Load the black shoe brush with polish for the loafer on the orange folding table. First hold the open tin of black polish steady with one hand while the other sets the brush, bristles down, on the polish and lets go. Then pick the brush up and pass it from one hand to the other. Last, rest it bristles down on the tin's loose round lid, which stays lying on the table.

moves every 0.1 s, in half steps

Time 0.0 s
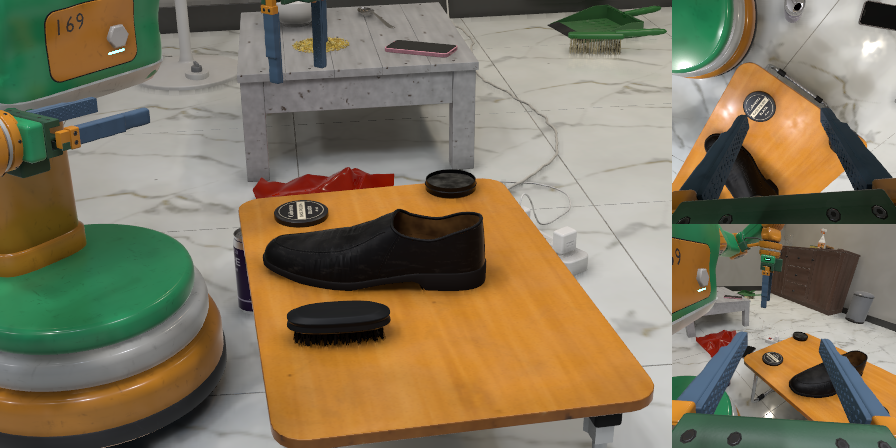C525 R436602534564507577577495436080e357612515 L482617614500600500566500575080e475577661

R498500501500500500492
R502500499 L501500502500498500500
R507502496498504501500 L503500503498494501500
R516504494497508505500 L507500502498486504500
R525508492495510510500 L513502502495480507500
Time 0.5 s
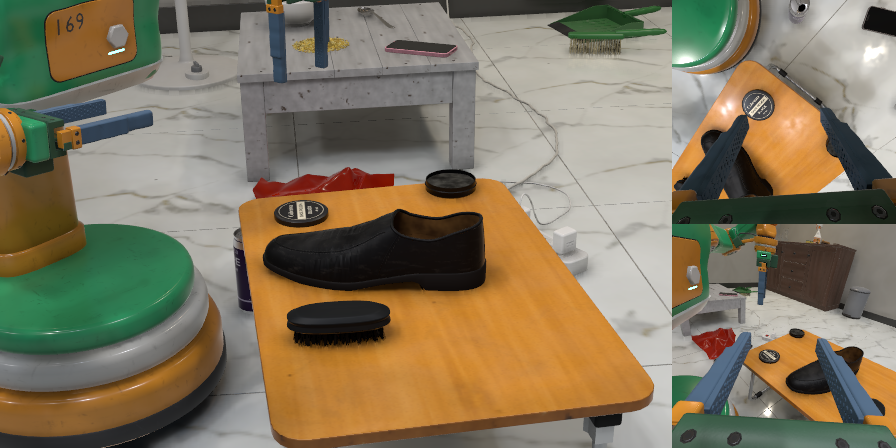C525 R439602533566510574575497434072e358611515 L483617615498600499561503579080e474577662

R533510487495514512500 L517502504494474508500
R541510483495518512500 L521502506495468510500e496512501
R545512482493518514500 L522502504495464510500e499514498
R545512482492518515500 L522502504495464510500e498510501
R544512480492520515500 L522502504494464508500e495504504
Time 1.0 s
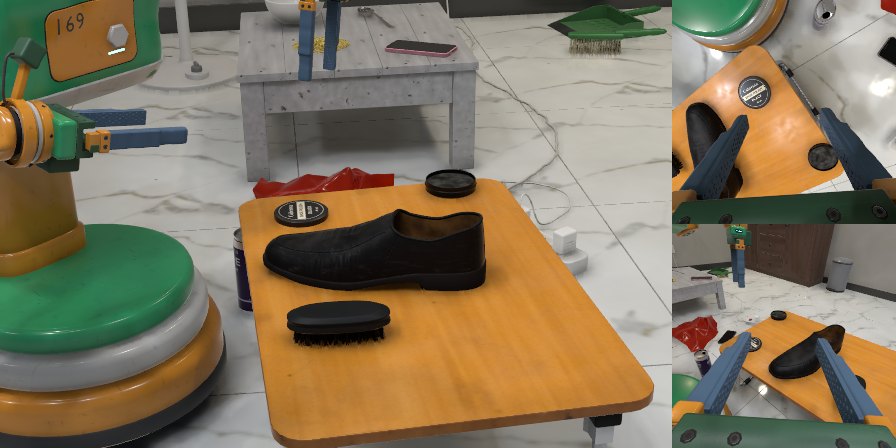C525 R449605529573522565566501425072e361609511 L489618616490599492537511592080e474580662

R544512480493520514500 L524504506492464509500
R544512480493520514500 L524502506494464511500
R544512480492520515500 L524502503495466510500
R543512479492520515500 L524502503495466510500
R543512479495520515500 L524502503495464510500
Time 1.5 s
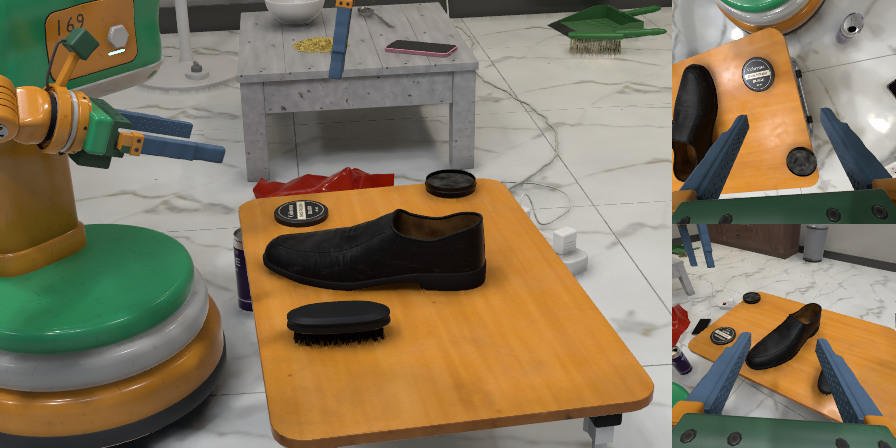C525 R462609524579537548551505414072e368606506 L496618617483597480500520598080e473580662

R541512480495520515500 L524502503495464510500
R541512480492520515500 L524502503494464508500
R543512479492520515500 L525500504494464508500
R543510479493520514500 L525500504495464510500
R541510480493520514500 L525502504495466510500
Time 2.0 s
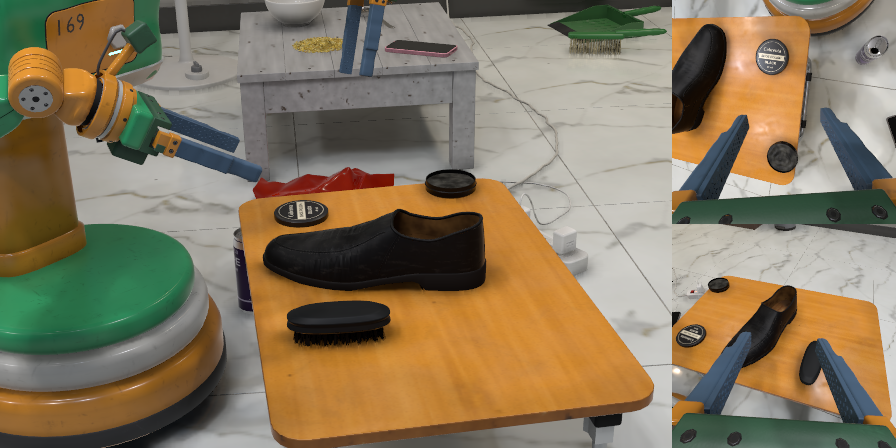C525 R472612519580550534536506407072e379604503 L503619617482594470469523592080e473580662

R541510480492520515500 L524502503495466510500
R540512479492520515500 L525500502494464508500
R540512479493520514500 L527500503494464508500
R541512480493520514500 L527502503495464510500
R539510481492520515500 L527502503494464511500
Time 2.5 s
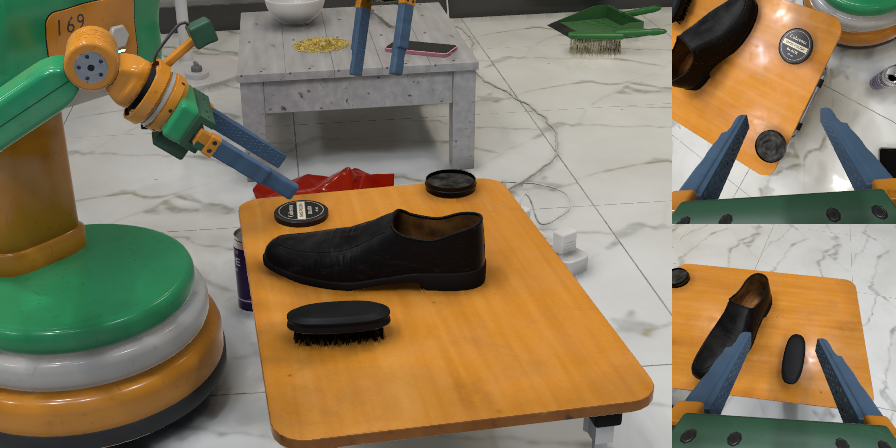C525 R485616513575564516518504402072e392601503 L511619618484590459436523573080e474580662

R537510481492518512500 L527500503494464511500
R531508484494516511500 L525500504495464510500
R524508487495514510500 L527500503495464510500
R516504491497510505500 L527500503494464508500
R509502495497504503500 L528502505494464508500
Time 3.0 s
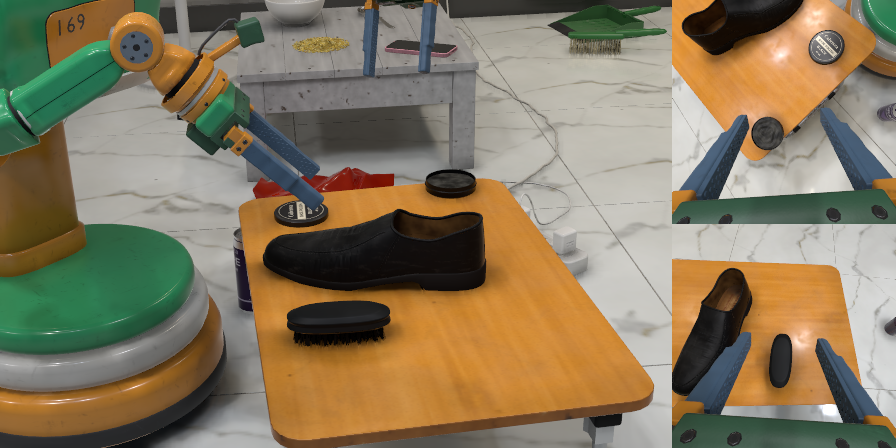C525 R492618510571571505506501400072e403597505 L518619619491585449414519547080e475580661

L527502506495466510500
L528500505495466510500
L527500503495464510500
L528500505495464510500
L529500506495464510500
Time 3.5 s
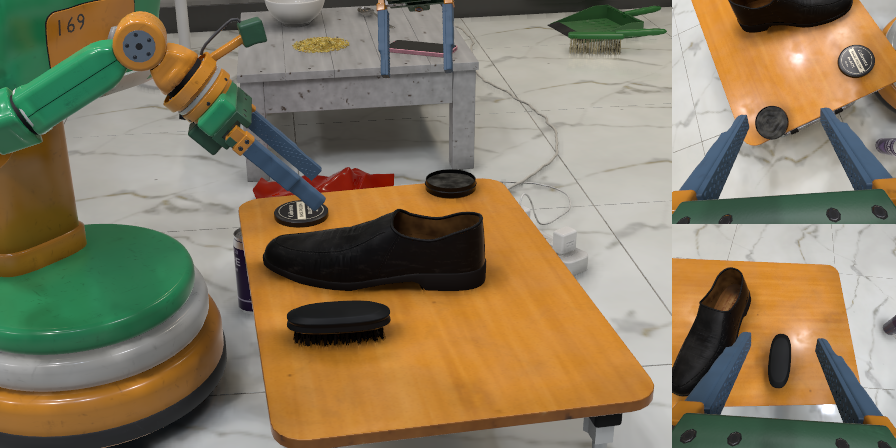C525 R492618510570571504506500400072e403597505 L526620621499582443402510516080e476579660

L528502505495464510500
L528502505494464508500
L527500506494466508500
L524500506495470510500
L518500503497478505500
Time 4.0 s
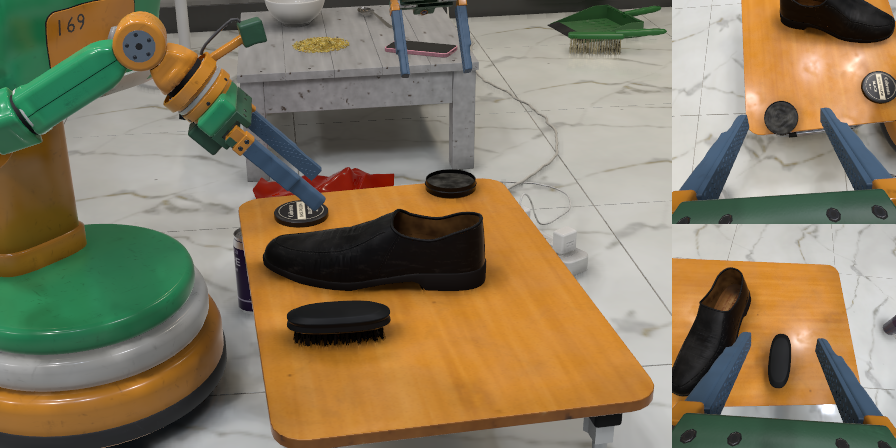C525 R492618510570571504506500400072e403597505 L533620622509579440401501486080e477578660

L511500501497484503500
L504500502
L501500502500496500500
hold
L497498500
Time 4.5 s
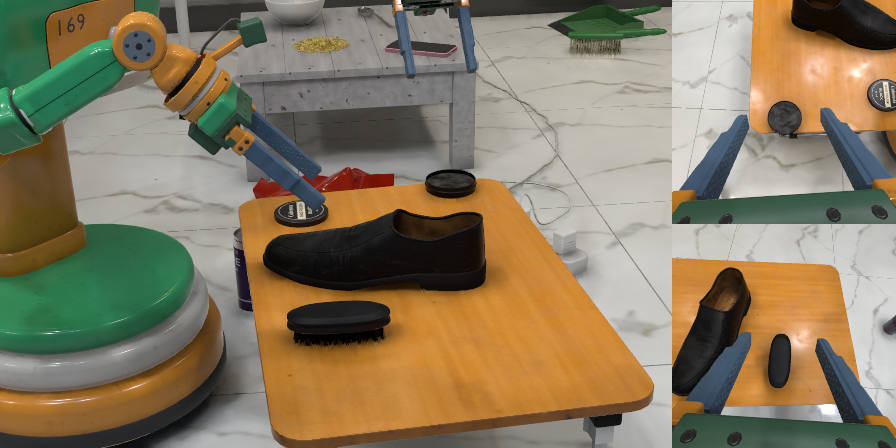C525 R492618510570571504506500400072e403597505 L535621622512579440402500480080e476579660

hold
hold
R499504498 L499502498
R499514498e501516502 L499514498e503516497
R497528500e501532502 L498528501e503532497
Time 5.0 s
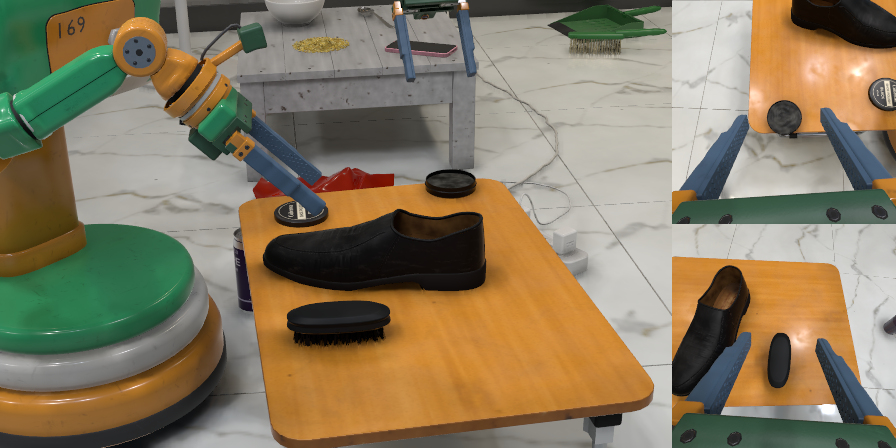C525 R492619510570571504506500400072e403598505 L535622622512579440402500480080e476580660

R498542501e501544502 L498540501e502542499
R498552501e498548501 L497552500e502544499
R500552500e498548501 L499552498e502544499
R499546498e498546501 L499546498e502542499
R497542500e500544500 L498542501e502542499
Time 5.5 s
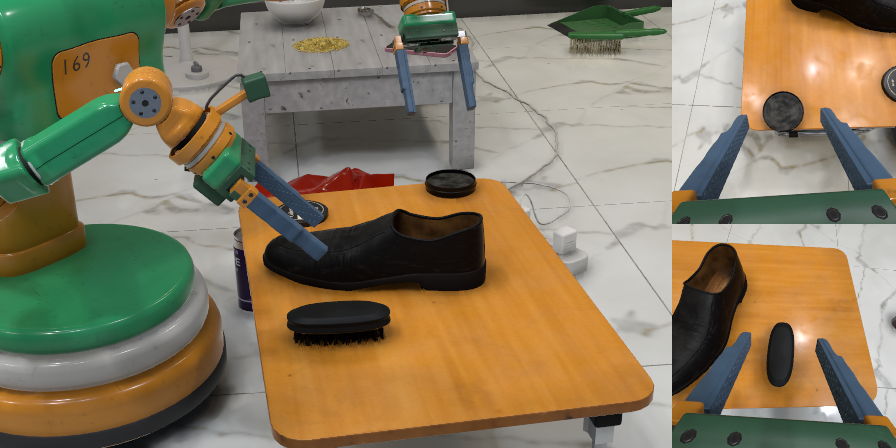C525 R492633510570571504506500400072e403610506 L535636622512579440402500480080e476592660

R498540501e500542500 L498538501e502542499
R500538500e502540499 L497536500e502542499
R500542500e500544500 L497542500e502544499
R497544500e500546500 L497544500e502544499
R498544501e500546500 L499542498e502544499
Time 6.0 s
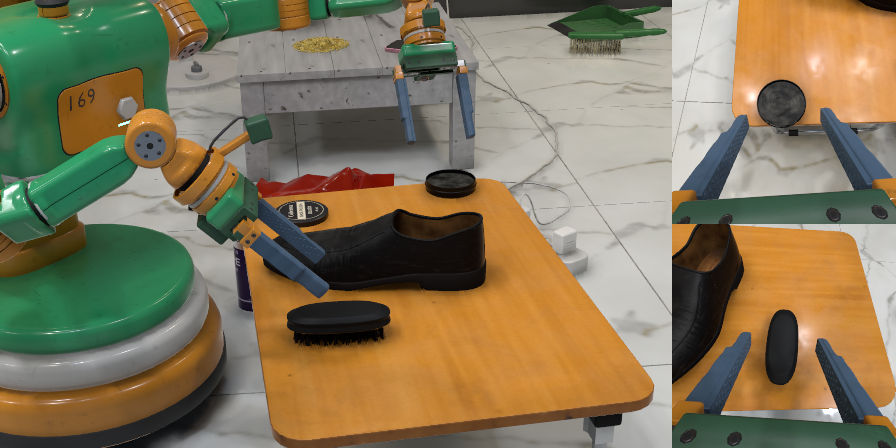C525 R492644510570571504506500400072e403622505 L535647622512579440402500480080e476603660

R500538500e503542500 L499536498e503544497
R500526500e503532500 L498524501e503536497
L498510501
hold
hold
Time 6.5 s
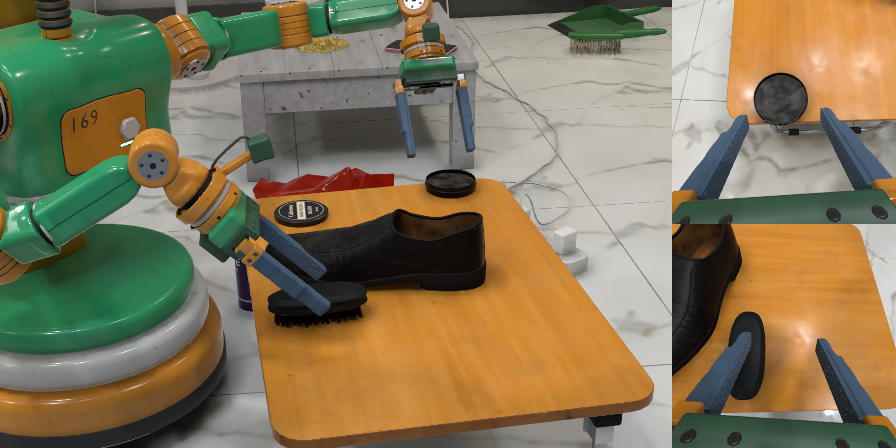C525 R492649510570571504506500400072e404628505 L535651622512579440402500480080e476611660

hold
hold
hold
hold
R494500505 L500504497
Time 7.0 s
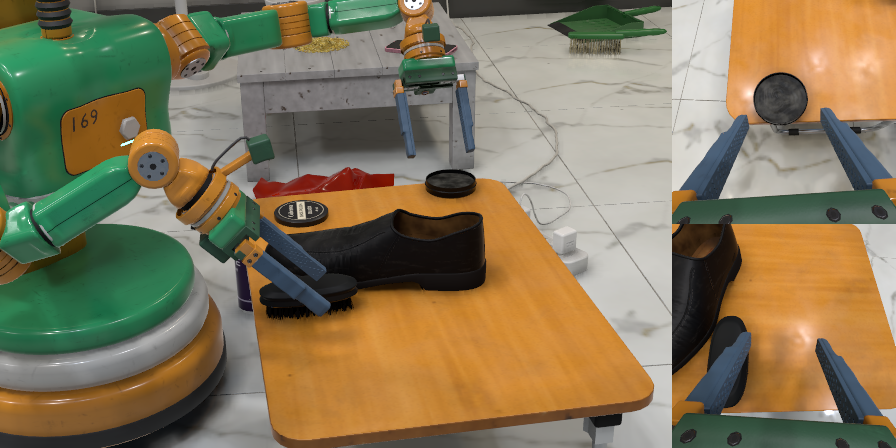C525 R492649510570571504506500400072e404628505 L535652622512579440402500480080e476611660

R491500514500498500500 L502508493
R487502525500494500500 L504516489
R482502534502492499500 L505524485
R476502542502490499500 L507528481
R473504548500490500500 L506526479
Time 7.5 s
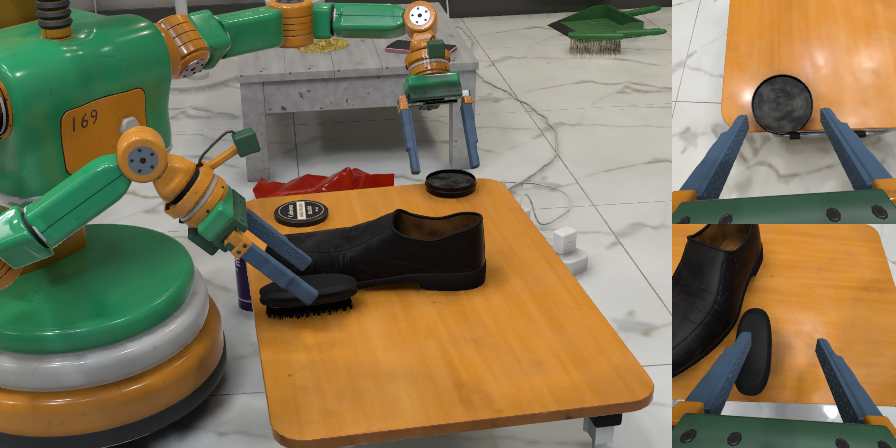C525 R487649518571570508512500401072e401630505 L536658618512579440402500480080e478609659

R476510545500490500500 L507518478
R479516540501490502500 L506510479502502499500
R484524527 L503504482
R490532516500496500500 L502502485499500498500
R495532507 L502502487
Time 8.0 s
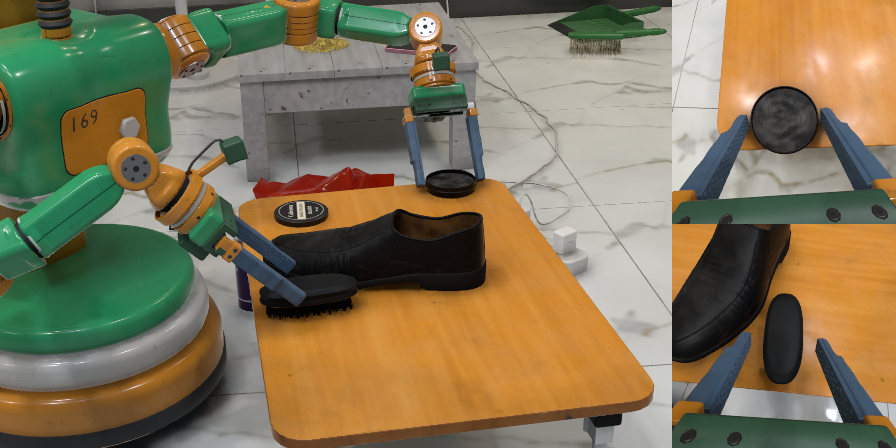C525 R483655526570570512518499402072e397634506 L538660613512579440402500481080e480607656

R498528501 L502500493500500500460
R498520501 L499498498500500500460
R498512501 L497498500500500500460
L499498498500500500490
L499500498502500499490
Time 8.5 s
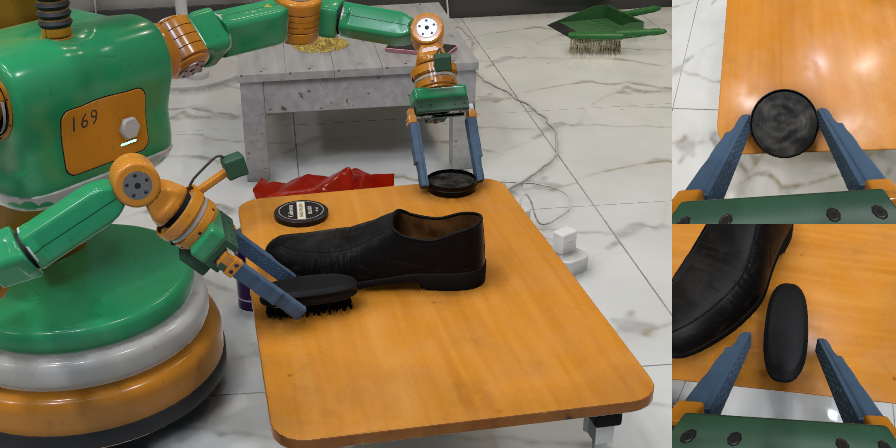C525 R483659526570571512518500402072e396636507 L538660612511579440402499481073e481606656

L498500501500500497490
R500500500500500500460 L498498501
R500500500500500500460 L498498501500500500500
R499500498500500500460
R499498498502500499490
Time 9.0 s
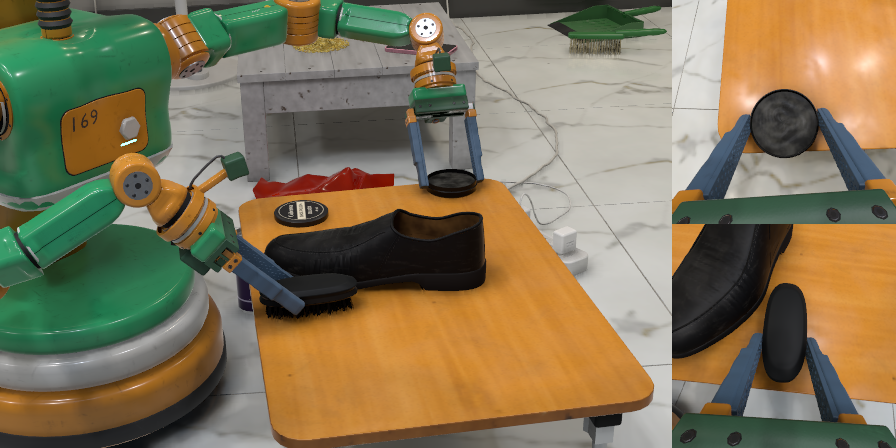C525 R483659526570571512518500402046e396636507 L538660612512579440402500481073e480607656

R500498500502500499490
R500500500500500500490 L499492498
R498498501 L499486498
R498494501 L496476498500502500500
R500486500 L493468495500506500500
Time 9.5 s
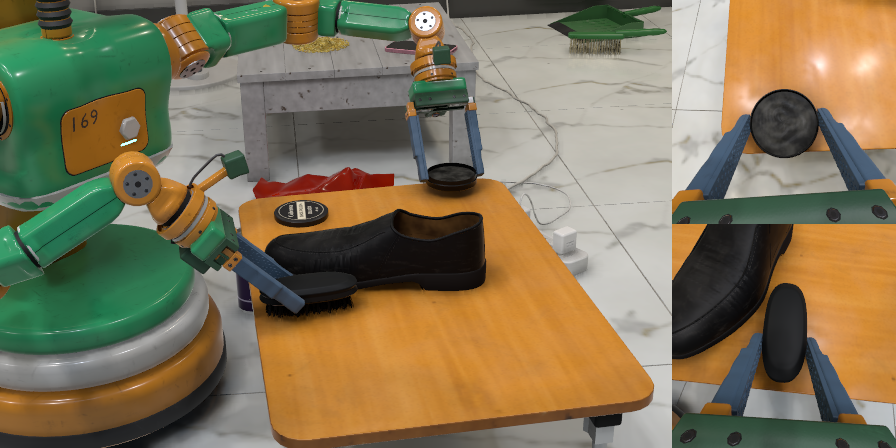C525 R483659526570571513518500402046e396636506 L538658612512579440402500481073e480607656

R499472498 L486464491500514500500
R498456501 L478464484498522501500
R498440507500498500500 L466470474498528501500
R498428513500496500500 L457478466500534500500
R497426527500490500500 L447484461499538498500
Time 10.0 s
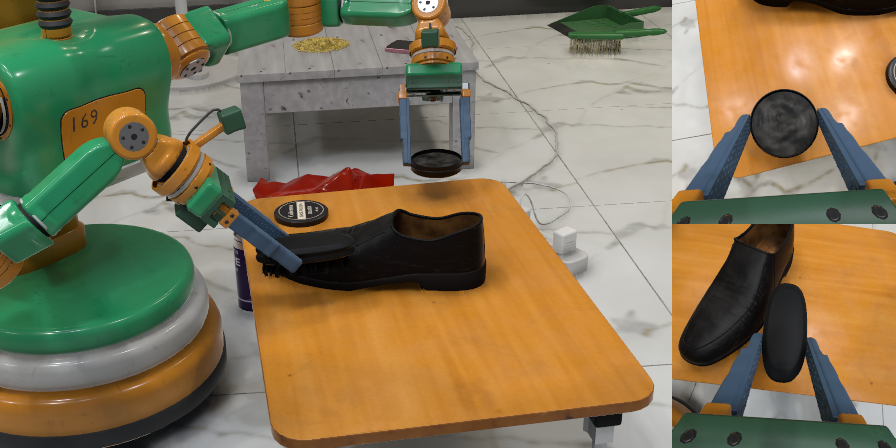C525 R483644528569571514520500402046e400629505 L530649606497579439400500506073e482603654

R497430545502484499500 L441486456498540501500
R497446564502478499500 L438492453498538501500
R496462581502474499500 L438496453498538501500
R495482592502470499500 L439500455498538501500
R496498596502468499500 L443504457498538501500
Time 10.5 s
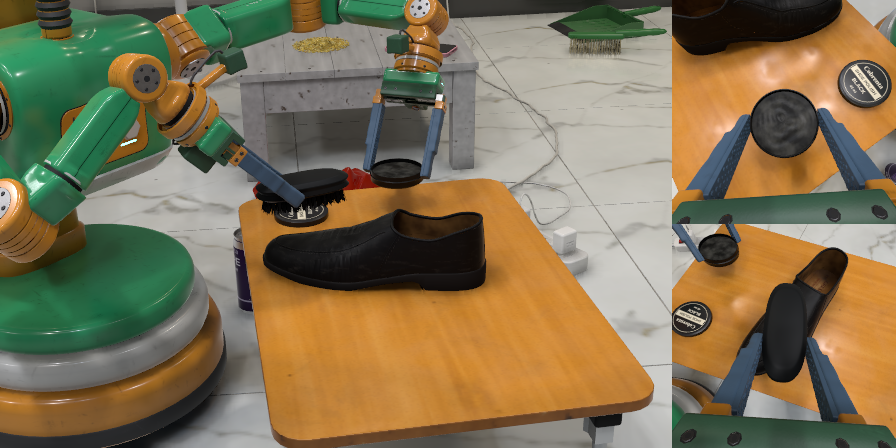C525 R482633547564571529541500409046e410622507 L514649594476579444408500540073e483601652

R495512597502468499500 L447508461498538501500
R495520595502470499500 L455514467497536500500
R494524585502472499500 L465518475497530500500
R495524571502476499500 L477522483498522501500
R497520551502482499500 L486522491500514500500
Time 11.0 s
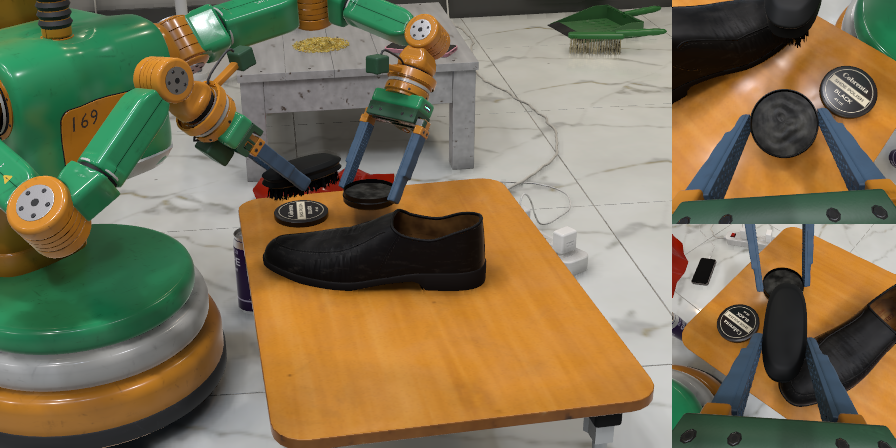C525 R482638568557571542560500420046e417625514 L505653587462579452421500562073e487598646

R498512531502490499500 L495522497
R498506515 L497516500500502500500
R497502505500498500500 L498510501
R498500501
hold
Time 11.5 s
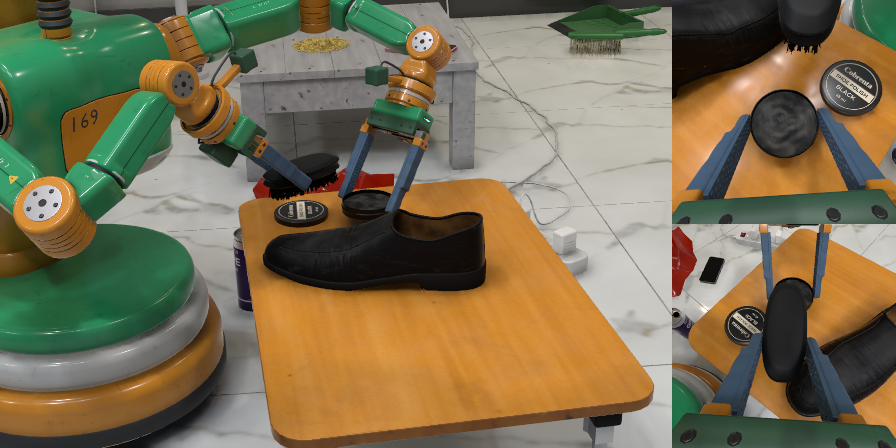C525 R482640572554571545564500423046e418626516 L505657587460579453423500564073e488598644

hold
hold
hold
hold
L497498500
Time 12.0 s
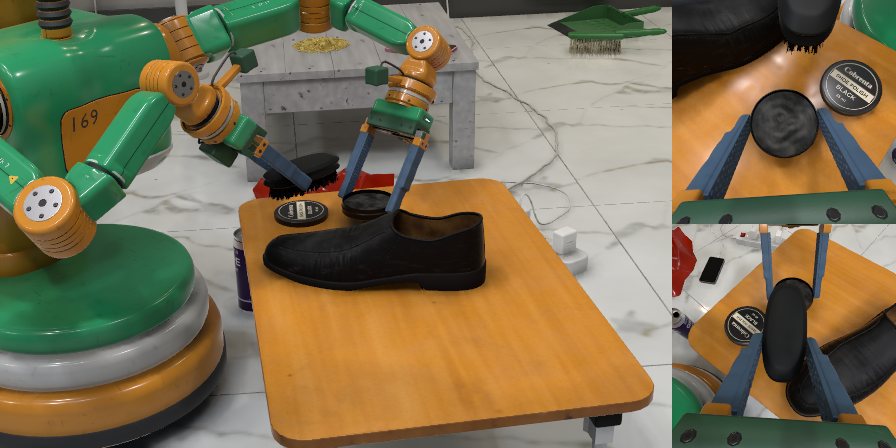C525 R482640572554571545564500423046e419626516 L505657587460579453423500564073e488598644

hold
hold
hold
L497502500
L497506500
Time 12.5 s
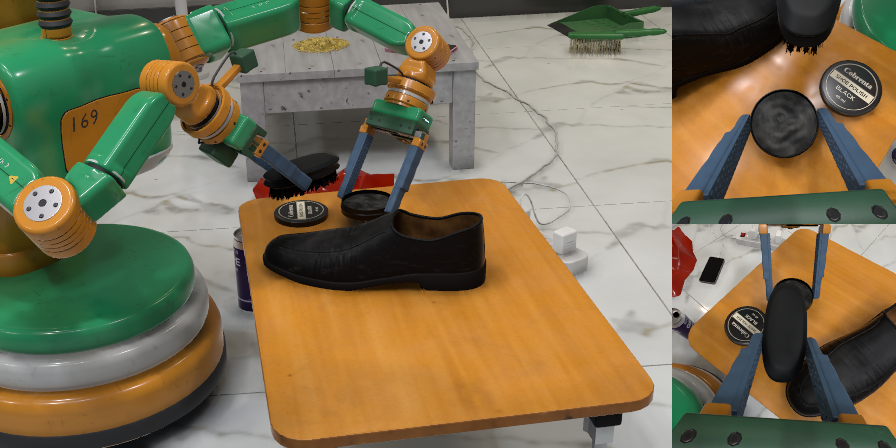C525 R482640572554571545564500423046e418626516 L504657587460579453423499564073e488598644

L498510501
L500510500
L500508500
L499506498
L497506500
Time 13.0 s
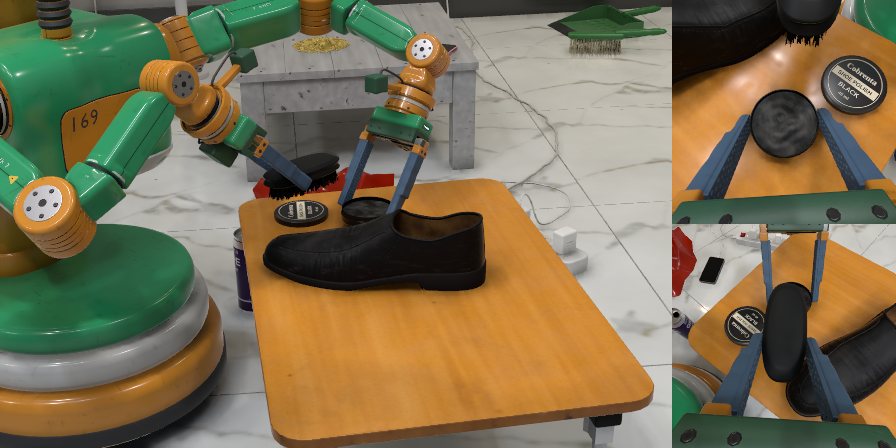C525 R482640572554571545564500423046e419626516 L504660587460579453423499564073e488599644

L498506501
L500506500
L500506500
L498498501
L498498501
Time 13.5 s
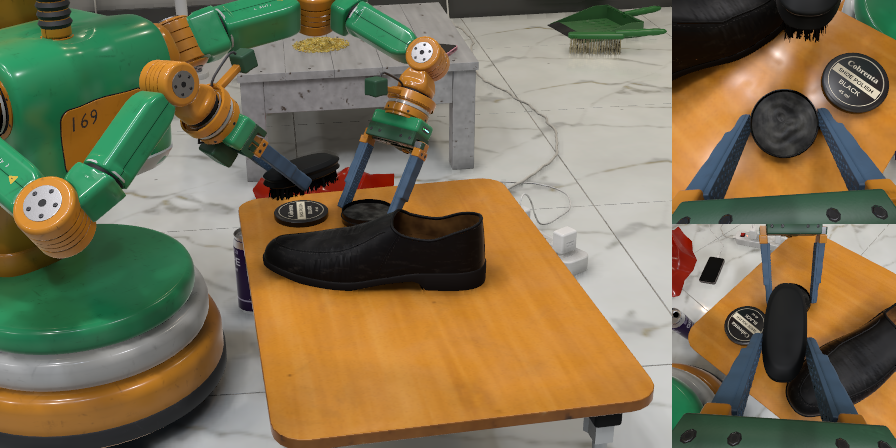C525 R482640572554571545564500423046e418626516 L504661587460579453423499564073e488599644

hold
L499498498
hold
hold
R505504506
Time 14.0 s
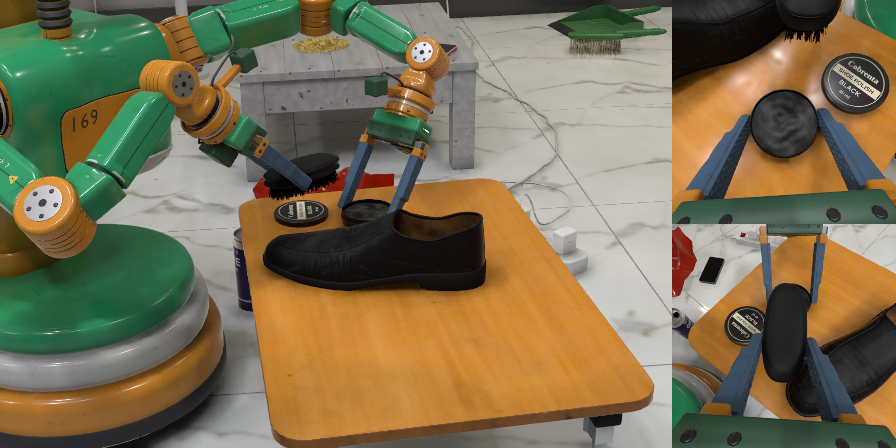C525 R482640572554571545564500423046e419626516 L504661587460579453423499564073e488599644

R513510512
R524520521
R536526529
R543528537
R544528538
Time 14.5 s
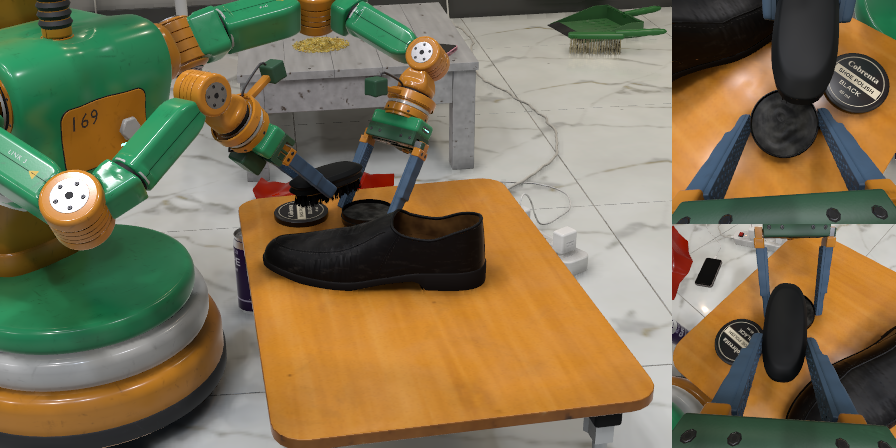C525 R491647580554571545564500423046e423627523 L504661587460579453423500564073e488599644

R542522535500500497500
R538514531
R532510528
R527508524
R520504517
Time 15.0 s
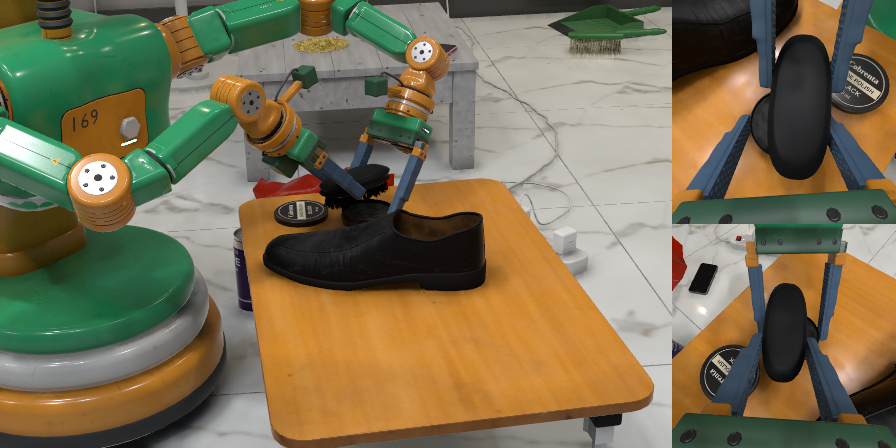C525 R500651587554571545564500424046e428625532 L504661587460579453423500564073e488599644

R514502509
hold
hold
R500498500
hold
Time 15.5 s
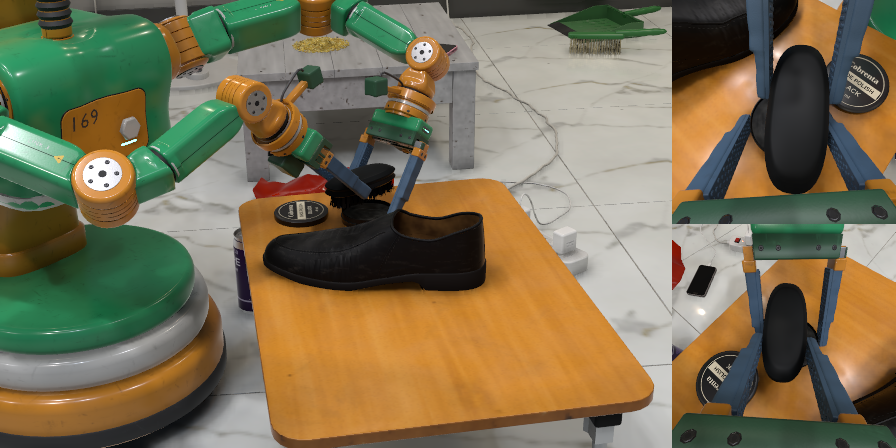C525 R501651588554571545564500423046e429625534 L504661587460579453423500564073e488599644

hold
hold
R500502497
R502506496
R503508495
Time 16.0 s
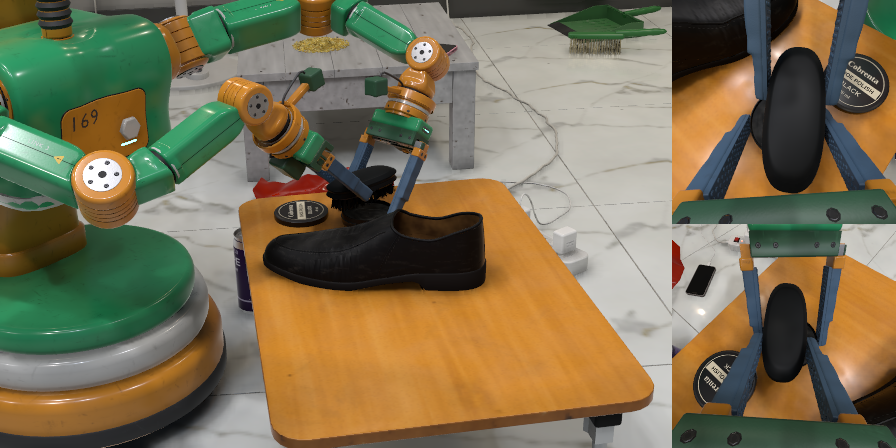C525 R501652588554571545564500423046e429625534 L504661587460579453423500564073e488599644

R505508493
R505506493
R503506495
R503506495
R503508495
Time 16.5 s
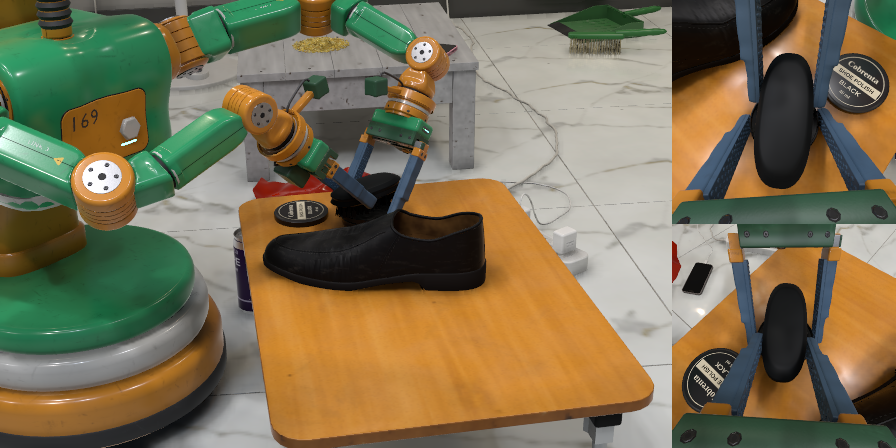C525 R503654586554571545564500423046e429626534 L504661587460579453423500564073e488599644

R503506497
R502506499
R499506498
R497508500
R497498500
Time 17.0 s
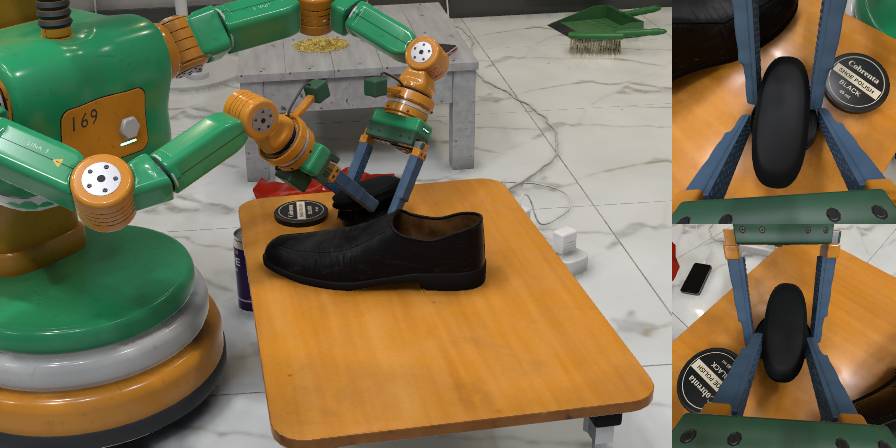C525 R503655586555570545564499423046e428626534 L504661587461579453423500564073e488599644

hold
hold
hold
R500500500
hold
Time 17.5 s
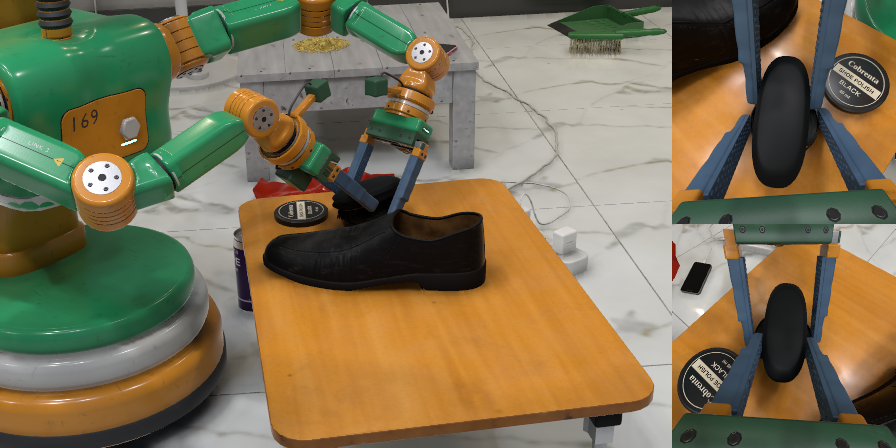C525 R503655586554571545564500423046e429626534 L504661587460579453423499564073e488599644

R497500500500500500516
hold
hold
hold
R499496498
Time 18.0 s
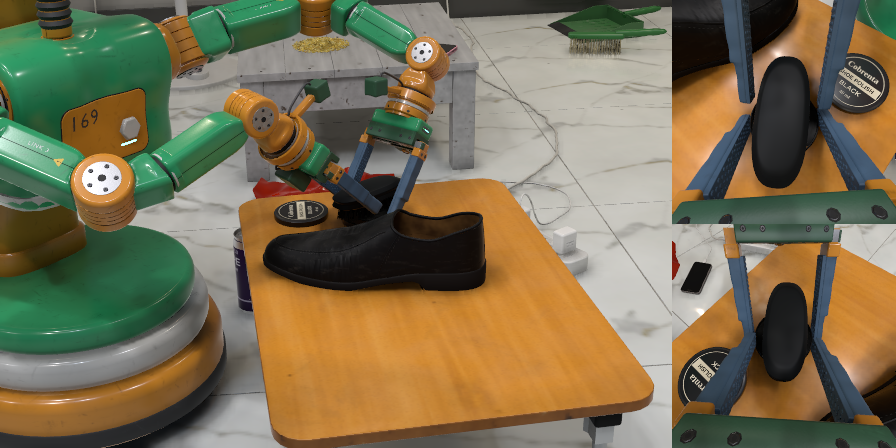C525 R503655586554571545564500423062e429626534 L504661587460579453423500564073e488599644

R497492497
R493486495
R488476492
R485468489
R484464488
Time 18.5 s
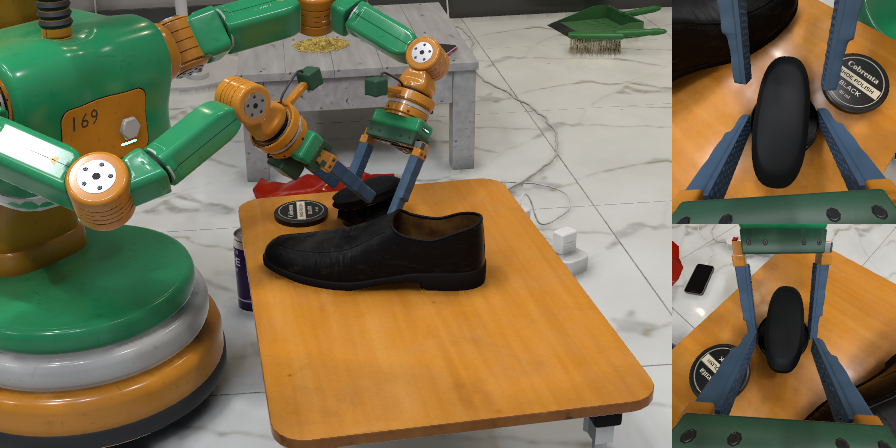C525 R501649584554571545564499423062e428625531 L504661587460579453423499564073e488599644

R487466488
R489472491
R493484495
R496492498
hold
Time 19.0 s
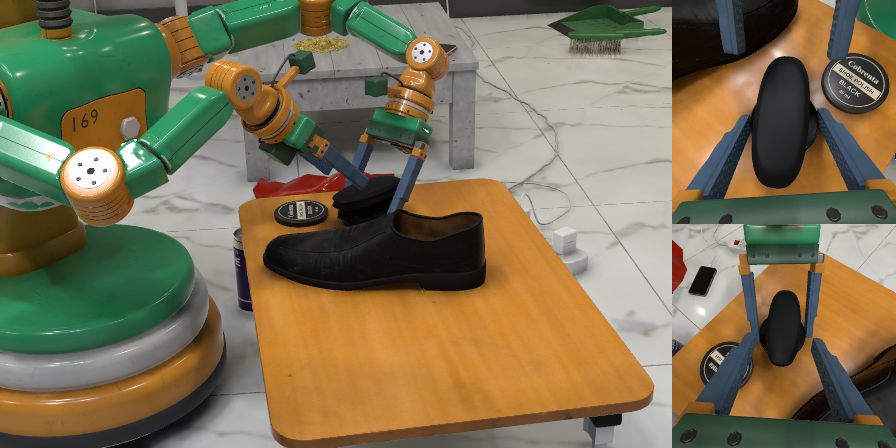C525 R499644582554571545564500423062e428622529 L504661587460579453423499564073e488599644

hold
hold
R500504503
R504510505
R508518509
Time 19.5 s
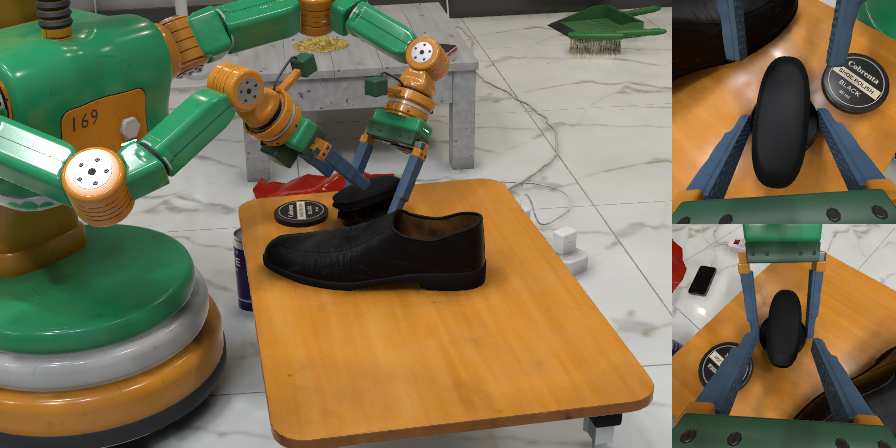C525 R500646583554571545564500423062e428623529 L504661587460579453423500564073e488599644

R511524512
R512528511
R512530511
R509526511
R507520508
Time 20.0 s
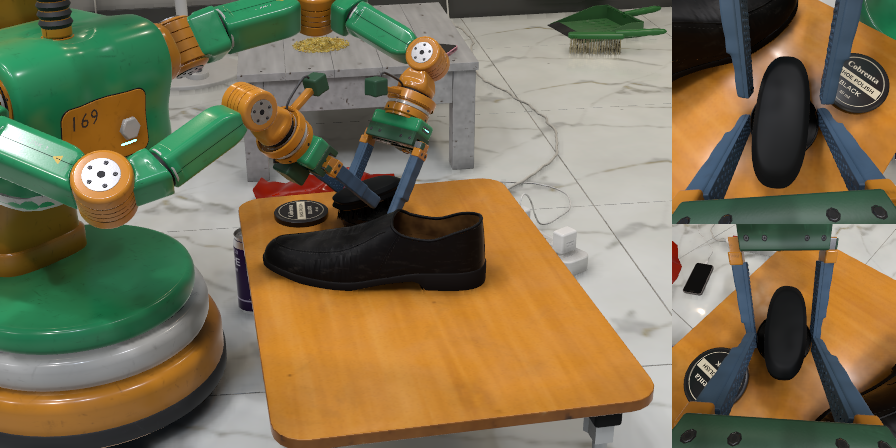C525 R503653586554571545564500424062e429625533 L504661587460579453423500564073e488599644

R504512505
R503506503
R500502500
hold
R499500498501500502460
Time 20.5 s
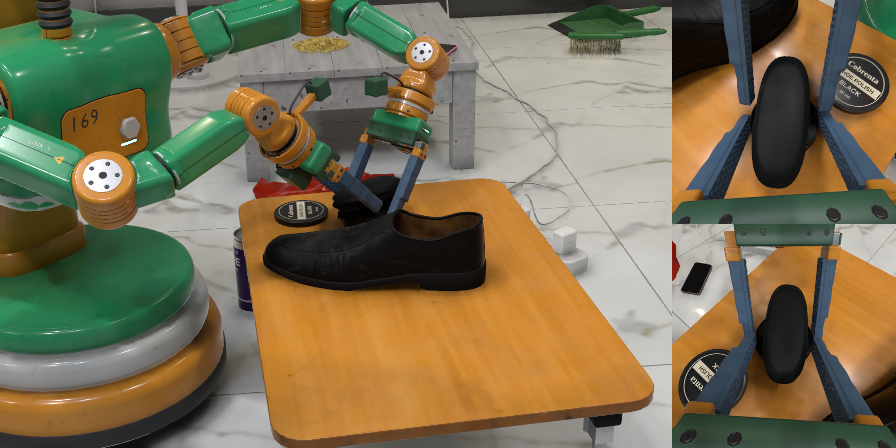C525 R503655586554571545564500423062e429626534 L504661587460579453423500564073e488599644

R500500500501500502460
R498498501500500500460
R498498501499500498490
R499500498499500498490
R499500498502500499490
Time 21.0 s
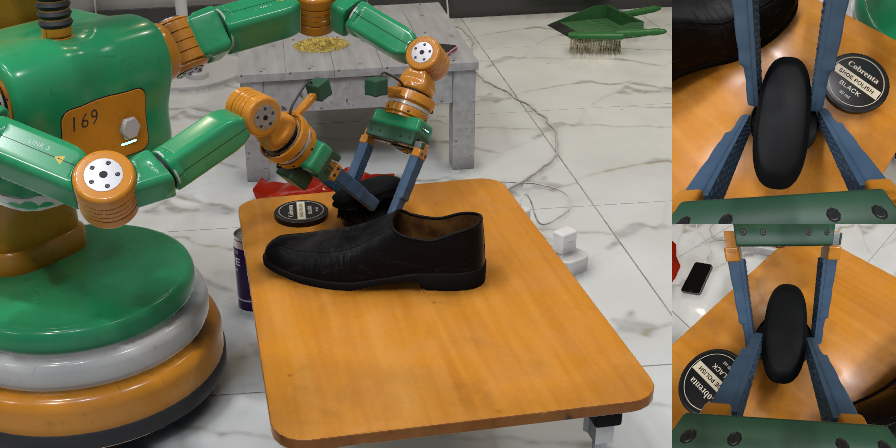C525 R504655586554571545564500423046e429625534 L504661587460579453423500564073e488599644

hold
R497494500
R496488498
R491478492500498500500
R481468487500496500500
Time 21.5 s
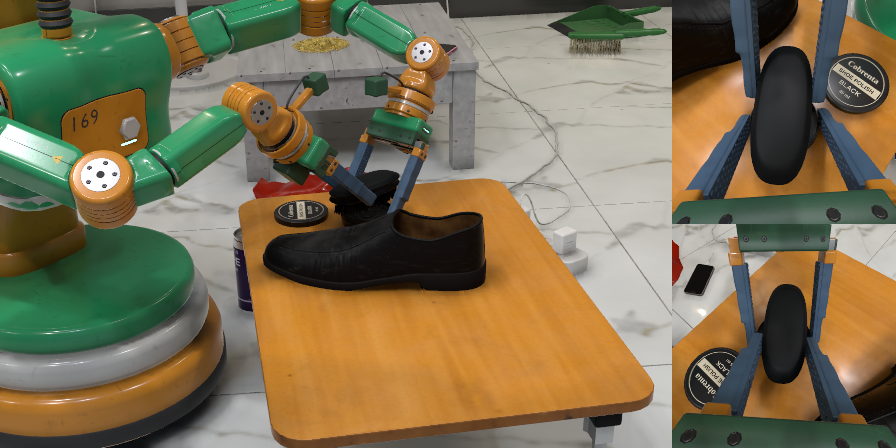C525 R502652585554571546565500424046e429625533 L504661587460579453423499564073e488599644

R470460481500490500500
R461456473500486500500
R453452467500482500500 L501494502
R450454464498480501500 L503486503
R451458466498480501500 L504476505502498499500
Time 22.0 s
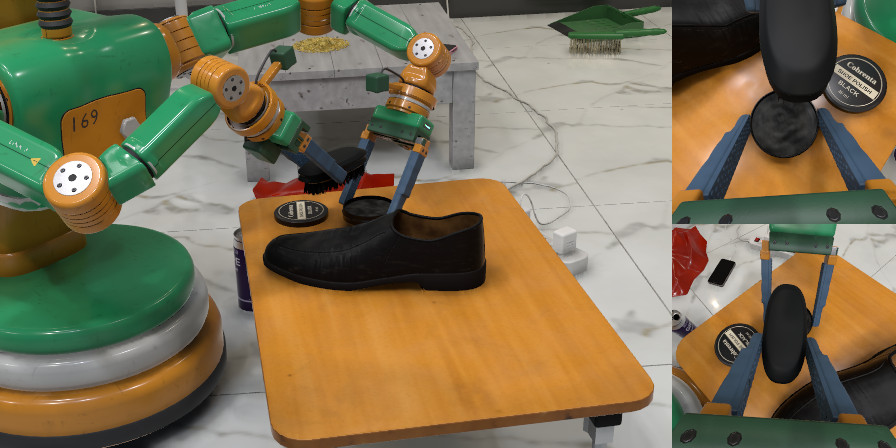C525 R491640577547571553575500433046e425622523 L505659587460579453423500564073e488599644

R457464472501482502500 L505470509502494499500
R469474480501486502500 L513466512499486498500
R479484489498492501500 L521466518498480501500
R490492495 L530472525500472500500
R496498498500498500500 L538480528500466500500
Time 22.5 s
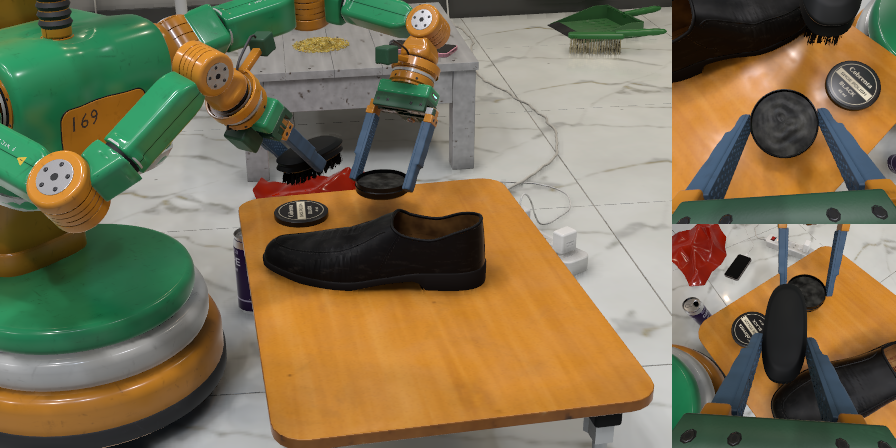C525 R485635574543571556580500440046e423619518 L510651591468579447414500552073e485599649

L545486533500464500500
L551490540503462500500
R499498498 L555494542503462500500
L558498542502462499500
L557502541502460499500
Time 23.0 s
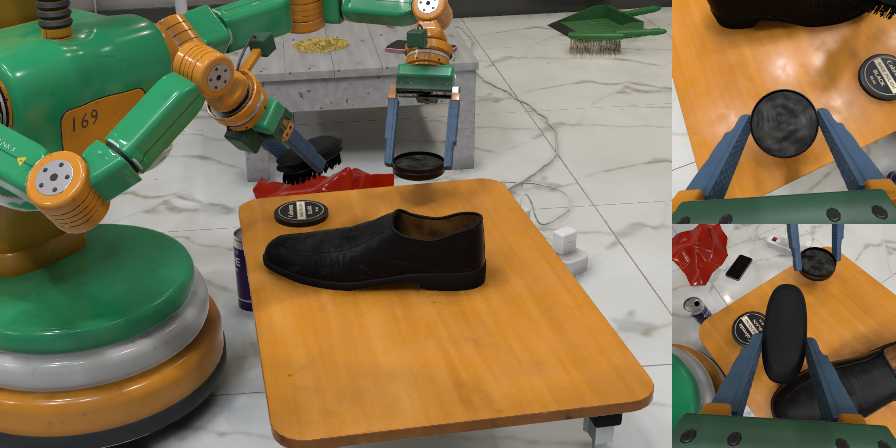C525 R485635573542571557580500440046e423619518 L526648602489579439401500517073e483601653

L554506540502460499500
L549512537502462499500
L543516531502464499500
L533520522502470499500
L522524516502476499500
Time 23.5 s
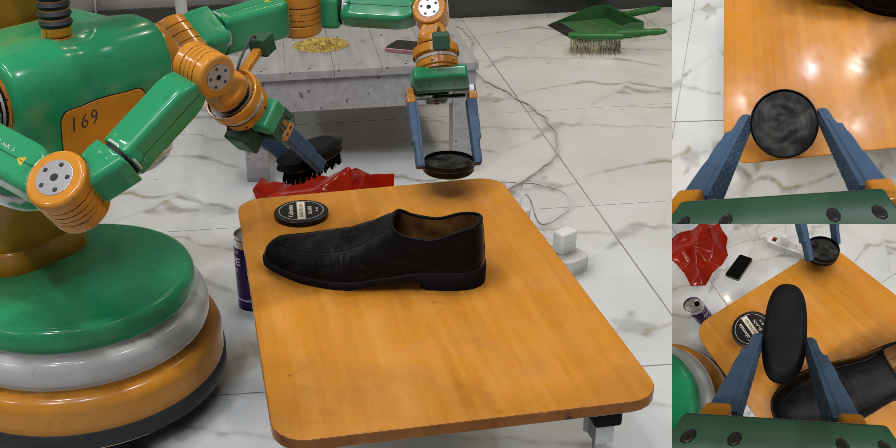C525 R485635573542571557580500440046e423619518 L536652610507579439401499488073e481604655

L512524511502484499500
L505520506502492499500
L500514503
L498510501
hold
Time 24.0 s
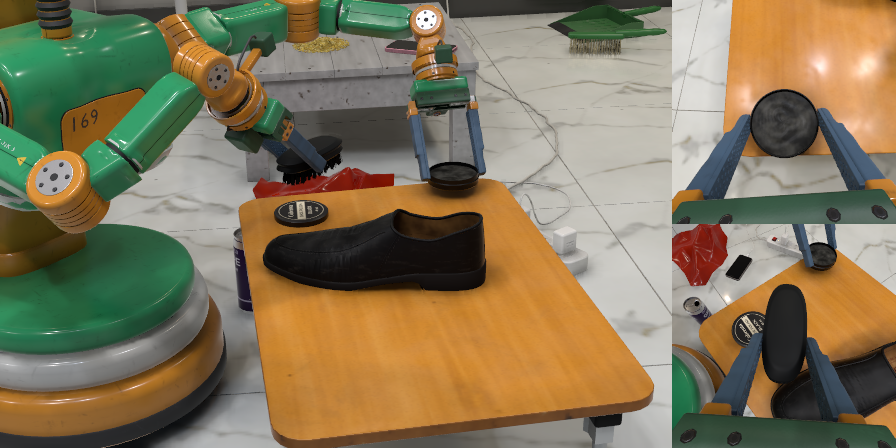C525 R485635573542571557580500440046e423619518 L538657611512579440402500481073e480606656

hold
hold
hold
L497498500
L496502498
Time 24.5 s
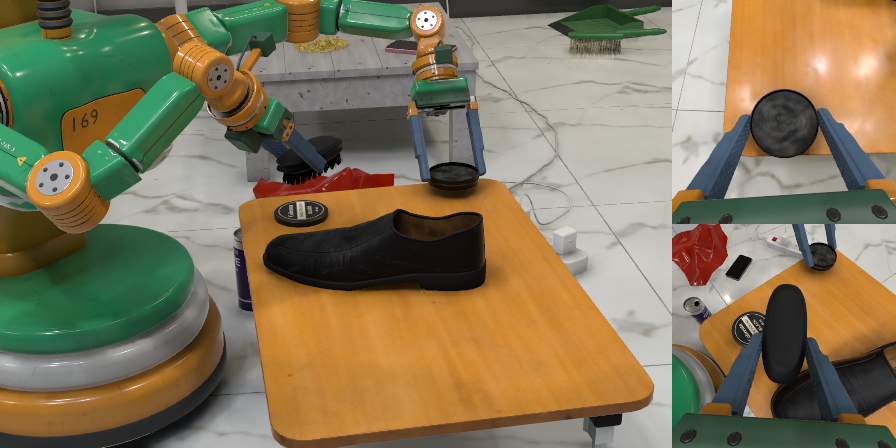C525 R485635573542571557580500440046e423619518 L538657611512579440402500481073e480606656

L496506498
L497510500
L497510500
L497508500
L497506500
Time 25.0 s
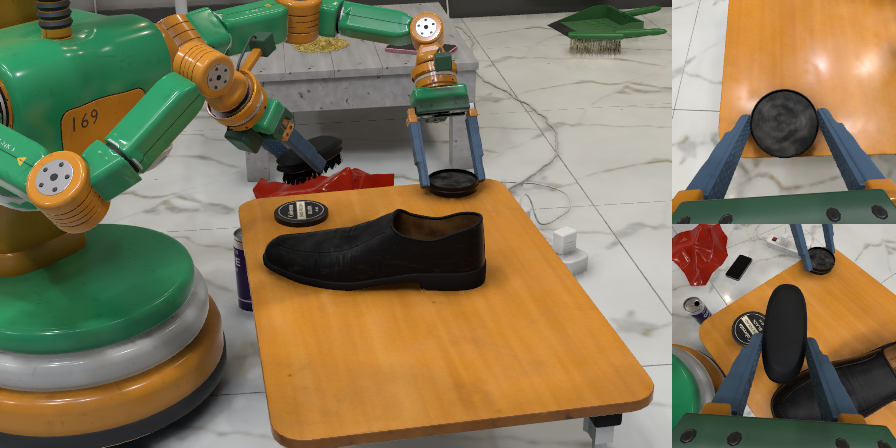C525 R485635573542571557580500440046e423619518 L538660611512579440402500480073e480606656

L497504500
L497504500
L497506500
L497498500
hold
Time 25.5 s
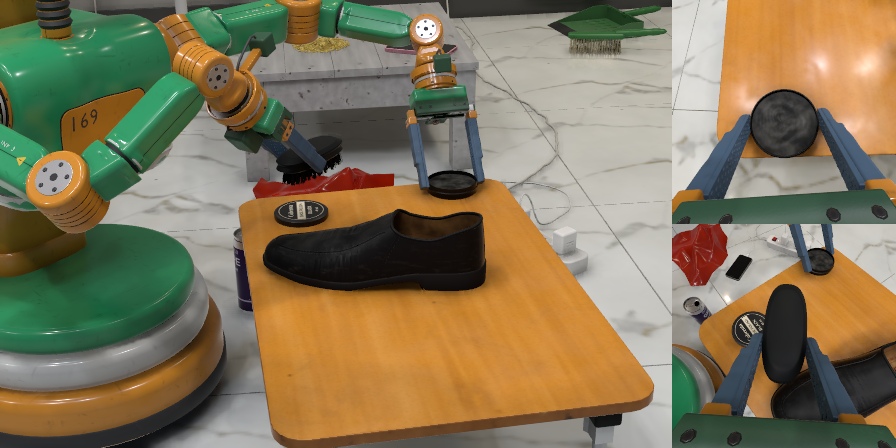C525 R485635573542571557580500440046e423619518 L538660611512579440402500480073e481606656

hold
hold
hold
hold
L497498500500500500510
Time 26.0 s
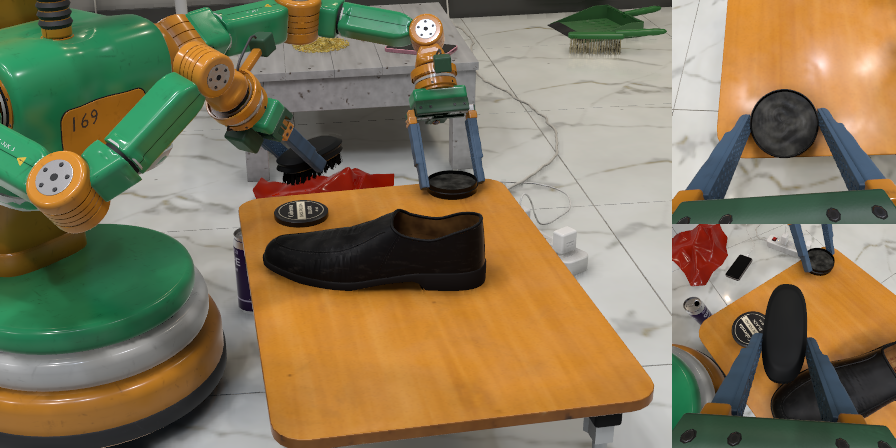C525 R485635573542571557580500440046e423619518 L538660611512579440402500481073e480606656

hold
hold
hold
L498498501
L498494504
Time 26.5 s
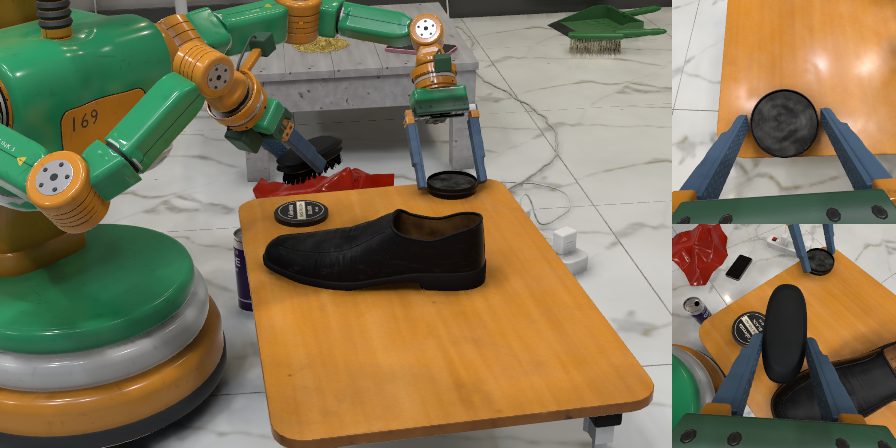C525 R485635573542571557580500440046e423619518 L538660611512579440402500481080e480606656

L497484508
L495468512
L493454519
L491440524
L491438524
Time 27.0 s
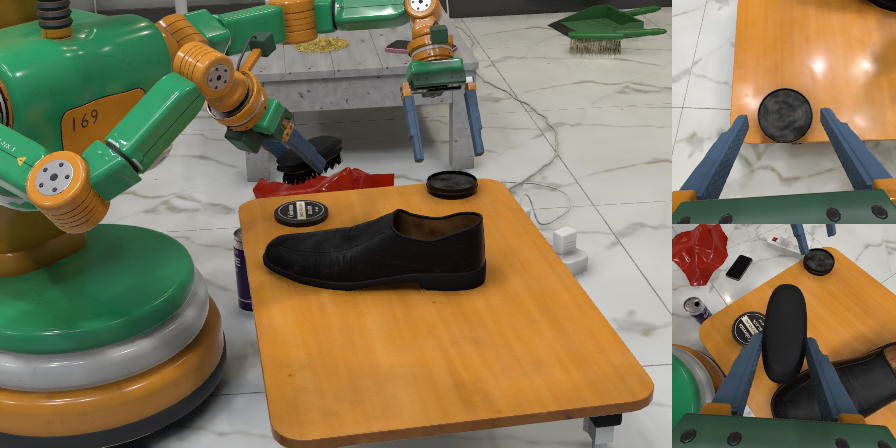C525 R485635573542571557580500440046e423619518 L537649616513579440402501480080e479608658

L495448518
L495464512
L495482504
hold
hold
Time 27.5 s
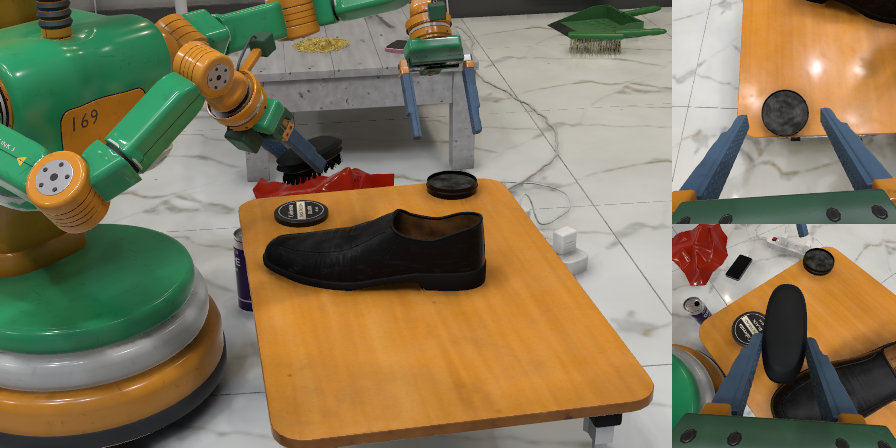C525 R485635573542571557580500440046e423619518 L536643618512579440402500480080e479606657

hold
L490496495500504500492
L481492487500510500500
L468484475500518500500
R499498498 L454478463500524500500
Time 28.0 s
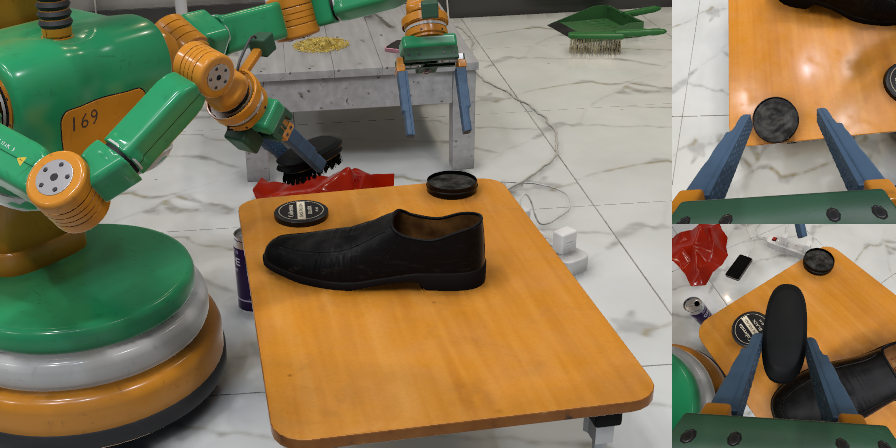C525 R485635573542571557580500440046e423619518 L533641616508579440401501487072e479607658

L442474452498532501500
L435472448498536501500
L431470446498538501500
L428468446498540501500
L428468446498540501500
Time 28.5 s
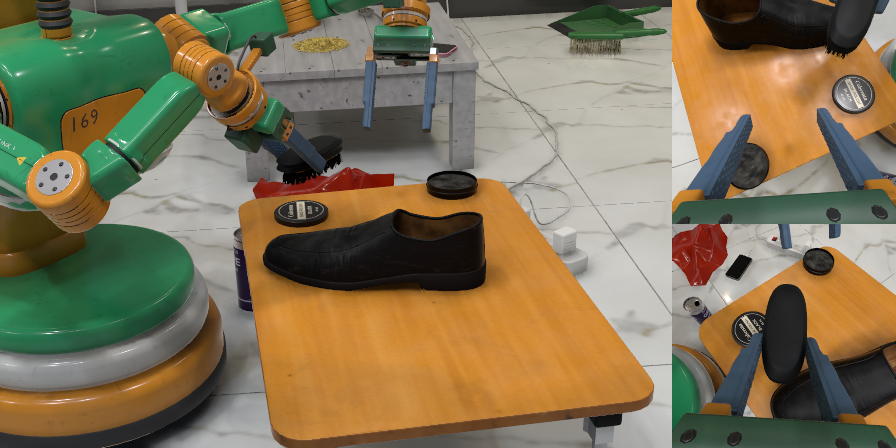C525 R485635573542571557580500440046e423619518 L515634601487580441403500522072e479605657

L430468447498538501500
L431468449498538501500
L434470449498538501500
L439472452498536501500
L446474460497530503500
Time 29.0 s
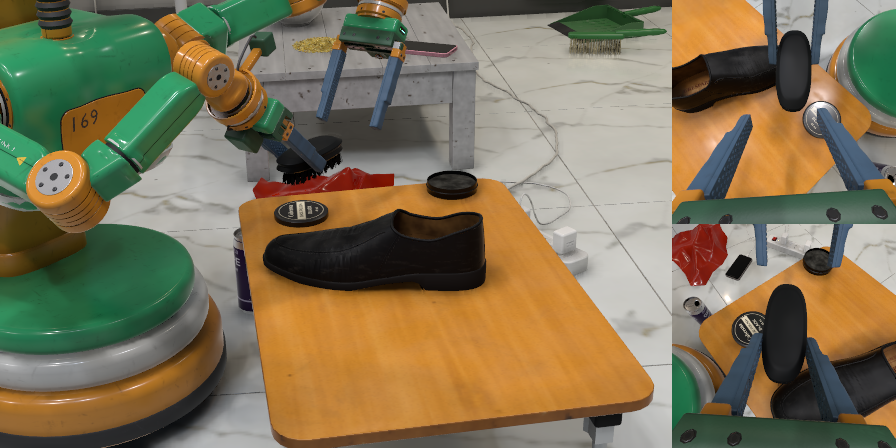C525 R485635573542571557580500440046e423619518 L498626588469581450415500553072e481595653

L461482470497522503500
L476488481498514501500
L486494491
L495498497497502500500
hold
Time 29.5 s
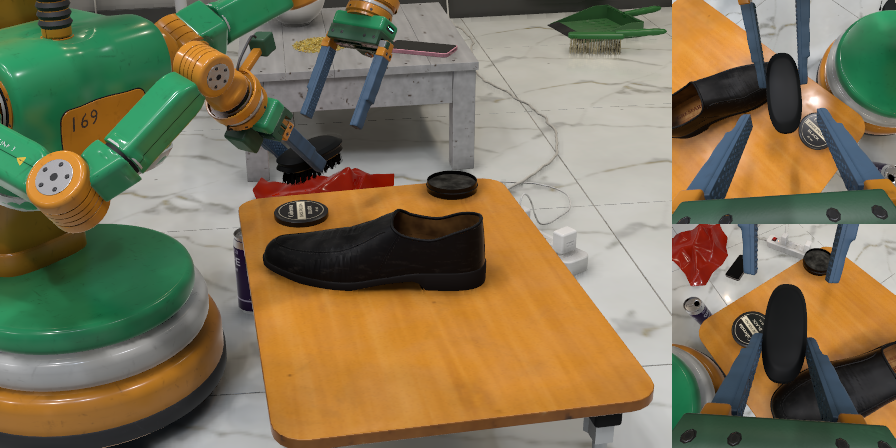C525 R485635573542571557580500440046e423619518 L493625584464580452420500560072e482591650

hold
L496502498
L495508494
L491516489
L487524485e504516502
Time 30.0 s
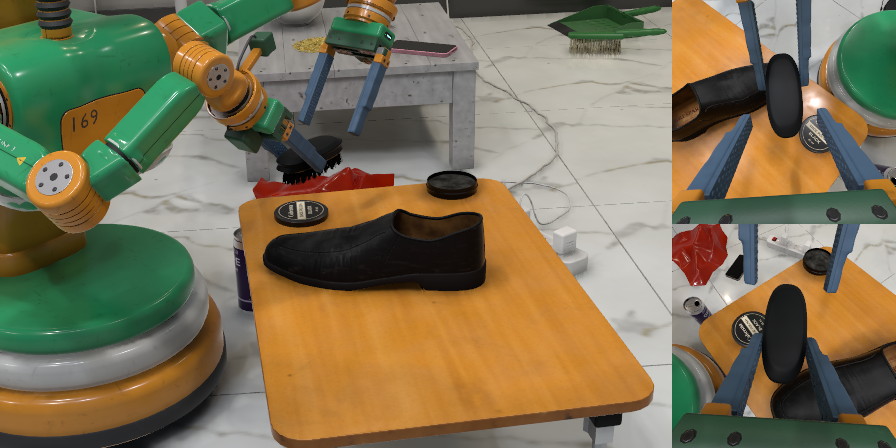C525 R485635573542571557580500440046e423619518 L492627583464580452420500560072e482592650

L484528482
L486528483
L487524485
L489518488
L493512492
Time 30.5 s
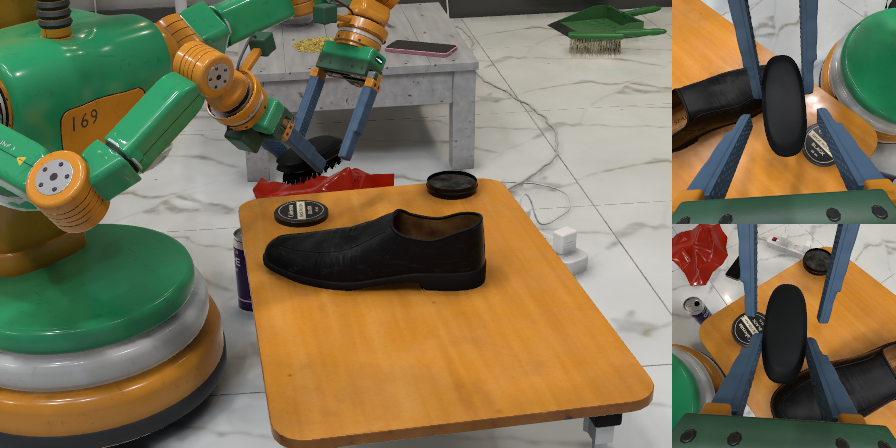C525 R485635573542571557580500440046e423619518 L489634579464580452420500560072e483595650

L496508495
hold
hold
L498498501500498500460
L498498501500498500460
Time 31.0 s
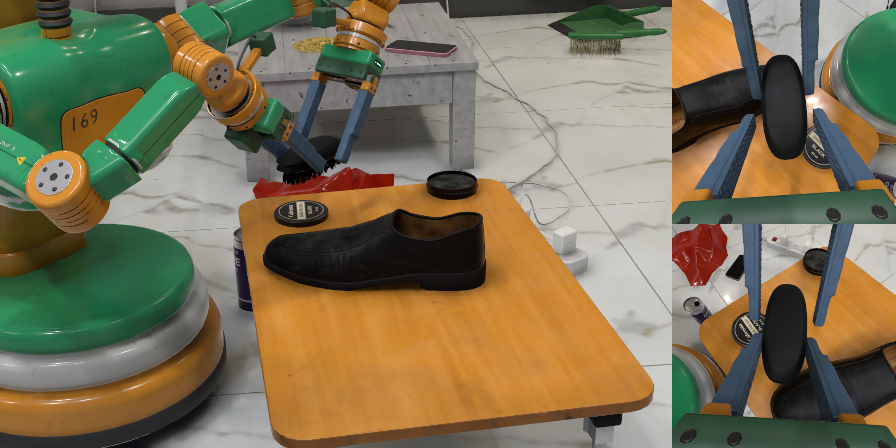C525 R485635573542571557580500440046e423619518 L489634578464580452420500559053e483595650

L497500500500500500460
R498500501500498500500 L499500498499500498460
L499500498500500500490
L499500498500500500490
R498500501500498500526 L499500498500500500490
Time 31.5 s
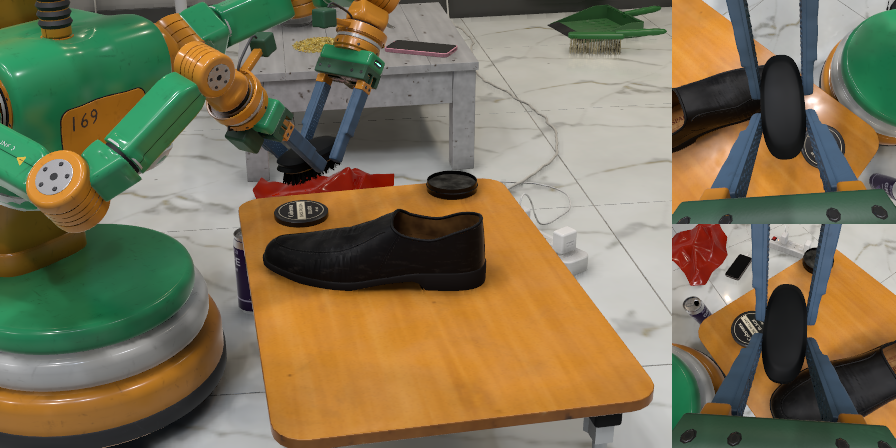C525 R486635573542571557580500440046e423619518 L488634578464579451419499559046e483595650

hold
hold
R497498500502500499500 L498498501
hold
R496494495
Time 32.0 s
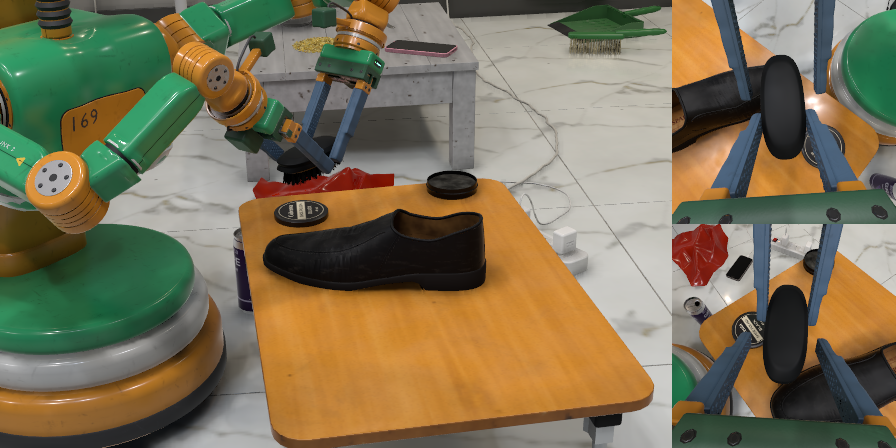C525 R485635573542570557580500441072e423619518 L488634578464579451419499559046e483595650

R491488489 L498500501
R483478478500502500500 L497502508500498500500
R475468466500506500500 L493506519500492500500
R465460448498514501500 L486516536500486500500
R457458436498522501500 L480526550500480500500
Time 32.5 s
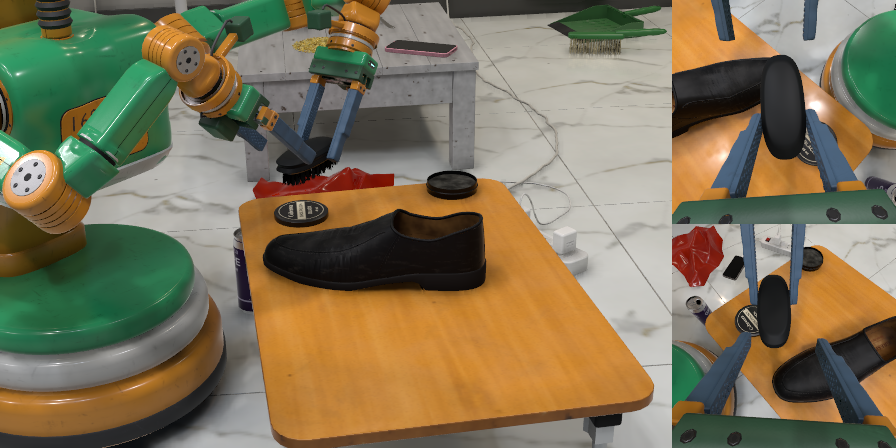C525 R480628566545570555577500436072e419617513 L487636583467579449416500554046e481602655

R455460433500526500500 L476538558501474502500
R459468438500526500500 L476548561503474500500
R469478453498520501500 L480554550504478502500
R479486470500514503500 L486554536504482502500
R490494485 L492544521504488502500
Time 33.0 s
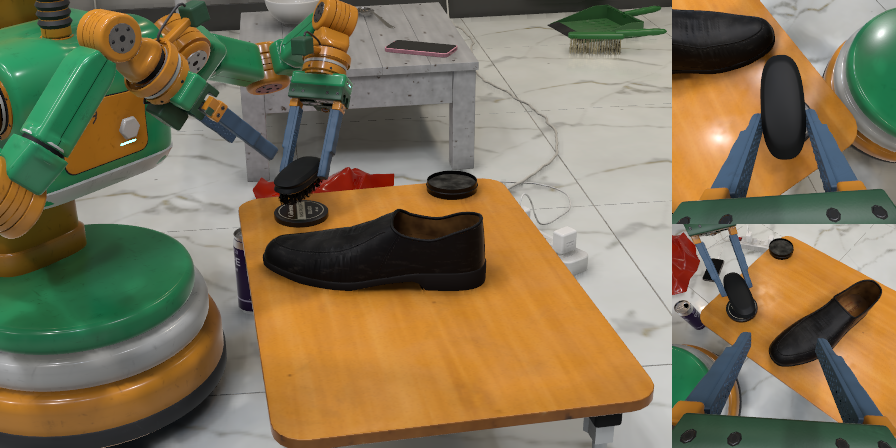C525 R471620551555570545563500422072e409614504 L483649596480579442406500533046e466628662

L494534511
L495520504
L498510501
L500504500
hold
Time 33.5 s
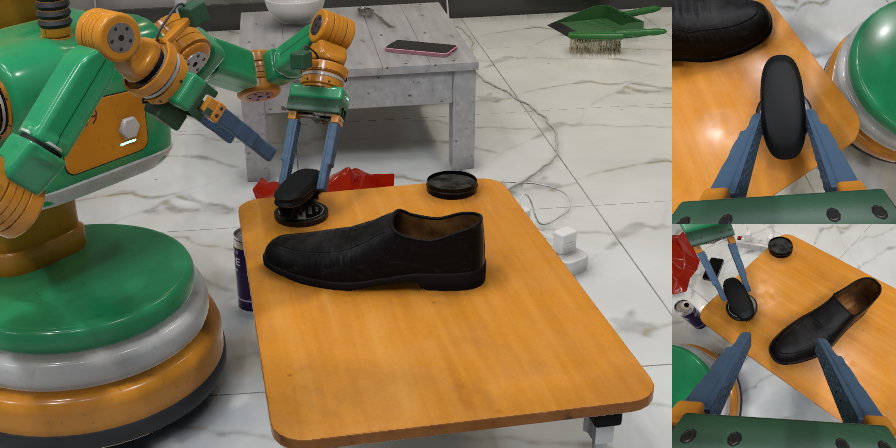C525 R471620551555571545563501422072e409614504 L482653597480579443405500532046e463632662

hold
hold
L498502501
L500506503
L501510504
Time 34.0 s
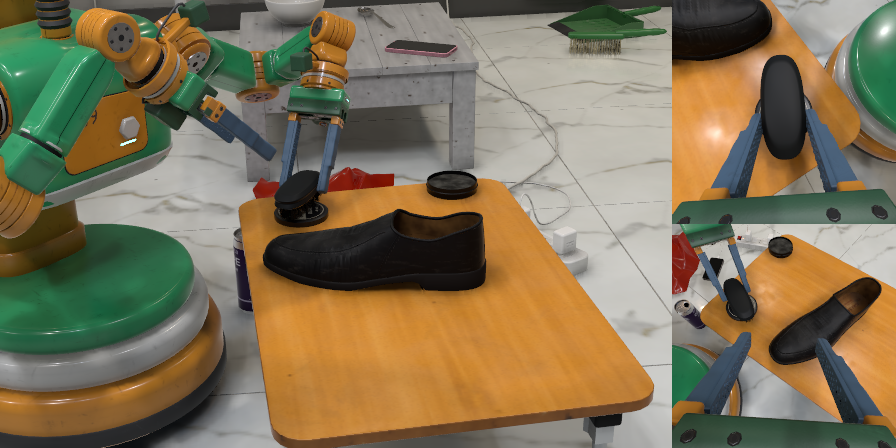C525 R471620551555571545563501422072e409614504 L483654598480579443405500532046e462632662

L501510504
L500510503
L501508502
L500506500
L500500500
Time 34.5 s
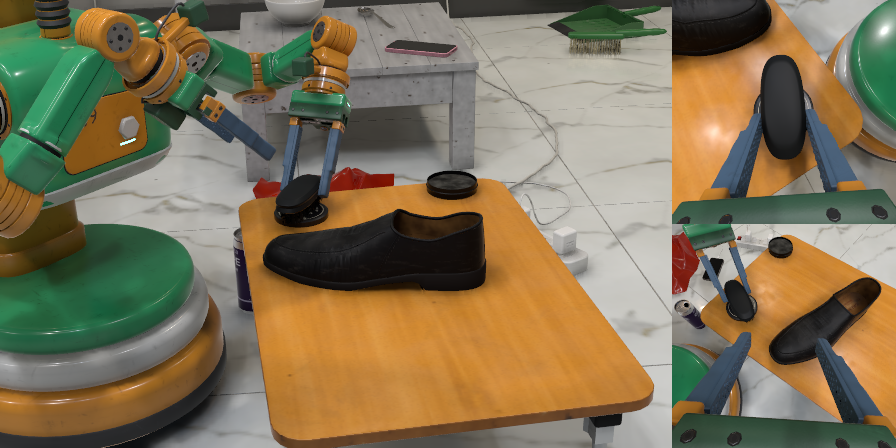C525 R471620551555571545563500422072e409613504 L483656598480579443405499532046e461633662

hold
hold
hold
hold
hold
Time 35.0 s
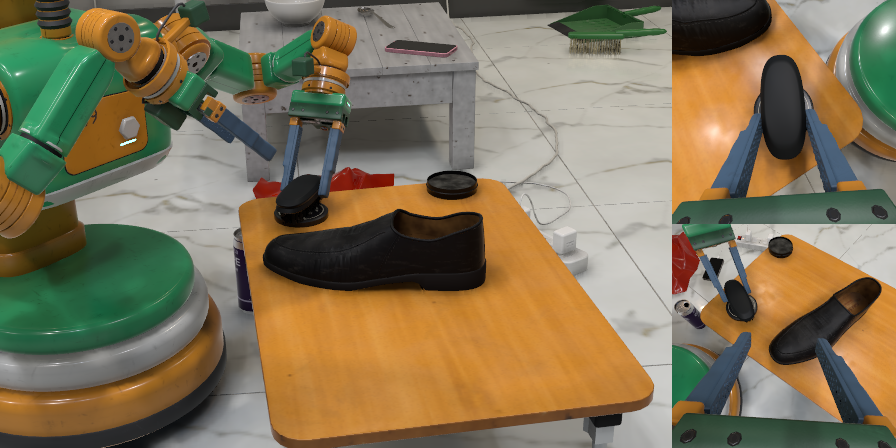C525 R471620551555571545563501422072e409614504 L483656598480579443405500532046e461633662

L500500500500500500516
hold
hold
hold
hold
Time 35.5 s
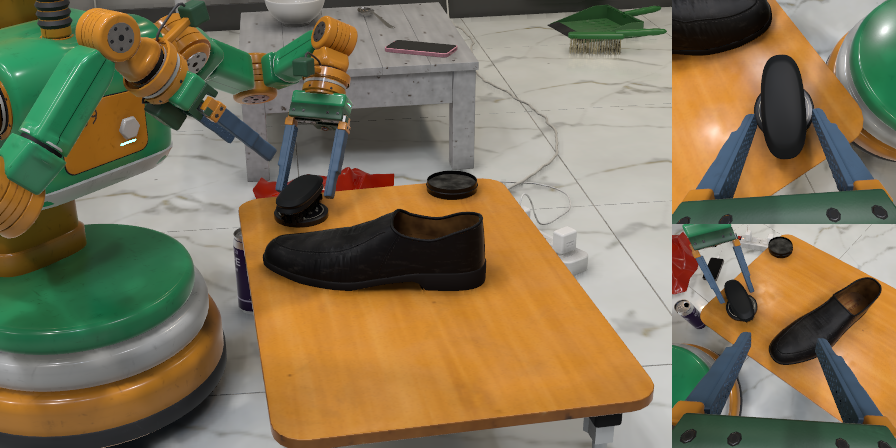C525 R471620551555571545563501422072e409614504 L483656598480579443405499532062e461633662

L500494503
L501488504
L502478509
L505468514e507482508
L506456522e509470511
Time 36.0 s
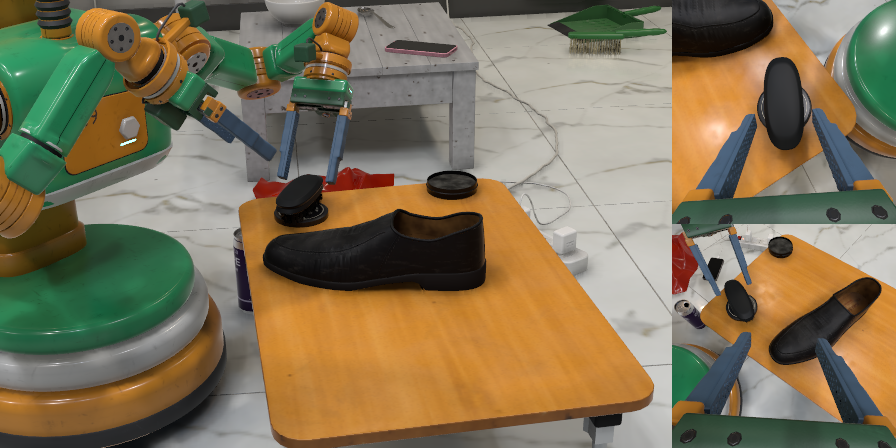C525 R471620551555571545563501422072e409614504 L484651601480579443405500532062e462631663

L508442525e513462512
L509430529500500500500e518458508
L511424530e521456506
L508426527e521456503
L507436523
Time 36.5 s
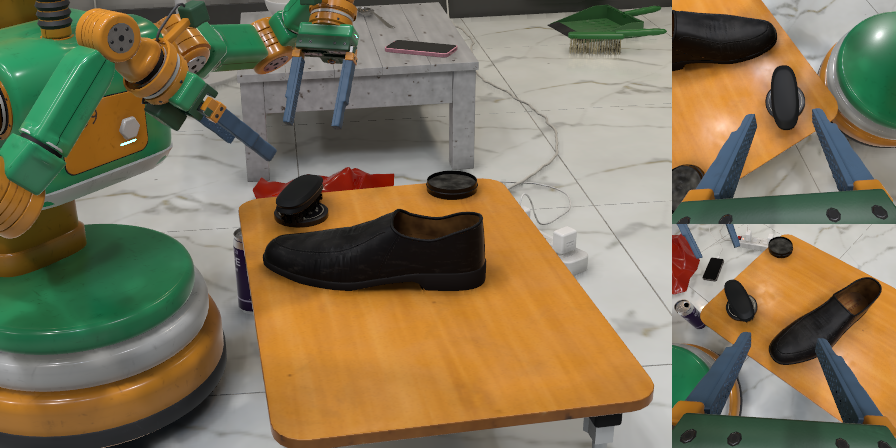C525 R471620551555571545563501422072e409614504 L487632608480580443405500532062e467620665

L505454517500500500500
L502470511
L500486506
hold
hold
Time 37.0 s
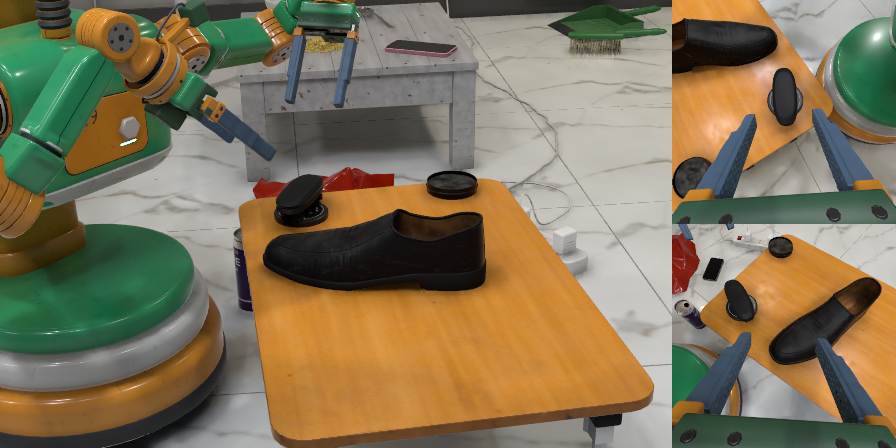C525 R471620551555571545563501422072e409614504 L487627610480579443405500532062e470617664

hold
hold
hold
hold
hold
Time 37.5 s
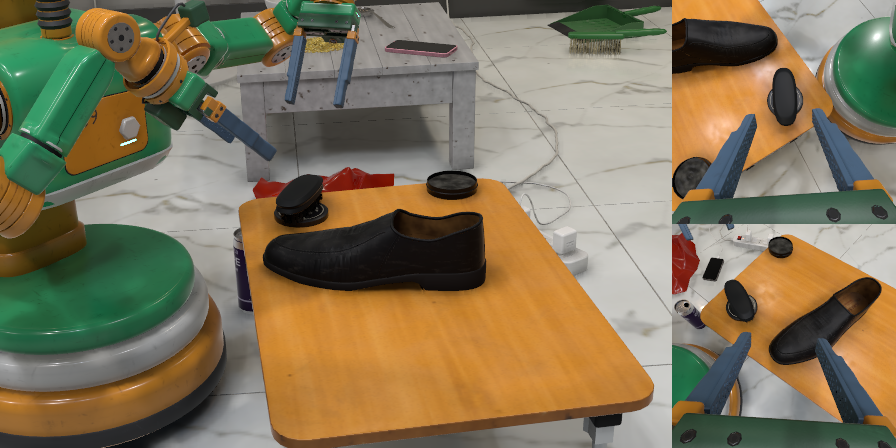C525 R471620551555571545563501422072e409614504 L487627610480579443405500532062e470617664

hold
hold
hold
hold
hold
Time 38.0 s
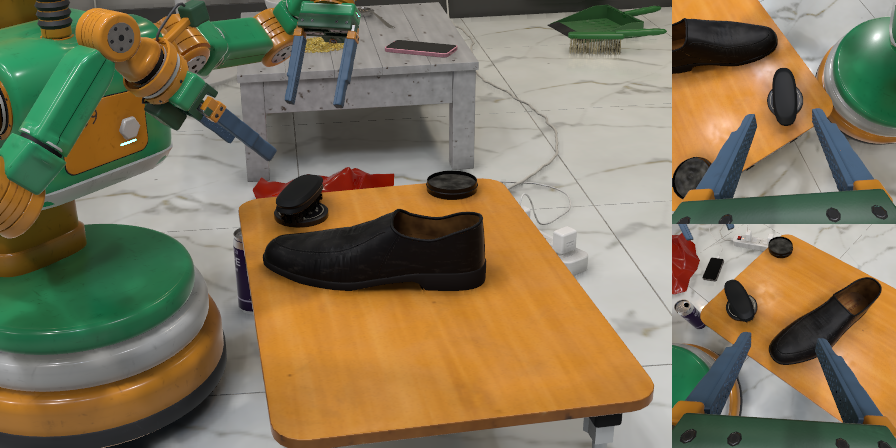C525 R471620551555571545563501422072e409614504 L487627610480579443405500532062e470617664

hold
hold
hold
hold
hold
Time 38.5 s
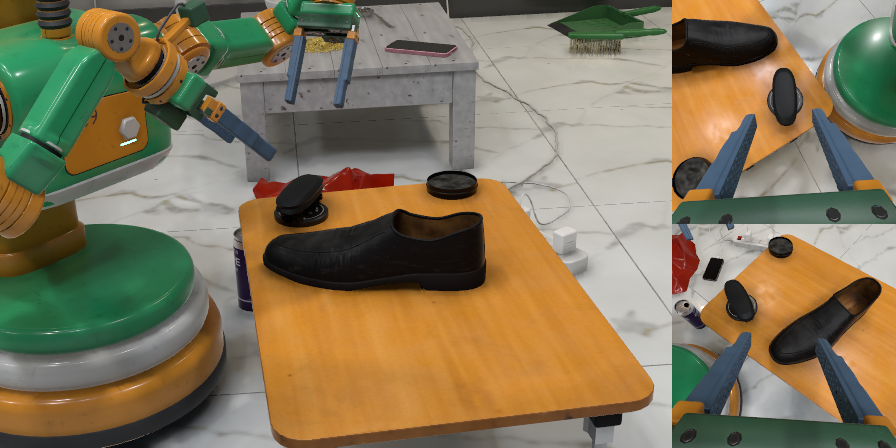C525 R471620551555571545563501422072e409614504 L487627610480579443405500532062e470617664

done
